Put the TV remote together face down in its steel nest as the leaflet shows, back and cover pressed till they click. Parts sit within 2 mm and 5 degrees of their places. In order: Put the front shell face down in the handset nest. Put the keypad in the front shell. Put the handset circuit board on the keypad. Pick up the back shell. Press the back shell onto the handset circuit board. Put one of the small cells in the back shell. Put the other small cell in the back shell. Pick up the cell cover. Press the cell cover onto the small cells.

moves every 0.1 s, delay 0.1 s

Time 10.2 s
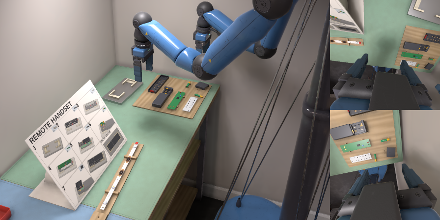C534 R550730702500600500539500592094e611694655 L484715633500600500539500592094e542678582

hold
B502502504
B506506514
L499500499 B511513528
B516519541
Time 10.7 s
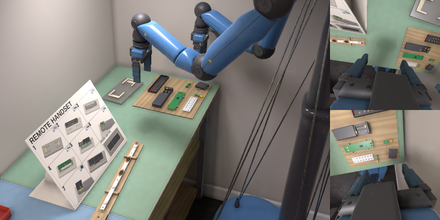C534 R543730697499600500535501594094e605694653 L480715626499600499535501594094e539678576

B520525551
R496499496 B524529560
B526533567
B527534571
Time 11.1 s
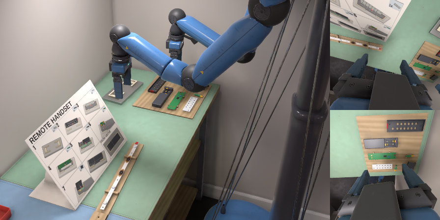C534 R509730672500600500518500598094e579694641 L460716590500600500517500598094e528678554

B527534572
B526533570
B524531565
B522527558
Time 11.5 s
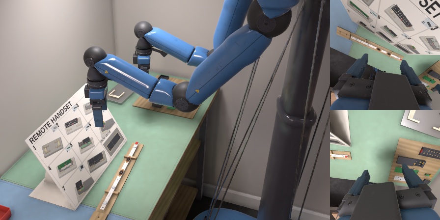C534 R478730637500600500496500600094e553694621 L447716546500600500496500600094e521678525

B519522548
B514517536
B509511523
hold
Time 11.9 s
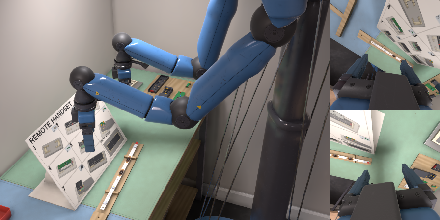C534 R464730615500600501485500599094e542694609 L444716521500600500485500599094e520678510

hold
hold
hold
hold
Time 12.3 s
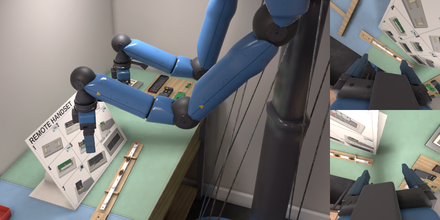C534 R464730615500600500484500599094e540694608 L445715522500600500484500599094e520678509

hold
hold
hold
hold
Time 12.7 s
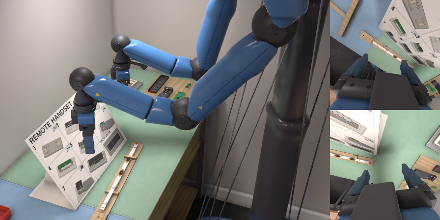C534 R464730614500600500484500599094e540694608 L444716520500600500484500599094e520678508

hold
R503500508500504501500
R505501516500510502496
R509503527500517501500
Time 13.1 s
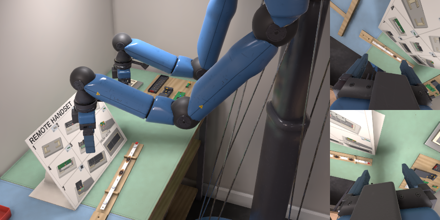C534 R465730618499600500492500600094e542695608 L444715521500600500484500599094e520678509

R513504537500523499492
R515504544500527499500
R516504548500529499496
R516504549500529499500
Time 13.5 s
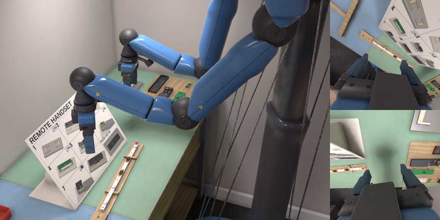C534 R472732637500600500531500595082e544695611 L444715521500600500484500599094e520678508

R515504548500529500497
R515504547501529500500
R516504548501529499496
R516504548501529499500
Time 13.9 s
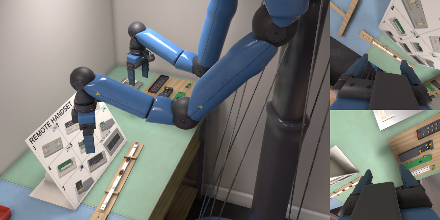C534 R479734658500600499569501572075e543694615 L444715521500600500484500599094e520678508

R515504548501529500496
R515505548501529500500
R515504548500529500497
R516504548500529500500
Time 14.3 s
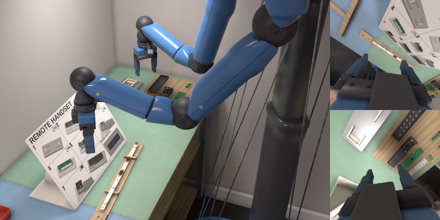C534 R485736677500600499592500540068e541693621 L444715521500600500484500599094e520678508

R516504548501529500496
R515504548501529499500
R515503548501528499497
R515503545501527500500
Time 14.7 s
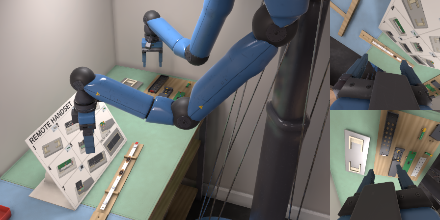C534 R493738701500600499600500491061e537689635 L444715521500600500484500599094e520678508

R513503540501524500500
R509502530501518500500
R506501519501512500500
R503501509500506500500
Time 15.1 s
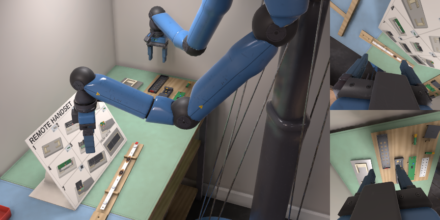C534 R498740714500600500593500462061e536685644 L444715521500600500484500599094e520678508

hold
hold
R500499499
R500500500 L500500500
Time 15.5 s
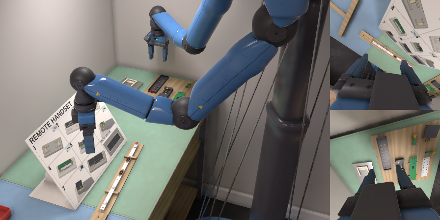C534 R498739715500600499592500461061e536684645 L444715521500600500484500599094e520678508

R500504500e500505499 L500504500e500504500
R500511500e500512499 L500511500e500511500
R500518500e500518499 L501518500e500518500
R500523500e500521499 L500523500e501521500
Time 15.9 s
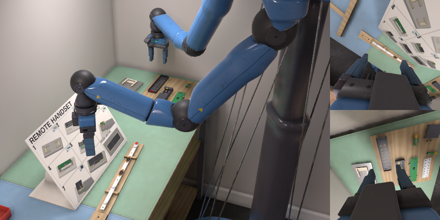C534 R498745715500600500592500461061e536689645 L444720521500600500484500599094e520683508

R500526500e501522499 L500526500e501522500
R500523500e500521499 L500523500e501521500
R500520500e500520499 L500520500e500520500
R501519500e500520499 L500519500e500520500
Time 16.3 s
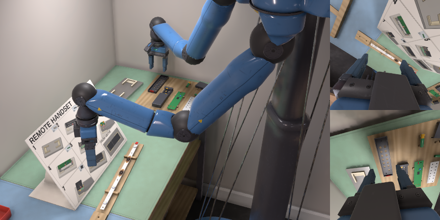C534 R498754715500600500592500461061e536696645 L444730521500600500484500599094e521690508

R501519499e500521499 L500519500e500520500
R500519499e500521499 L500519500e500520500
R500518500e500520500 L500518500e500520500
R500513500e500520500 L500513500e499519500
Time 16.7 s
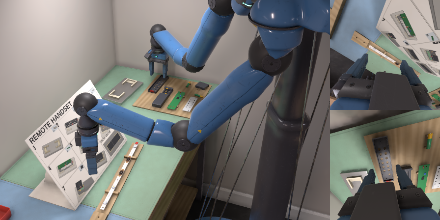C534 R498764715500600500592500461061e536707645 L444740521500600500484500599094e521701508

R500506500 L500506500
hold
hold
hold
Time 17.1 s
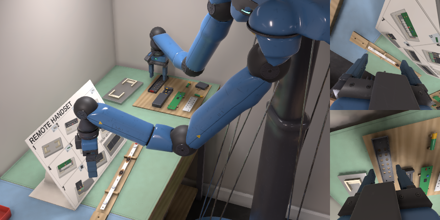C534 R498765715500600499592500461061e536710645 L444741521500600500484500599094e520704508

L501500499
R500501500
R500506499 L500500500
R500512498501500500500
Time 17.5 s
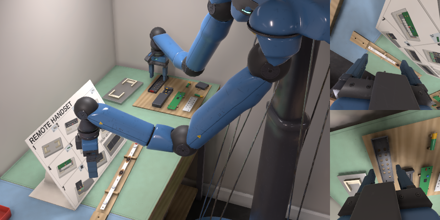C534 R498766715500600500592500461061e536710645 L444741521500600500484500599094e520704508

R500516498
R500517498
R500514499
R500510500
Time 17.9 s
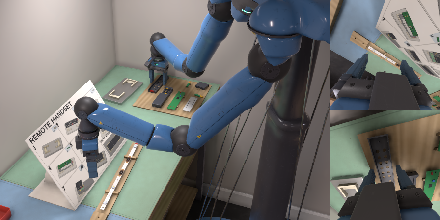C534 R498774714500600500592500461061e536711644 L444741521500600500484500599094e520704508

hold
R500501500
R500500500500500500478
hold
hold
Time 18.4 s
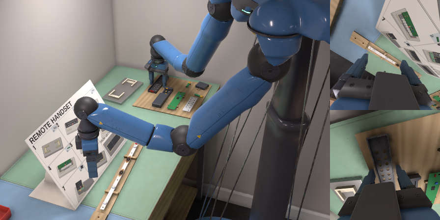C534 R498775714500600500592500461061e536711644 L444741521500600500484500599094e520704508

hold
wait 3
R501500500500500500491
hold
hold
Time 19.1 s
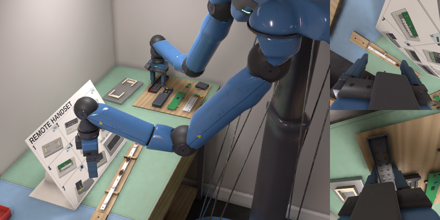C534 R498775714500600500592500461045e536711644 L444741521500600500484500599094e520704508

hold
R500492500500499500500
R498485499500497500500
R494483498500489500500
R490484496500479500500
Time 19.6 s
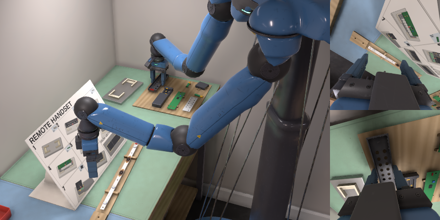C534 R497771714500600500594500465045e536711644 L444741521500600500484500599094e520704508

R485484496500471500500
R482485495500465500500
R482487494500463500500
R482488494500463500500
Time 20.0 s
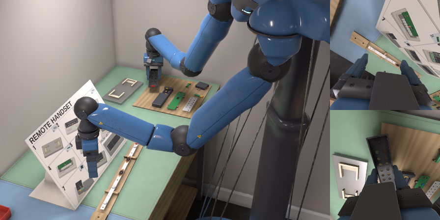C534 R490764712500600501599500512045e532710644 L444741521500600500484500599094e520704508

R481490494500462500500
R482492494500463500500
R482495494500463500500
R482497495500463500500
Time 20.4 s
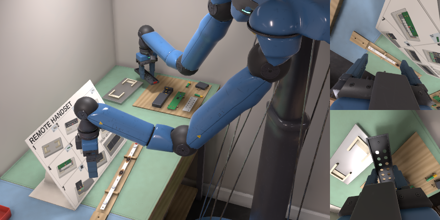C534 R482760709500600501577500564045e528708645 L444741521500600500484500599094e520704508

R481498495500463500500
R481499495500462500500
R482499494500462500500
R482499494500463500500
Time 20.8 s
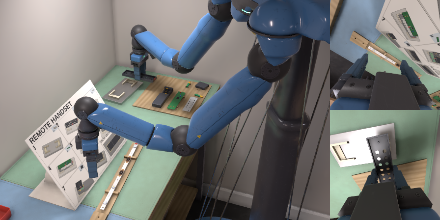C534 R474760707500600500536500593045e525706645 L444741521500600500484500599094e520704508

R481500494500463500500
R482501494500463500500
R482502495501463500500
R482504495500463500500
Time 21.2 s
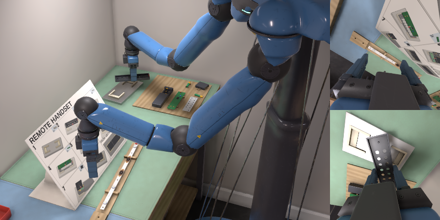C534 R465760705500600500472500596045e519703646 L444741521500600500484500599094e520704508

R481505494500462500500
R482505494500463500500
R484506495500466500500
R486506496500471501500
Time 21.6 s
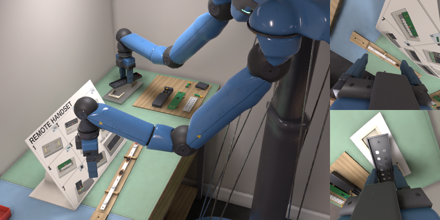C534 R458762702500600500429500570045e515701647 L444741521500600500484500599094e520704508

R490509497500481501500
R496511499501491500500
R499507500
R500502500
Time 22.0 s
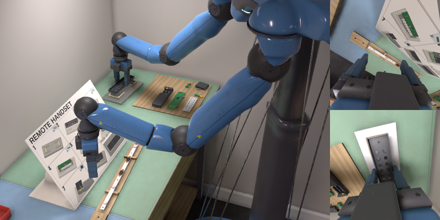C534 R453766701500600500411500545045e512698647 L444741521500600500484500599094e520704508

hold
hold
hold
R502501500501500502500
R503503501503500504500
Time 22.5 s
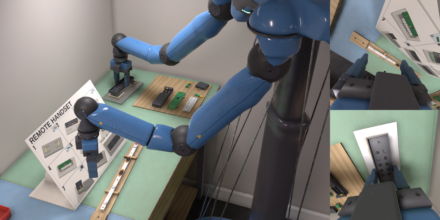C534 R453767701500600501411499545045e513699647 L444741521500600500484500599094e520704508

R504503501504500504500
R504503501504500504500
R502503500
R500503500
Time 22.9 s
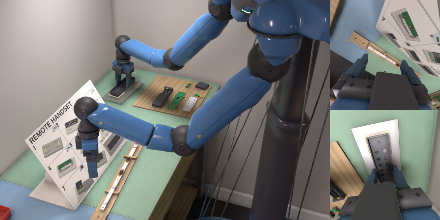C534 R455769702494600506411492545045e517703643 L444741521500600500484500599094e520704508

R499502499
R499501498
R500501498498500501500
R500502499497500502500
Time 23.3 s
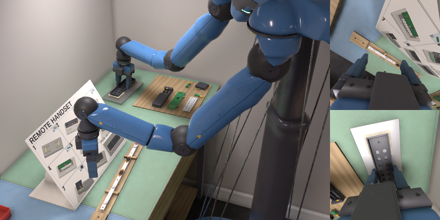C534 R455770701494600506411492545045e517703644 L444741521500600500484500599094e520704508

R501501499
R502500499499500499500
R501501499497500495500
R501502500496500492500
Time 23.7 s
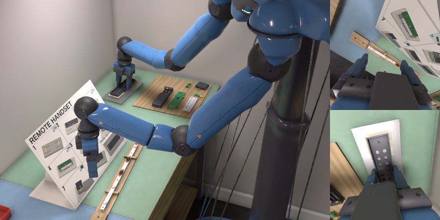C534 R455770701493600503411493545045e515701645 L444741521500600500484500599094e520704508

R501503500497500495500
R500504500
hold
hold
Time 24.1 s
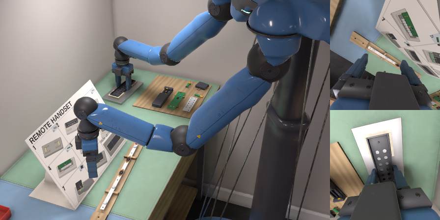C534 R455772701500600499411500545045e513698648 L444741521500600500484500599094e520704508

hold
hold
R500501500500500499512
hold
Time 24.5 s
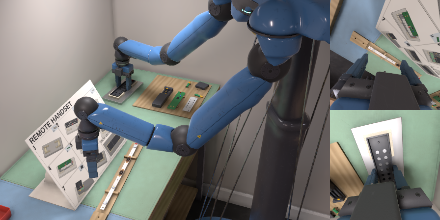C534 R455772701500600500411500545045e512698648 L444741521500600500484500599094e520704508

hold
R500500500
hold
hold
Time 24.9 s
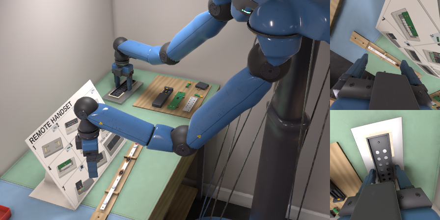C534 R455772701500600499411501545057e512698648 L444741521500600500484500599094e520704508

R501499500
hold
hold
R500493500
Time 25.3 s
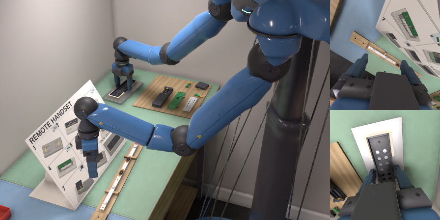C534 R455772701500600500411500545057e512698648 L444741521500600500484500599094e520704508

R502485499500502500500
R511484497500511500500
R521486495500521500500
R529487492500529500500
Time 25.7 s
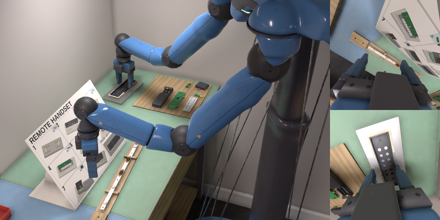C534 R458766700500600500417500555057e515701646 L444741521500600500484500599094e520704508

R534487491500535500500
R536489490500537500500
R537491490499538500497
R537494490499538499500
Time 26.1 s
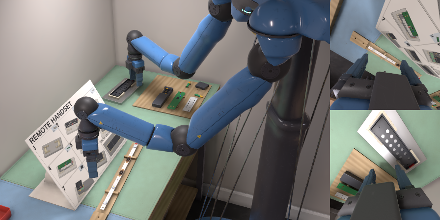C534 R473761696499600500456500590057e526710639 L444741521500600500484500599094e520704508

R536496491500537499500
R536498491500537499496
R537499490499538500500
R536500490499537500500
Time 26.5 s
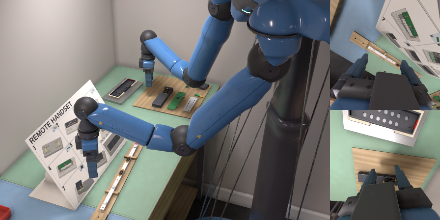C534 R491759691499600500520500598053e539717629 L444741521500600500484500599094e520704508

R536500490500537499500
R536500490500537499500
R536500491500537500497
R536500491500537500500
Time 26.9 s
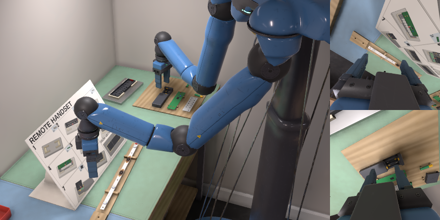C534 R507759687499600500570500572050e548720621 L444741521500600500484500599094e520704508

R536500490499537499500
R536501490499537499500
R536502490500537499500
R536503490500537499500
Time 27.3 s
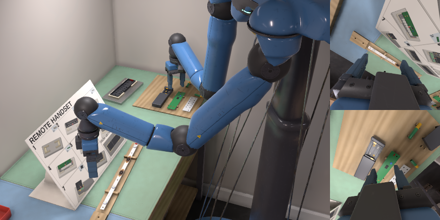C534 R523760682500600500598500522050e554721612 L444741521500600500484500599094e520704508

R535503491500536500500
R532504491500533500500
R528505492500529499500
R519508495500519499500
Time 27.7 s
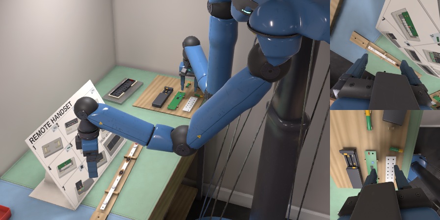C534 R537761678500600500596500471050e557721603 L444741521500600500484500599094e520704508

R509511498500509500500
hold
R500502500
R500500500500500499500
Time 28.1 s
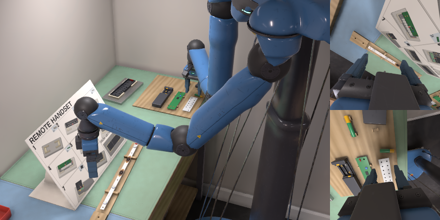C534 R540764678499600500593500463050e558721601 L444741521500600500484500599094e520704508

hold
hold
R500507500
R500514500
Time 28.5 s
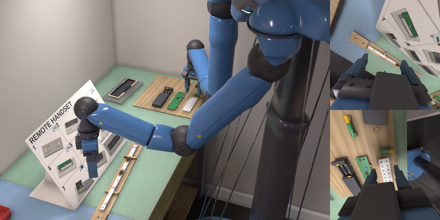C534 R540766678500600500593500463050e558721601 L444741521500600500484500599094e520704508

R500518499
R500518500
R500515500
R500510500
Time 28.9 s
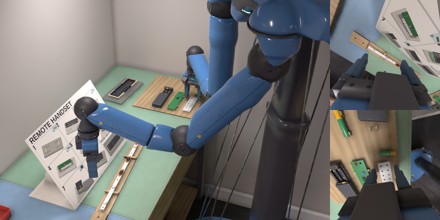C534 R540773678500600499593500463050e558721600 L444741521500600500484500599094e520704508

R500505500
hold
hold
R500499500500500500480
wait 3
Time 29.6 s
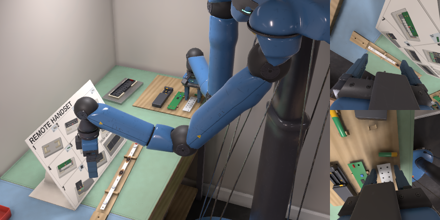C534 R540775678500600499593500463050e558721600 L444741521500600500484500599094e520704508

hold
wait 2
R501500500500500500495
hold
hold
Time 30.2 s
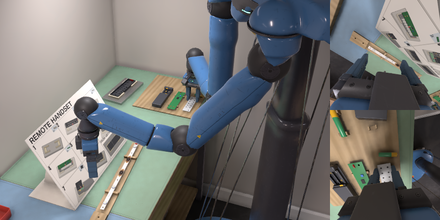C534 R540775678500600499593500463035e558721600 L444741521500600500484500599094e520704508

hold
R499492500
R497485500500498500500
R489483501500489500500
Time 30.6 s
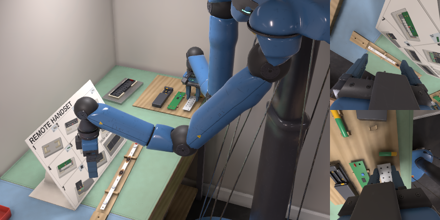C534 R539772678500600500593500464035e558721600 L444741521500600500484500599094e520704508

R479483503500479500500
R471483505500471500500
R465483506500466501500
R462485505499463501500
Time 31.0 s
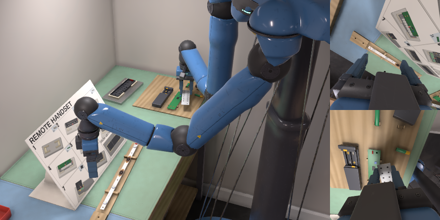C534 R527764680500600500600500505035e556721607 L444741521500600500484500599094e520704508

R462488505499463500500
R462491506500463500500
R462494506500463501500
R463496505500463501500
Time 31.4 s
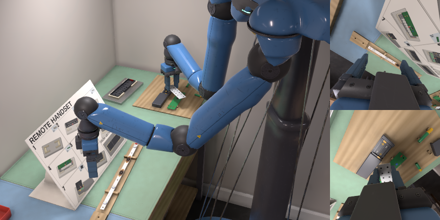C534 R510760682501600500581500559035e550721616 L444741521500600500484500599094e520704508

R463498505500463501500
R462499506500463501500
R462499506500463500500
R462500506500463500500
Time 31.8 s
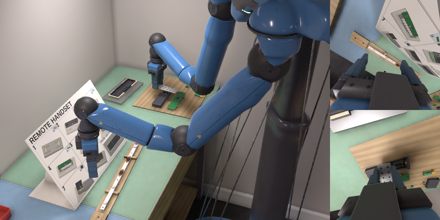C534 R493759685501600500535500594035e542718625 L444741521500600500484500599094e520704508

R462500506500463501500
R463499505500463501500
R463499505500463501500
R463500506500463500500
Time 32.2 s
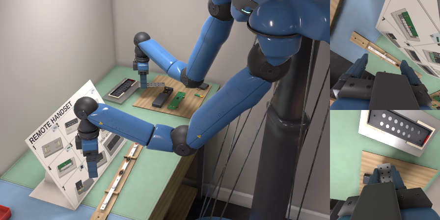C534 R476760687500600499478501598035e531714632 L444741521500600500484500599094e520704508

R462501506501463500500
R462502506500463501500
R463503505500464501500
R466503505500466501500
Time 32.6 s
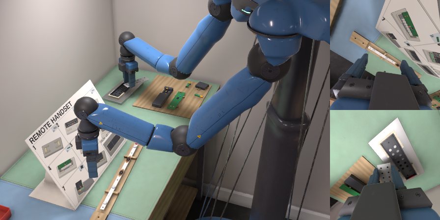C534 R459761690501600499429501570035e519707638 L444741521500600500484500599094e520704508

R471504504500470501500
R481507503501481501500
R492510501501492501500
R498507500
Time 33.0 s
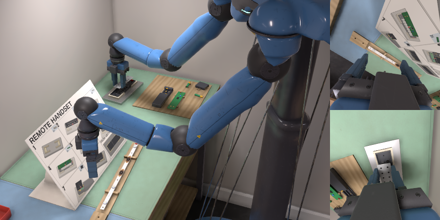C534 R450764692500600500411500545035e513702642 L444741521500600500484500599094e520704508

R500502500500499500500
hold
hold
R501501501497500501500
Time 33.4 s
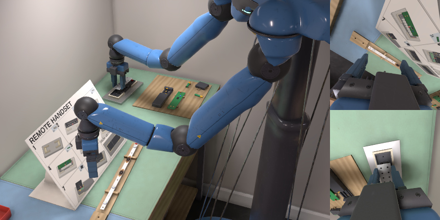C534 R450765692500600500410500544035e512702642 L444741521500600500484500599094e520704508

R501502501494500503500
R501502502494500504500
R500502501494500503500
R500504500496500502500
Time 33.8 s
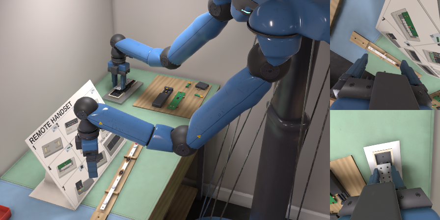C534 R450766692495599491410500544035e513700645 L444741521500600500484500599094e520704508

R500505500
R501506500
R500505500
hold
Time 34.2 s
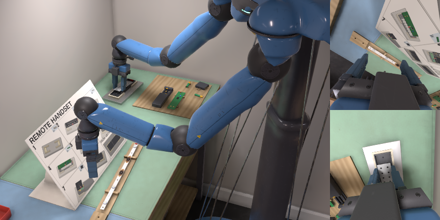C534 R450768692495599490410500544035e513700645 L444741521500600500484500599094e520704508

hold
hold
R501500500500500500510
R500500500500500500509
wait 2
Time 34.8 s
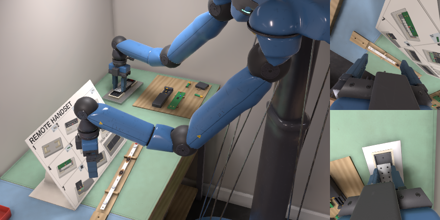C534 R450769692495599490410500544035e513700645 L444741521500600500484500599094e520704508

hold
hold
hold
hold
R501493500
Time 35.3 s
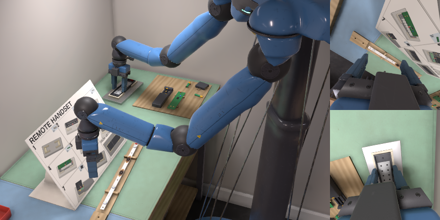C534 R450769692495599490410500544044e513700645 L444741521500600500484500599094e520704508

R503486499
R510485496500500499500
R519487492501499499500
R531489488502498499500
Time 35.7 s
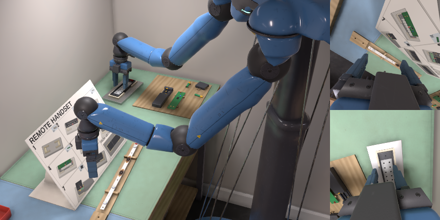C534 R454763690495599491410500544044e517704642 L444741521500600500484500599094e520704508

R541490485502498499500
R546493483503498498500
R548496482503498498500
R549498482503498498500
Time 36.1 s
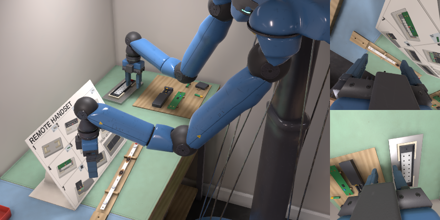C534 R474759683497600495409499541044e532714631 L444741521500600500484500599094e520704508

R548500482503498498500
R546502483503498498500
R543503484502498498500
R536503486501498499500
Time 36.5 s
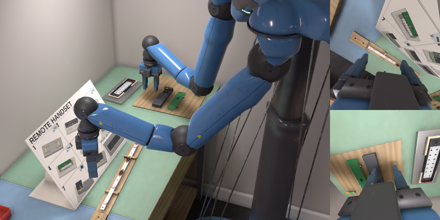C534 R494760675499600500408499538044e546720618 L444741521500600500484500599094e520704508

R529504489500498499500
R518508493
R507511497
R502508499
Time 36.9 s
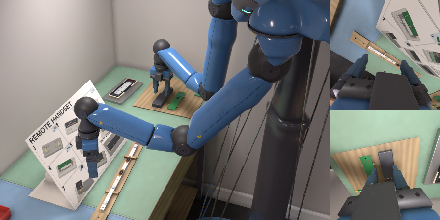C534 R502763672500600500407500537044e552721612 L444741521500600500484500599094e520704508

hold
hold
R500499500
hold
hold
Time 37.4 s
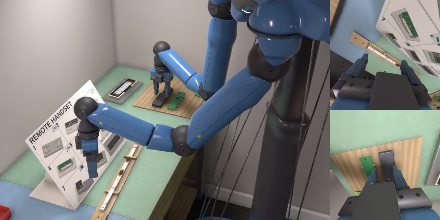C534 R502764672500600500407500537044e552721612 L444741521500600500484500599094e520704508

R508503499
R516506498500500500504
R524509497
R528511496500500500506
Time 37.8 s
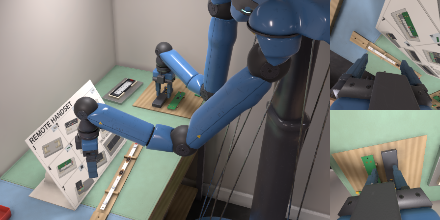C534 R507765671500600500407500537044e555721608 L444741521500600500484500599094e520704508

R526513496
R520514498
R511513499
R504510499
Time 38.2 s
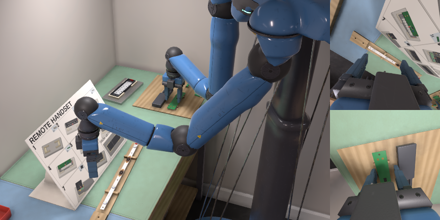C534 R517771670500600500407500537050e559721602 L444741521500600500484500599094e520704508

R501506500
R500502500
hold
R500499500500500500483
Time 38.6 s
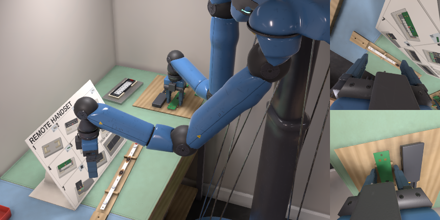C534 R518774670500600500407500537050e559721602 L444741521500600500484500599094e520704508

hold
hold
hold
hold
hold
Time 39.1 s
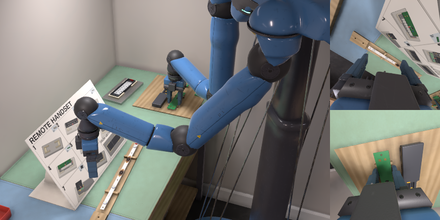C534 R517773670500600500407500537037e559721602 L444741521500600500484500599094e520704508

hold
hold
R500492500500500500495
R498485501
R489483504
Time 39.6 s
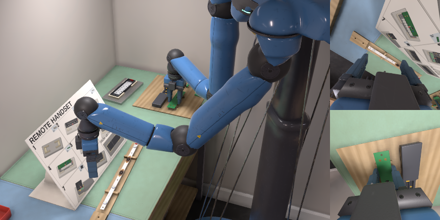C534 R517770670500600500407500537037e559721603 L444741521500600500484500599094e520704508

R479483508500501500500
R467483512
R458482516500502501500
R453485518
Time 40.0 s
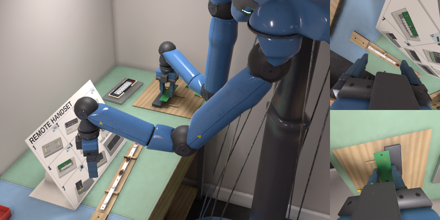C534 R504763675500600500408500539037e551721613 L444741521500600500484500599094e520704508

R451489518500502500500
R450493518500502500500
R450496518500502501500
R451499518500502501500
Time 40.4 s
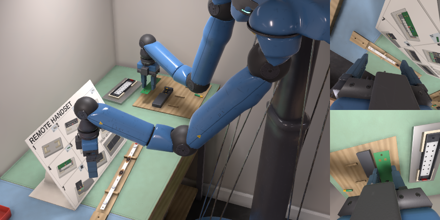C534 R481759684500600500409501541037e536716628 L444741521500600500484500599094e520704508

R452501518500502501500
R454503517501502501500
R457504516501502501500
R463505514
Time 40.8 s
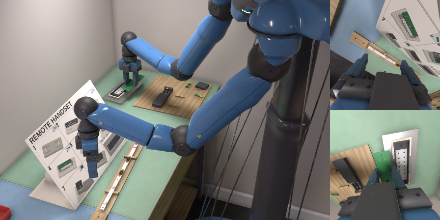C534 R461761691500600500410500544037e520707638 L444741521500600500484500599094e520704508

R470506511500501501500
R481509507
R492510504
R499507501
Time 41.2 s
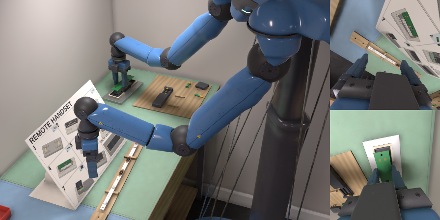C534 R451765695500600499411500545037e513701643 L444741521500600500484500599094e520704508

hold
R501500500
hold
hold
R500501500498500501500
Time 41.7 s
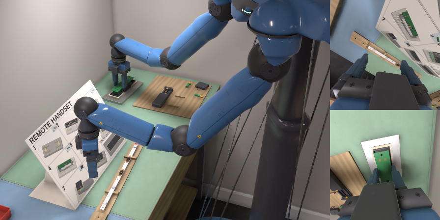C534 R452765695499600500411500545037e513701643 L444741521500600500484500599094e520704508

R500501500495500502500
R500501501494500502500
R501502500495500502500
R500504500
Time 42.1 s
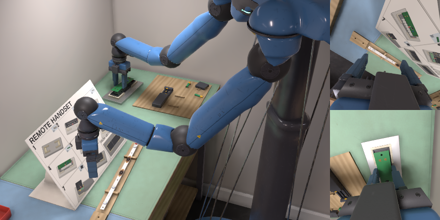C534 R451766695497600493411501545037e512699646 L444741521500600500484500599094e520704508

R500506500
R500506500
R500505500
R500502500
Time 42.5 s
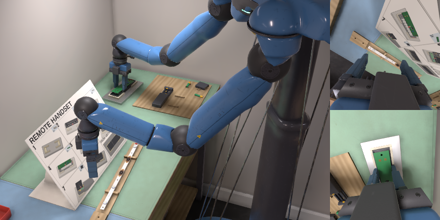C534 R451769695496600492411500545037e512699647 L444741521500600500484500599094e520704508

hold
hold
R501500500500500500510
R501500500500500500509
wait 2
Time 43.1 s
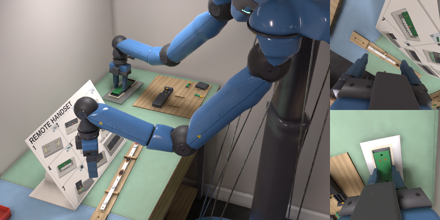C534 R452769695496600492411500545037e512699647 L444741521500600500484500599094e520704508

hold
hold
hold
hold
R500492499
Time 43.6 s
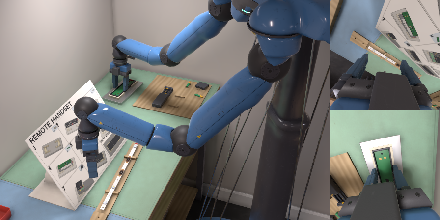C534 R452769695496600492411500545046e512699647 L444741521500600500484500599094e520704508

R502485499
R511484497
R522487494501499500505
R535489490502498499500
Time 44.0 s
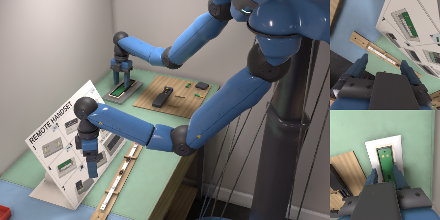C534 R456763694496600493410500544046e517704643 L444741521500600500484500599094e520704508

R544490488502498499508
R545493487502498499500
R540496489502498498500
R529499492501498498500
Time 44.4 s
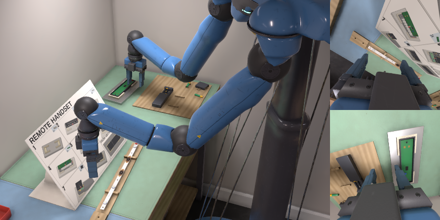C534 R473759689497600496409499542054e528712636 L444741521500600500484500599094e520704508

R519500495501499499503
R519501495501499499500
R525501493501498499503
R535501490502498499500
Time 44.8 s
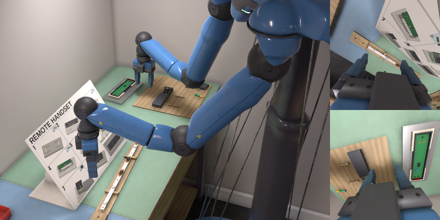C534 R483759686499600498408500540060e535716630 L444741521500600500484500599094e520704508

R542501488502498499500
R539502489501498499500
R532504491
R519509494
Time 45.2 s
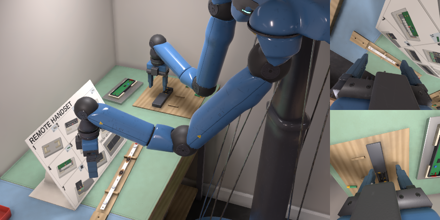C534 R501760681500600500407500537060e548720618 L444741521500600500484500599094e520704508

R508511498
R502508500500499499500
hold
R500500499500500500500
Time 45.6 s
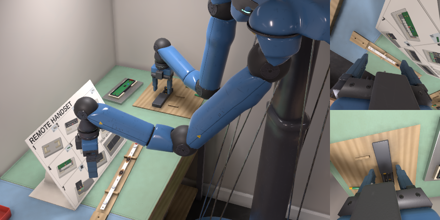C534 R503764680500600500407500536060e549721617 L444741521500600500484500599094e520704508

hold
R501499500
hold
R500501500
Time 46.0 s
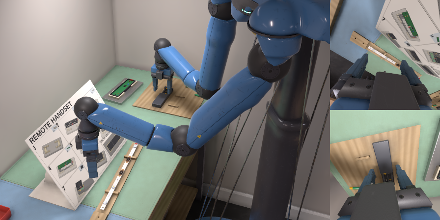C534 R503764680500600500407500537060e549721617 L444741521500600500484500599094e520704508

R499507500
R500513500
R500516500
R500517500
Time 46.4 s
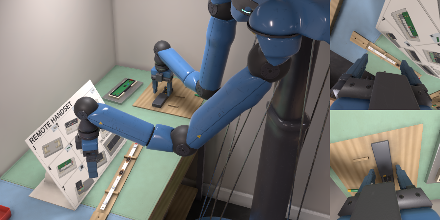C534 R503769680500600500407500537060e549721616 L444741521500600500484500599094e520704508

R500514500
R500509500
R501504500
R501501499
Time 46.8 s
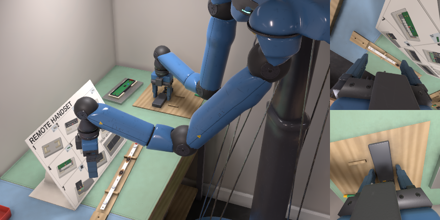C534 R503773680500600500407500537060e550721616 L444741521500600500484500599094e520704508

R500500500
R500500500500500500477
hold
hold
hold
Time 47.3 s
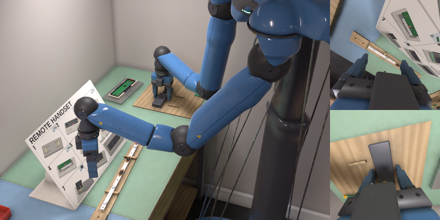C534 R503773680500600500407500537052e550721616 L444741521500600500484500599094e520704508

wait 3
R500499500500500500490
hold
hold
R500500500
hold
hold
R500492500
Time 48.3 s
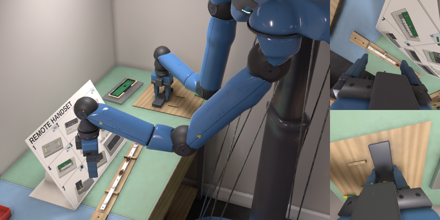C534 R503773680500600500407500537045e550721616 L444741521500600500484500599094e520704508

R499485500500502500500
R495484502500510500500
R491486505500520500500
R486487507500528500500
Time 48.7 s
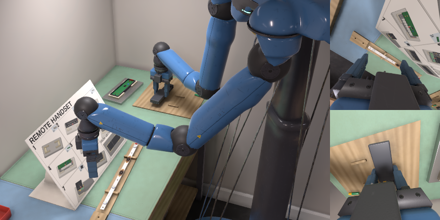C534 R501767681500600500414500551045e548720618 L444741521500600500484500599094e520704508

R483488507500533500500
R482489508500535500500
R482489508500536501500
R482490508500537501500
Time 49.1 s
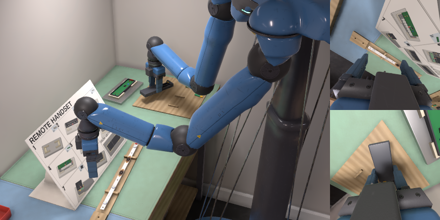C534 R493762685500600500452500588045e542719624 L444741521500600500484500599094e520704508

R482492508500536500500
R483494508500536500500
R483496508500536500500
R482498508500536501500
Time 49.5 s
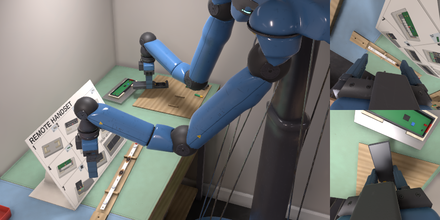C534 R485760688500600500506500600045e536716629 L444741521500600500484500599094e520704508

R482499508500536501500
R482499508500537500500
R482499508500537500500
R482499508500536501500
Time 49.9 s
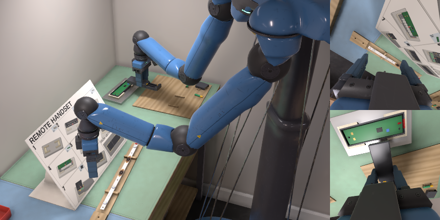C534 R477759692500600500559500581045e530713634 L444741521500600500484500599094e520704508

R482499508500536501500
R483500508500536500500
R483500508500536500500
R482500508500536500500
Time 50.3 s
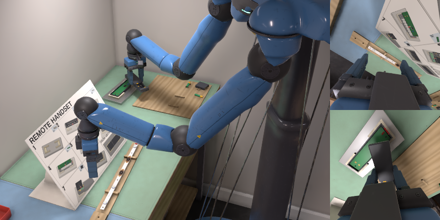C534 R469760696500600500593500538045e524709639 L444741521500600500484500599094e520704508

R482500508500537501500
R482500507500537501500
R483500507500535500500
R485501507500532500500
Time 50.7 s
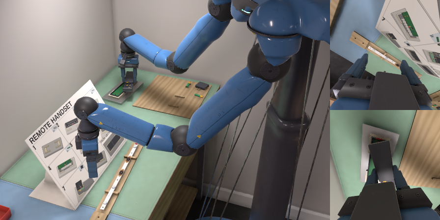C534 R461760699500600500599500483045e518704644 L444741521500600500484500599094e520704508

R487502506500527500500
R491506504500517500500
R496509502501508500500
R499506500501503501500
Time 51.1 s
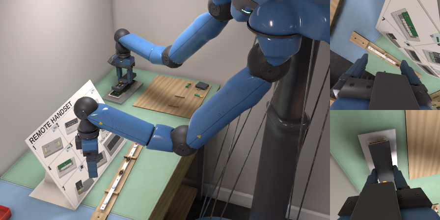C534 R457763701500600500590500456045e514700646 L444741521500600500484500599094e520704508

hold
R501499500
hold
hold
hold
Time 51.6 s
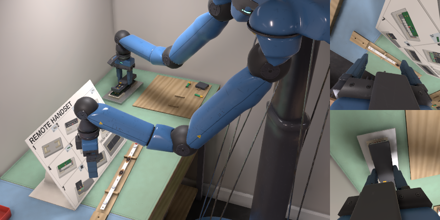C534 R457763701500600500589500455045e515701646 L444741521500600500484500599094e520704508

R498502501501500501500
R496505502503500503500
R496507502503500504500
R497506502503500504500
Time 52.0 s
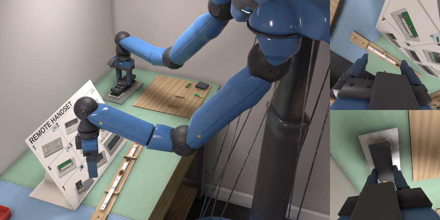C534 R455765702496600503589505455045e516702645 L444741521500600500484500599094e520704508

R499505501
R500503500
R499501499
hold
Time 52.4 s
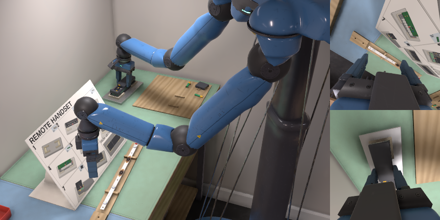C534 R455767702494600505589507455045e516703644 L444741521500600500484500599094e520704508

R499501499
R500501500499500501500
R501501500
R502501499499500500500
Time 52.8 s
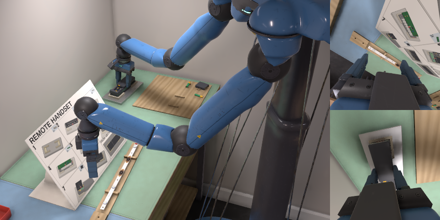C534 R455767702493600504589508455045e516702645 L444741521500600500484500599094e520704508

R502501499498500496500
R501502500497500493500
R499502501
R499501501499500499500
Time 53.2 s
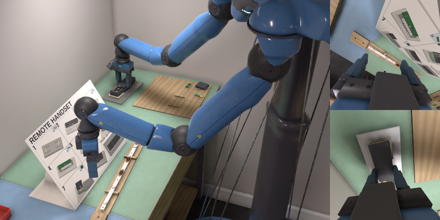C534 R455768702500600500589500455045e514700647 L444741521500600500484500599094e520704508

hold
R500501500
hold
hold
R500504500
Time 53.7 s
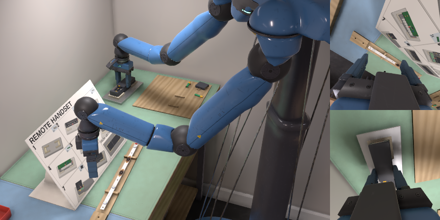C534 R455768702500600500589500455045e513698648 L444741521500600500484500599094e520704508

R500508500
R500511500
R500515500
R500518500
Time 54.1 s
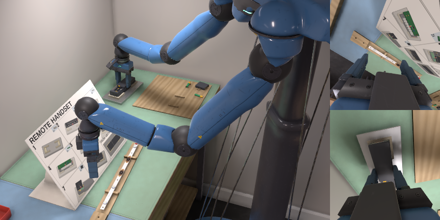C534 R455768702499600500589501455045e512698648 L445741520500600500484500599094e520704508

R500519500
R500520500
R500519500
R500514500
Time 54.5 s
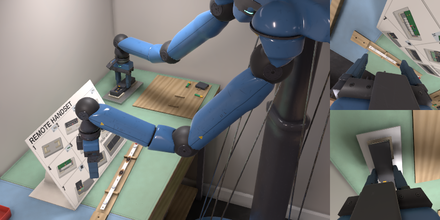C534 R455768702499600500589501455045e512697649 L445741520500600500484500599094e520704508

R500509500
R500508500
hold
hold
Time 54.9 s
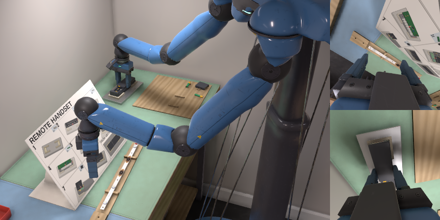C534 R455768702500600500589500455045e512698648 L444741521500600500484500599094e520704508

R500505500
R500502500
R500500500
R500498500
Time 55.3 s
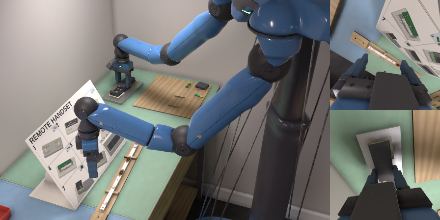C534 R455768702500600500589500455045e513698648 L444741521500600500484500599094e520704508

R500497500
R500498500
R500501500
R500503500
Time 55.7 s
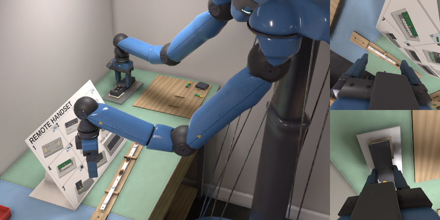C534 R455768702500600500589500455045e513699648 L444741521500600500484500599094e520704508

hold
hold
R501501500500500500513
hold
hold
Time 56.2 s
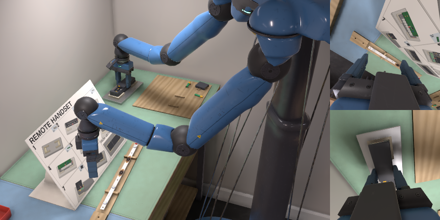C534 R455769702500600500589500455053e513699648 L444741521500600500484500599094e520704508

R500501500
R500496500
R500488500
R506485501
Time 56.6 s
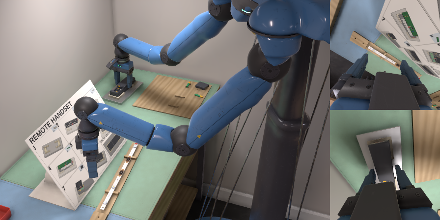C534 R455767702500600500589500455058e513699647 L444741521500600500484500599094e520704508

R515486502501500499500
R527489504502499499493
R540491506502498499500
R549493507503498498487
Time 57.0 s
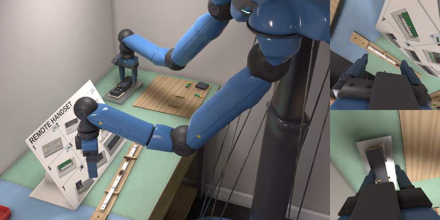C534 R466761704501600503590501456058e521705644 L444741521500600500484500599094e520704508

R553494508504499497500
R554496508505499497492
R554498508505498497500
R554500508505498497493
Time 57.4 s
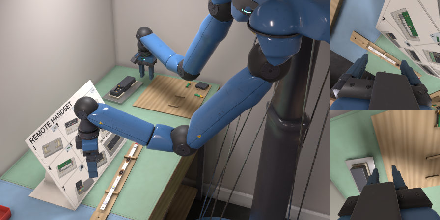C534 R487759706503600509591501458038e531711639 L444741521500600500484500599094e520704508

R554500508505498497500
R554500508505499497494
R552500508504499498500
R550501507503498498500
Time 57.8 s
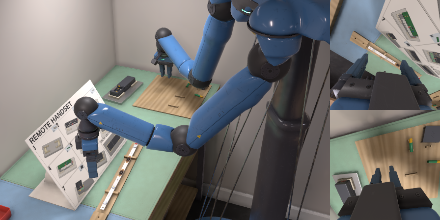C534 R514759710507598517592500461025e545717630 L444741521500600500484500599094e520704508

R547501507503498498500
R542502506
R536502505
R526504503500499500500
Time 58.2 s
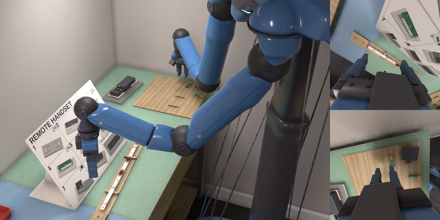C534 R533760713508598519593500463025e551719626 L444741521500600500484500599094e520704508

R513509502
R505509500
R501505500
R500501500
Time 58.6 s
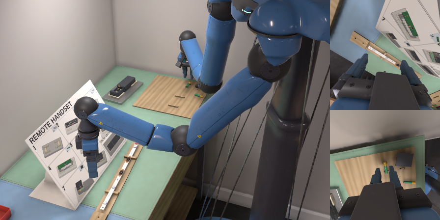C534 R536763713507598519593500464025e552719625 L444741521500600500484500599094e520704508

hold
hold
hold
R500507500
R500514500
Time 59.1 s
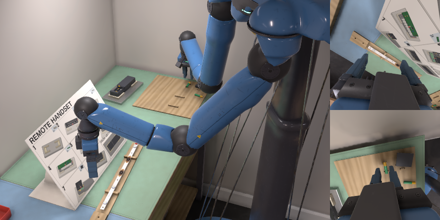C534 R536764713507598519593500463025e552719625 L444741521500600500484500599094e520704508

R500517500
R500518500
R500515500
R500510500
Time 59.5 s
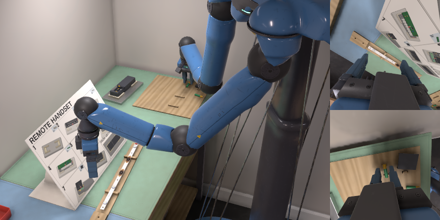C534 R536772713507598519593500464025e552719625 L444741521500600500484500599094e520704508

hold
R500501500
R500500500500500500482
hold
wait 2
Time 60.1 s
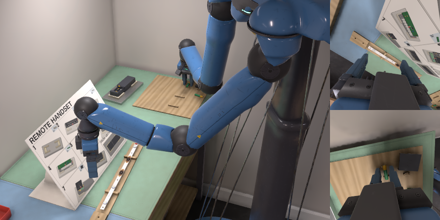C534 R536773713507598519593500464025e552720624 L444741521500600500484500599094e520704508

hold
hold
hold
hold
R500492500
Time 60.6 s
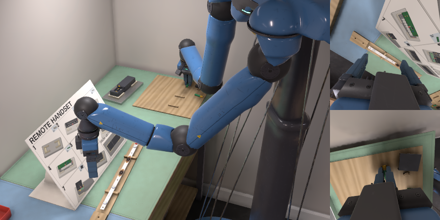C534 R536773713507598519593500464009e552720625 L444741521500600500484500599094e520704508

R498485499
R490483497
R480484495500501500500
R468484492
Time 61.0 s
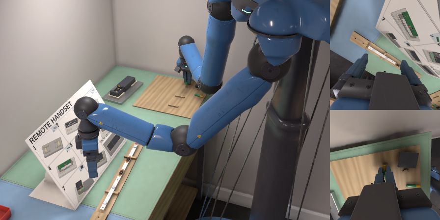C534 R533767712507598519593500463009e551719625 L444741521500600500484500599094e520704508

R458484490500501500500
R453486488500501500500
R451489487500502500500
R450493487
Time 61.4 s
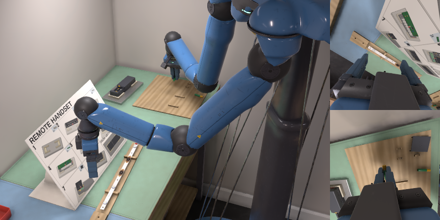C534 R514761708508598520592500461009e545718627 L444741521500600500484500599094e520704508

R450497487499501500500
R449498488499502500500
R449499488
R449500487500501501500
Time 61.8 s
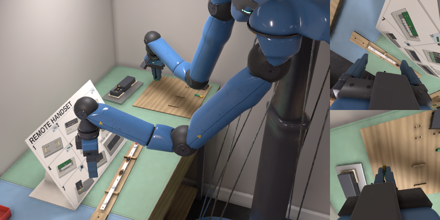C534 R491759702510598519591499459009e535715631 L444741521500600500484500599094e520704508

R450500487500501501500
R451499488500501501500
R453499488500502501500
R455499488
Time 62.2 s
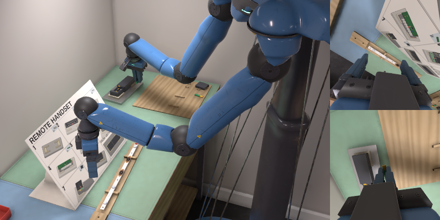C534 R469759697509598519590500457009e522710635 L444741521500600500484500599094e520704508

R457499489
R463499491500501500500
R471500492
R482504495
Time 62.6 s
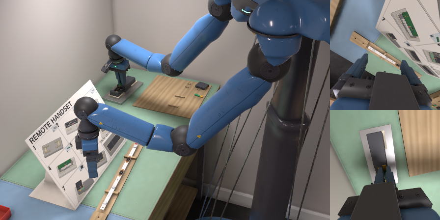C534 R453759693510598519590499455009e513704637 L444741521500600500484500599094e520704508

R493508498500500501500
R499506499
R500502500
hold
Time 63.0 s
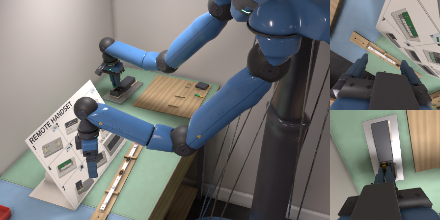C534 R448762691510598519589500455009e509702637 L444741521500600500484500599094e520704508

hold
R500500500502500499500
R500501500504500498500
R500502500506500497500
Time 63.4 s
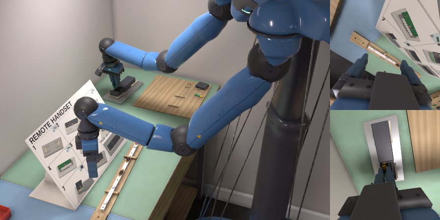C534 R448762692511597522589500455009e509702636 L444741521500600500484500599094e520704508

R501502500508500496500
R501501500507500497500
R500501500505500498500
R500504501503500499500
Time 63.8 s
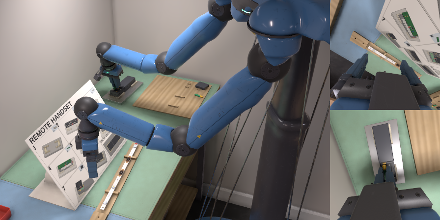C534 R448763692516594531589500455009e508702634 L444741521500600500484500599094e520704508

R500505500
R500503498
R499501497
R499501498496500502500
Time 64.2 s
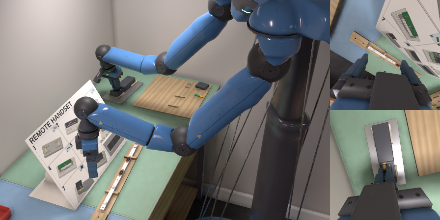C534 R448765691516593532589500455009e508702634 L444741521500600500484500599094e520704508

R499501499492500504500
R500502499491500504500
R500502500492500504500
R500502500495500503500
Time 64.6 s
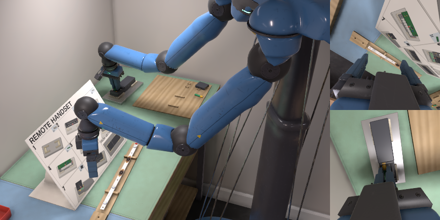C534 R447766691510597520589500455009e509702637 L444741521500600500484500599094e520704508

R500503500498500501500
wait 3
R500500500500500500506
hold
hold
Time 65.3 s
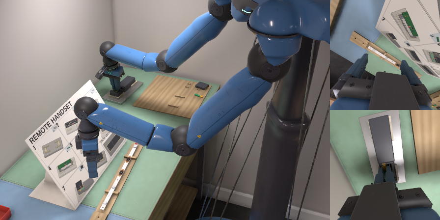C534 R447767691509598519589500455009e509701637 L444741521500600500484500599094e520704508

hold
hold
hold
hold
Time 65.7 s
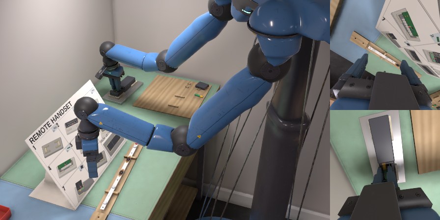C534 R447767691509598519589500455015e509701637 L444741521500600500484500599094e520704508

hold
R501492500
R503486500500499500500
R511487500499495500500
R522490499499491501500
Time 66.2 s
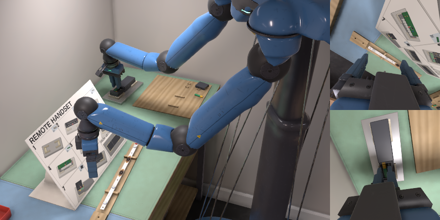C534 R449762691509598518591500458015e511703636 L444741521500600500484500599094e520704508

R533493499498487501500
R540495499497483500503
R542497499497482500500
R543498499497482500500
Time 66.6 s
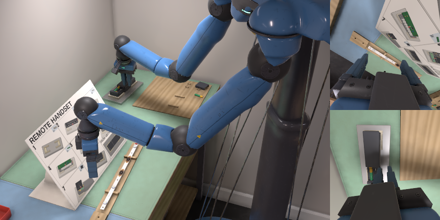C534 R463760691504599517597500478017e522710633 L444741521500600500484500599094e520704508

R543499498497482500500
R542499498497482500500
R542500498497482499500
R543500498497483499500
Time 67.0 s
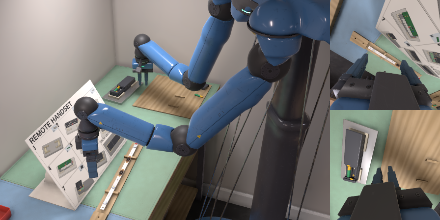C534 R485759690499599512600500509018e539718625 L444741521500600500484500599094e520704508

R543500499497483499503
R542500498497482499500
R542500498497482498500
R543500498497482498505
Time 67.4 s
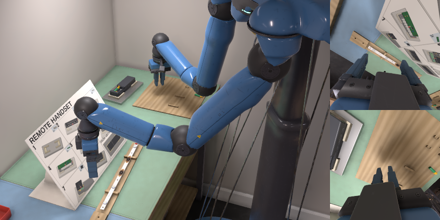C534 R504759689497600507593500536022e548720620 L444741521500600500484500599094e520704508

R543500499497482498500
R544501498497482498500
R543501499497482498500
R543501499498482497500
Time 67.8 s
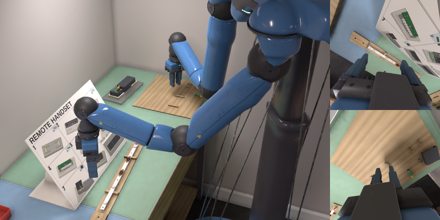C534 R523759688498600501580501560023e553721615 L444741521500600500484500599094e520704508

R544502499499482497500
R543504499499482498500
R539504499500484499500
R533505499500486499500
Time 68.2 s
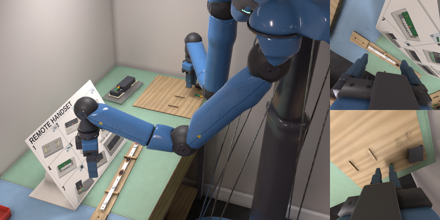C534 R542761687499600500561500579023e556721611 L444741521500600500484500599094e520704508

R521509500500491499500
R510511501500496499500
R503508500
hold
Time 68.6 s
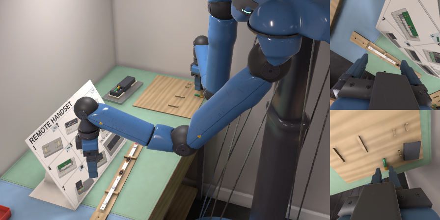C534 R548764687500600500554500584023e556721609 L444741521500600500484500599094e520704508

R500500500
hold
hold
R500506501
R500514501
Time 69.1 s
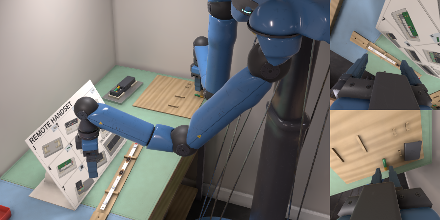C534 R548766687500600500554500584023e556721609 L444741521500600500484500599094e520704508

R500518500500501500500
R500517500
R500514500
R500510500
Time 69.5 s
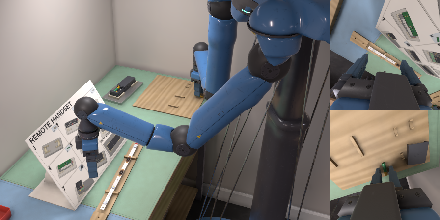C534 R548773687500600500555500584023e556721608 L444741521500600500484500599094e520704508

R500505500
hold
hold
R500500500500500500484
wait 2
R500499500
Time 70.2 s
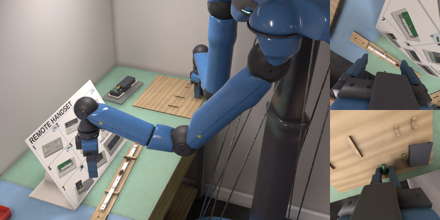C534 R547775687500600500555500584023e556721608 L444741521500600500484500599094e520704508

hold
hold
hold
R500500500500500501497
hold
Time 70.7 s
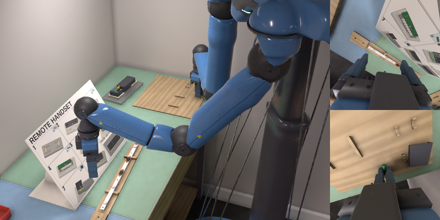C534 R547775687500600500555500584010e557721608 L444741521500600500484500599094e520704508

R500500500500500500500
hold
R500498500
R500492500
R498485500500501500500
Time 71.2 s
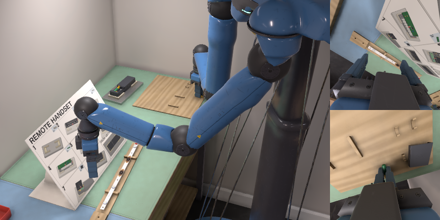C534 R547774687500600500555500584009e556721608 L444741521500600500484500599094e520704508

R488482500500505500500
R477482500499510501500
R464481500498516502500
R454481500497520502500
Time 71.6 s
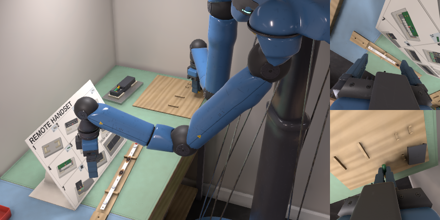C534 R540766687499600499564501577009e556721611 L444741521500600500484500599094e520704508

R449484500497522503500
R447488499497523504500
R445492499497524504500
R444496500498524504500
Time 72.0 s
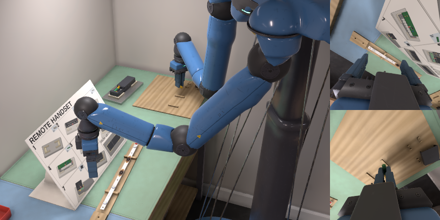C534 R517760687494600497586507551009e551720619 L444741521500600500484500599094e520704508

R444499501498524505500
R444500501499524506500
R444500501499524505500
R444499501499524505500
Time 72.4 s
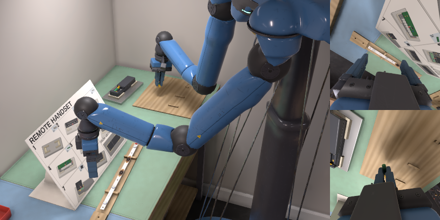C534 R492759688487599498598513516009e543718625 L444741521500600500484500599094e520704508

R445499501500524505500
R447500501501523505500
R450500502501522504500
R453499502500521502500
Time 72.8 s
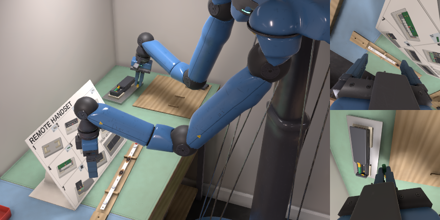C534 R468759688481598504596519481009e533715630 L444741521500600500484500599094e520704508

R460499502500518501500
R467501502501514501500
R480506501501509501500
R491509500500504501500
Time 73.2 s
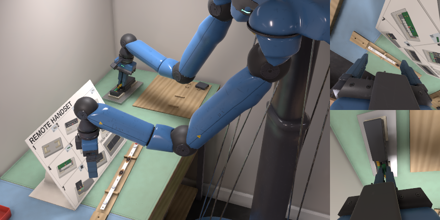C534 R453759689482598509589520459009e524711633 L444741521500600500484500599094e520704508

R498506500
hold
hold
hold
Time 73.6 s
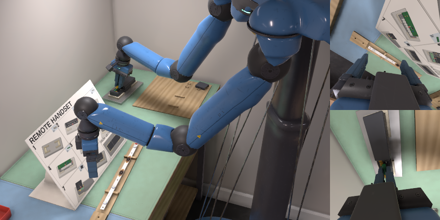C534 R450762689481598509587521456009e523711633 L444741521500600500484500599094e520704508

hold
R500501500498500501500
R500502500496501502500
R500502500494501503500
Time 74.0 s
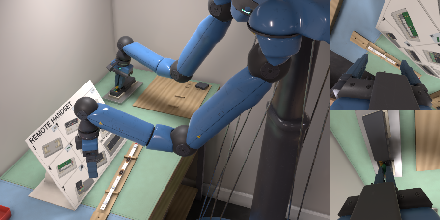C534 R450762689480598507587521456009e523711634 L444741521500600500484500599094e520704508

R500503499492500504500
R500503499493500504500
R500502499495500503500
R500503500
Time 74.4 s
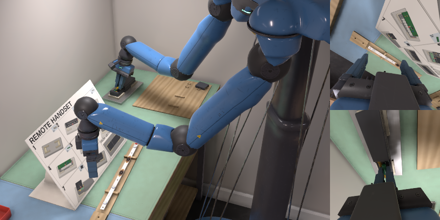C534 R450764689475597497586521453009e524710636 L444741521500600500484500599094e520704508

R501505500499500500500
R501504501
R501501503501500500500
R501500503504500498500
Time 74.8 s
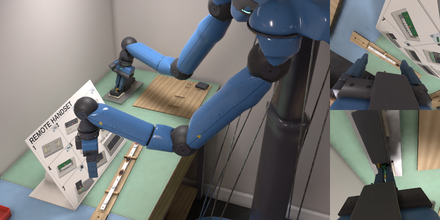C534 R450765689475597496586521453009e524710637 L444741521500600500484500599094e520704508

R501501501507500496500
R501501500509500496500
R501502500509500496500
R500502500505500497500
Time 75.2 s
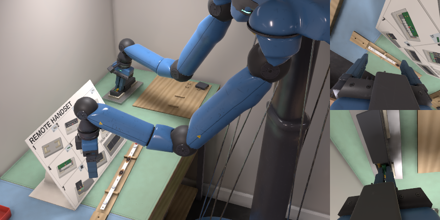C534 R451766689481598508587521455009e524711634 L444741521500600500484500599094e520704508

R499501499502500499500
R500501500
hold
hold
R500500500500500500506
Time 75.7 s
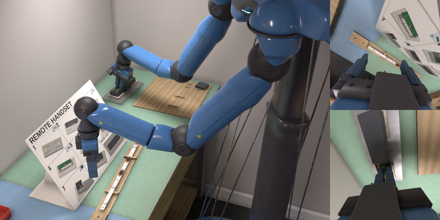C534 R451767689481598510587521456009e523711633 L444741521500600500484500599094e520704508

hold
hold
hold
hold
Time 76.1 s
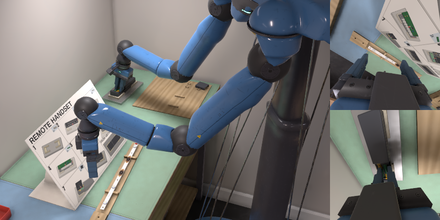C534 R450767689481598510587521456015e523711633 L444741521500600500484500599094e520704508

hold
R501493500
R503486500500501500503
R511486502500505500500
R522490504499509499507
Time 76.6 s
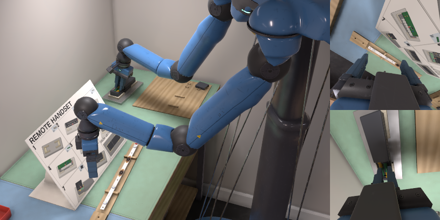C534 R452763690482598510586521454015e525711633 L444741521500600500484500599094e520704508

R536493507498514498500
R547495509498518498513
R553497510498520497500
R554497510498521497506
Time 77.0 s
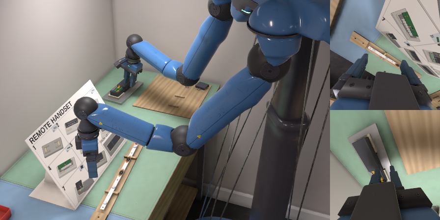C534 R466760692486598511576518438028e531714631 L444741521500600500484500599094e520704508

R555498510497522497500
R555500509497522497506
R554501509497521497500
R554500510496521498507
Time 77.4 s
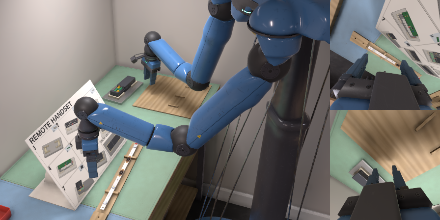C534 R493759697494599510549512414040e543718627 L444741521500600500484500599094e520704508

R555500510496522498500
R555500509496522498506
R554500509497522498500
R554500510497521499505
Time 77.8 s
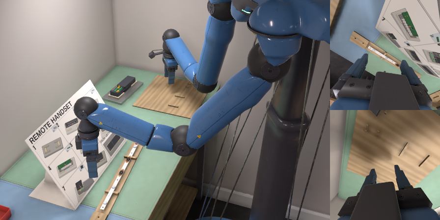C534 R517759701498600505518506402053e549719626 L444741521500600500484500599094e520704508

R553501509496521499500
R551501509497521499500
R548502509498519500500
R545504509499518500500
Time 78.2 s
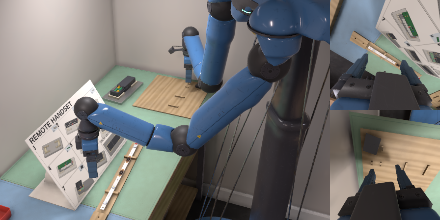C534 R540760704500600501486501401058e554719627 L444741521500600500484500599094e520704508

R540504508500516499500
R533505506500513499500
R521508504500508500500
R509510502500504500500
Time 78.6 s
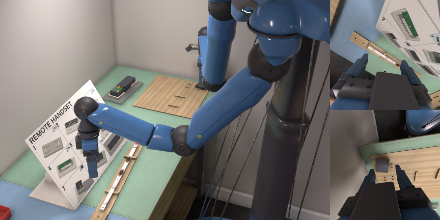C534 R557762707500600500464500407058e557719629 L444741521500600500484500599094e520704508

R503507501
hold
hold
hold
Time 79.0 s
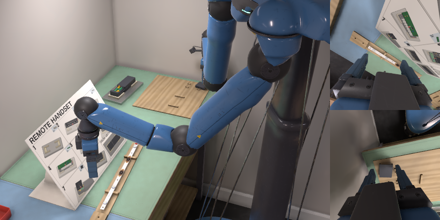C534 R558765708500600500462500407058e557719629 L444741521500600500484500599094e520704508

hold
R499506500
R498513500
R498517499
R499517500
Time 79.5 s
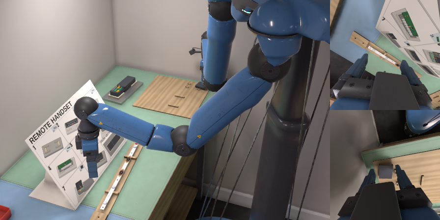C534 R558768708500600500462500407058e557719628 L444741521500600500484500599094e520704508

R499515500
R500511500
R501505502
R502501504500500500495
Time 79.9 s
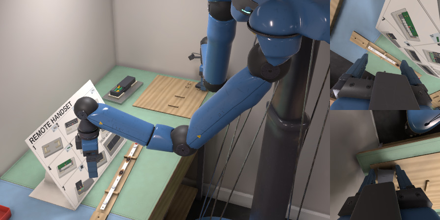C534 R557775707500600500462500407058e557719628 L444741521500600500484500599094e520704508

R502500505
R503499506500500500493
R503499505
R502500503
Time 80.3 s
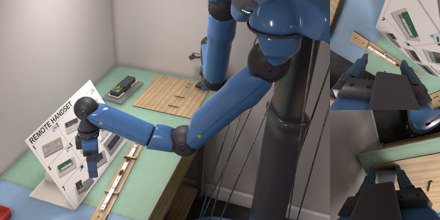C534 R558774710500600500462500407052e557718630 L444741521500600500484500599094e520704508

R501500502
hold
hold
hold
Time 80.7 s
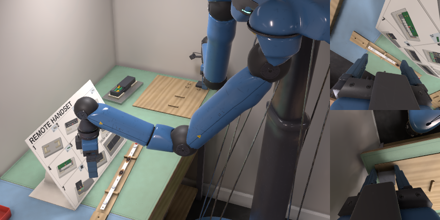C534 R559775711500600500462500407051e557718631 L444741521500600500484500599094e520704508

hold
R497500500500503500500
R494500500500506500500
R492499502500505500500
R491499504
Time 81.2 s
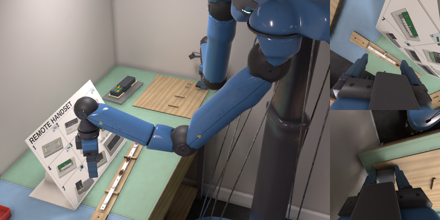C534 R557775711500600500457500410051e557718631 L444741521500600500484500599094e520704508

R491500504
R492500503
R495500502
hold
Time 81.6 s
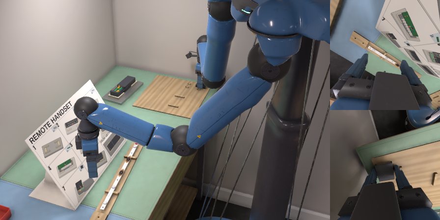C534 R553775713500600500457500410051e556717633 L444741521500600500484500599094e520704508

hold
R500499500501500500485
hold
hold
hold
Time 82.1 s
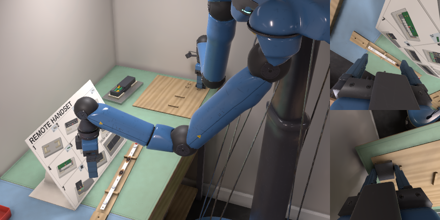C534 R553774713500600501457500410051e556718633 L444741521500600500484500599094e520704508

hold
hold
hold
hold
R500493500
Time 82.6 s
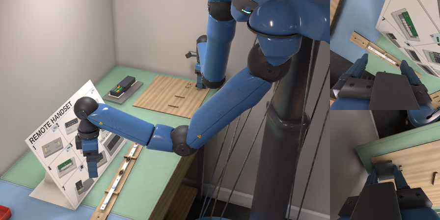C534 R553774713500600501457500410045e556718632 L444741521500600500484500599094e520704508

R498485499500499500500
R489482497499495500500
R478483494499490500500
R466482492500485500500
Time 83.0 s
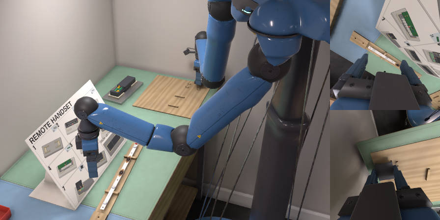C534 R548767711500600500464500407045e555718632 L444741521500600500484500599094e520704508

R456481490500481500500
R451483489500479500500
R449487489500478500500
R448493488499478501500
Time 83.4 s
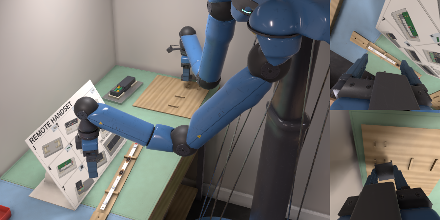C534 R530761707501600501490501400045e551718631 L444741521500600500484500599094e520704508

R448497488499478501500
R448499488500478500500
R447500488500477500500
R447500488500477501500
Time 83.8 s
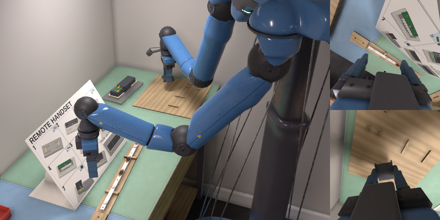C534 R504760702501600500529500404045e541716633 L444741521500600500484500599094e520704508

R447499489500478501500
R448499488500478501500
R448500488500478501500
R449500488500478501500
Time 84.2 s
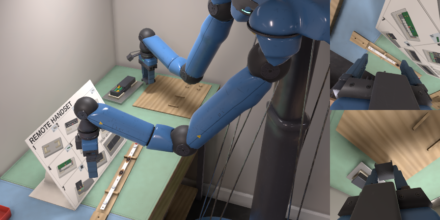C534 R480760696500600500560500420045e531713636 L444741521500600500484500599094e520704508

R451499489500478500500
R452498489500479500500
R455498490499481501500
R462499491499484501500
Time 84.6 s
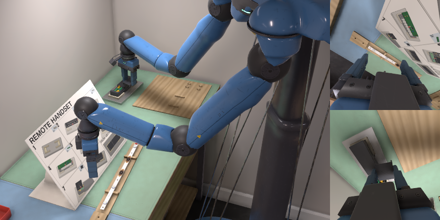C534 R461759692501600500580500440045e521708639 L444741521500600500484500599094e520704508

R469500493500487501500
R481504496500492501500
R492508498500496500500
R498507499
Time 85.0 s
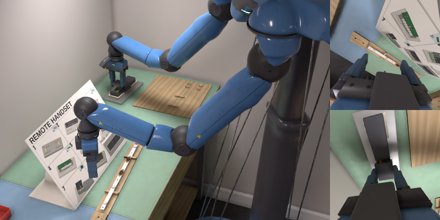C534 R449761690500600500589500455045e512702641 L444741521500600500484500599094e520704508

hold
hold
hold
R501501500502500500500
R501502500503501499500
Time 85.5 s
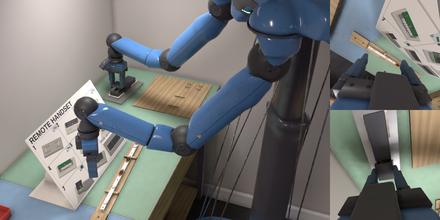C534 R449762690500600500590500455045e512702641 L444741521500600500484500599094e520704508

R501502500503501498500
R502502501503500499500
R501503501
R501503500501500500500
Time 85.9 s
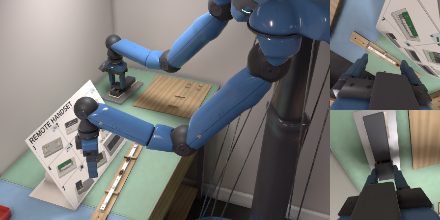C534 R449763690502600504589500455045e512703639 L444741521500600500484500599094e520704508

R500501498
R499500497
R499500498497500501500
R500501500495500503500
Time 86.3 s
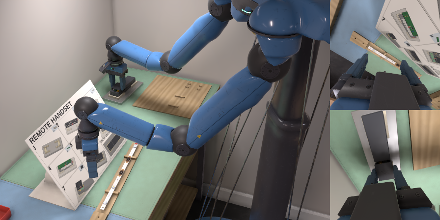C534 R449764689502600505589501455045e512703639 L444741521500600500484500599094e520704508

R500501501498500505500
R501501501502500507500
R500501501502500505500
R498500501
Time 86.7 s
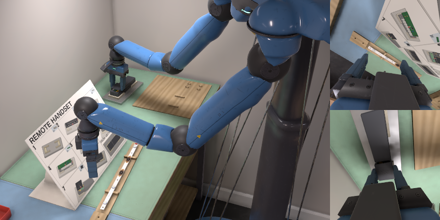C534 R449765689494600503589507455045e516705638 L444741521500600500484500599094e520704508

R498500501499500497500
R499502500497500493500
R499503500
R500504500
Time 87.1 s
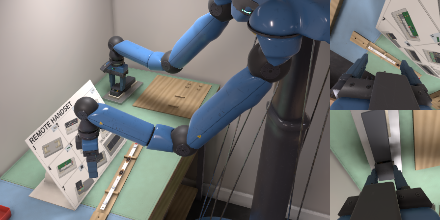C534 R449765690498600501589502455045e513703640 L444741521500600500484500599094e520704508

R501505500
R501504500
R501503500
hold
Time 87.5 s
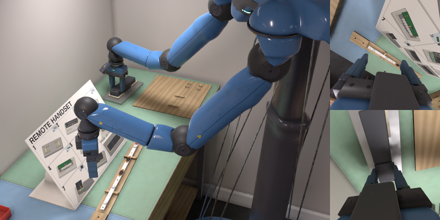C534 R449767690499600501589501455045e512702641 L444741521500600500484500599094e520704508

hold
R500504500
R500506500
R500509500
R501511500
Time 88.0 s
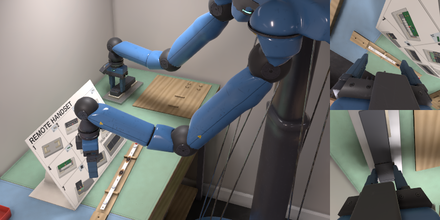C534 R449767690499600501589501455045e512702641 L444741521500600500484500599094e520704508

R501513500
R501515500
hold
R501514500499500499500
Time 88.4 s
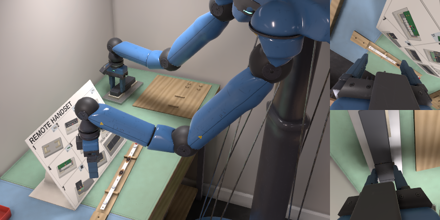C534 R449767690499600501589501455045e511701641 L445741520500600500484500599094e520704508

R501510500
R501507500
R501506500
hold
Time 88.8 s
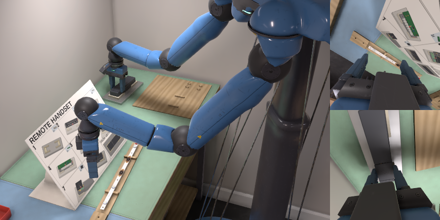C534 R449767690500600500589500455045e512702641 L444741521500600500484500599094e520704508

hold
R501503500
R501501500
R501499500
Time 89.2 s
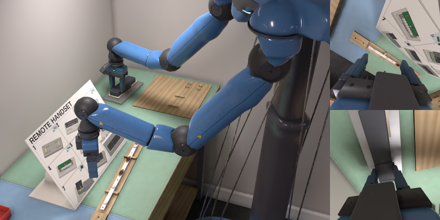C534 R449767690500600500589500455045e512702641 L444741521500600500484500599094e520704508

R501497500
hold
R500497500
R500498500
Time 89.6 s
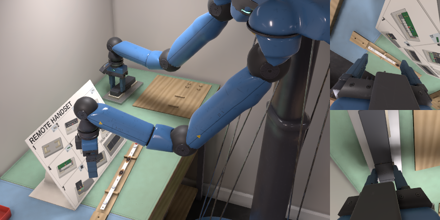C534 R449767690500600500589500455045e512702641 L444741521500600500484500599094e520704508

hold
hold
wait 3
R500498499
hold
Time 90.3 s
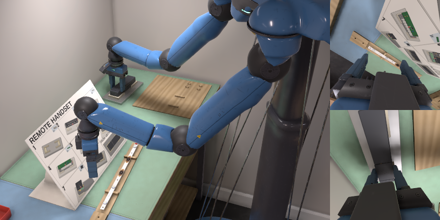C534 R449766690500600500589500455045e512702641 L444741521500600500484500599094e520704508

hold
R501500500
hold
R501502500
R500503500
hold
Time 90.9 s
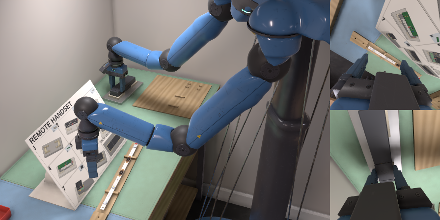C534 R449767689500600500589500455045e512702641 L444741521500600500484500599094e520704508

R500500500500500500513
hold
hold
hold
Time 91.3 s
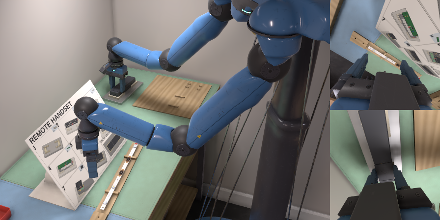C534 R449767690500600500589500455052e512702641 L444741521500600500484500599094e520704508

hold
hold
R500498500
R500491499
R501484499
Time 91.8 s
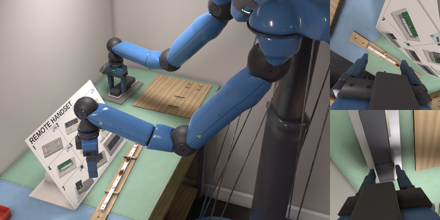C534 R449767690500600500589500455058e512702641 L444741521500600500484500599094e520704508

R503479498
R505477497500500500511
R512477492
R519478486500500500522
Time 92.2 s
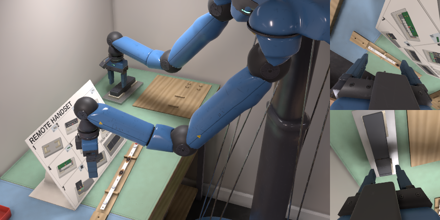C534 R450757688500600500589501455058e515704639 L444741521500600500484500599094e520704508

R523478482
R524478481500500500526
R522479483503500503500
R519480485505500506504
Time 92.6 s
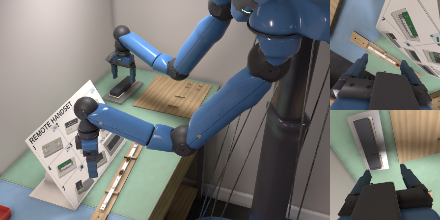C534 R460747681498600501589502455089e524711632 L444741521500600500484500599094e520704508

R515485489504500506500
R510490493503500504500
R505495496502500502500
R501499499
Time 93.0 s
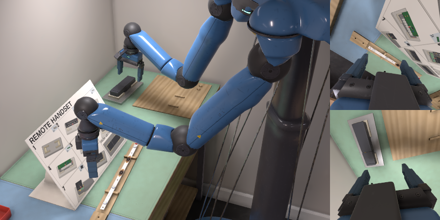C534 R466741676490599508589513455093e530715627 L444741521500600500484500599094e520704508

hold
hold
hold
hold
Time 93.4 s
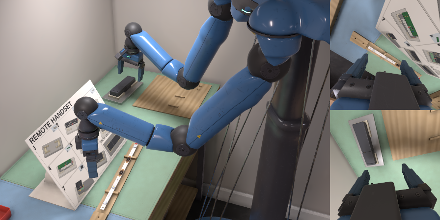C534 R466741676490599508589513455093e530715627 L444741521500600500484500599094e520704508

hold
hold
hold
hold
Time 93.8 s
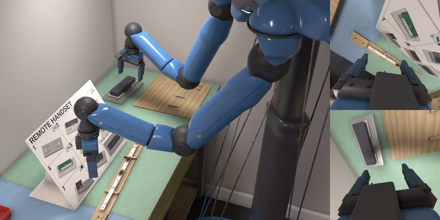C534 R466741676490599508589513455093e530715627 L444741521500600500484500599094e520704508

hold
hold
hold
hold
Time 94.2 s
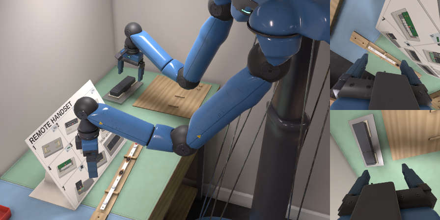C534 R466741676490599508589513455093e530715627 L444741521500600500484500599094e520704508

done
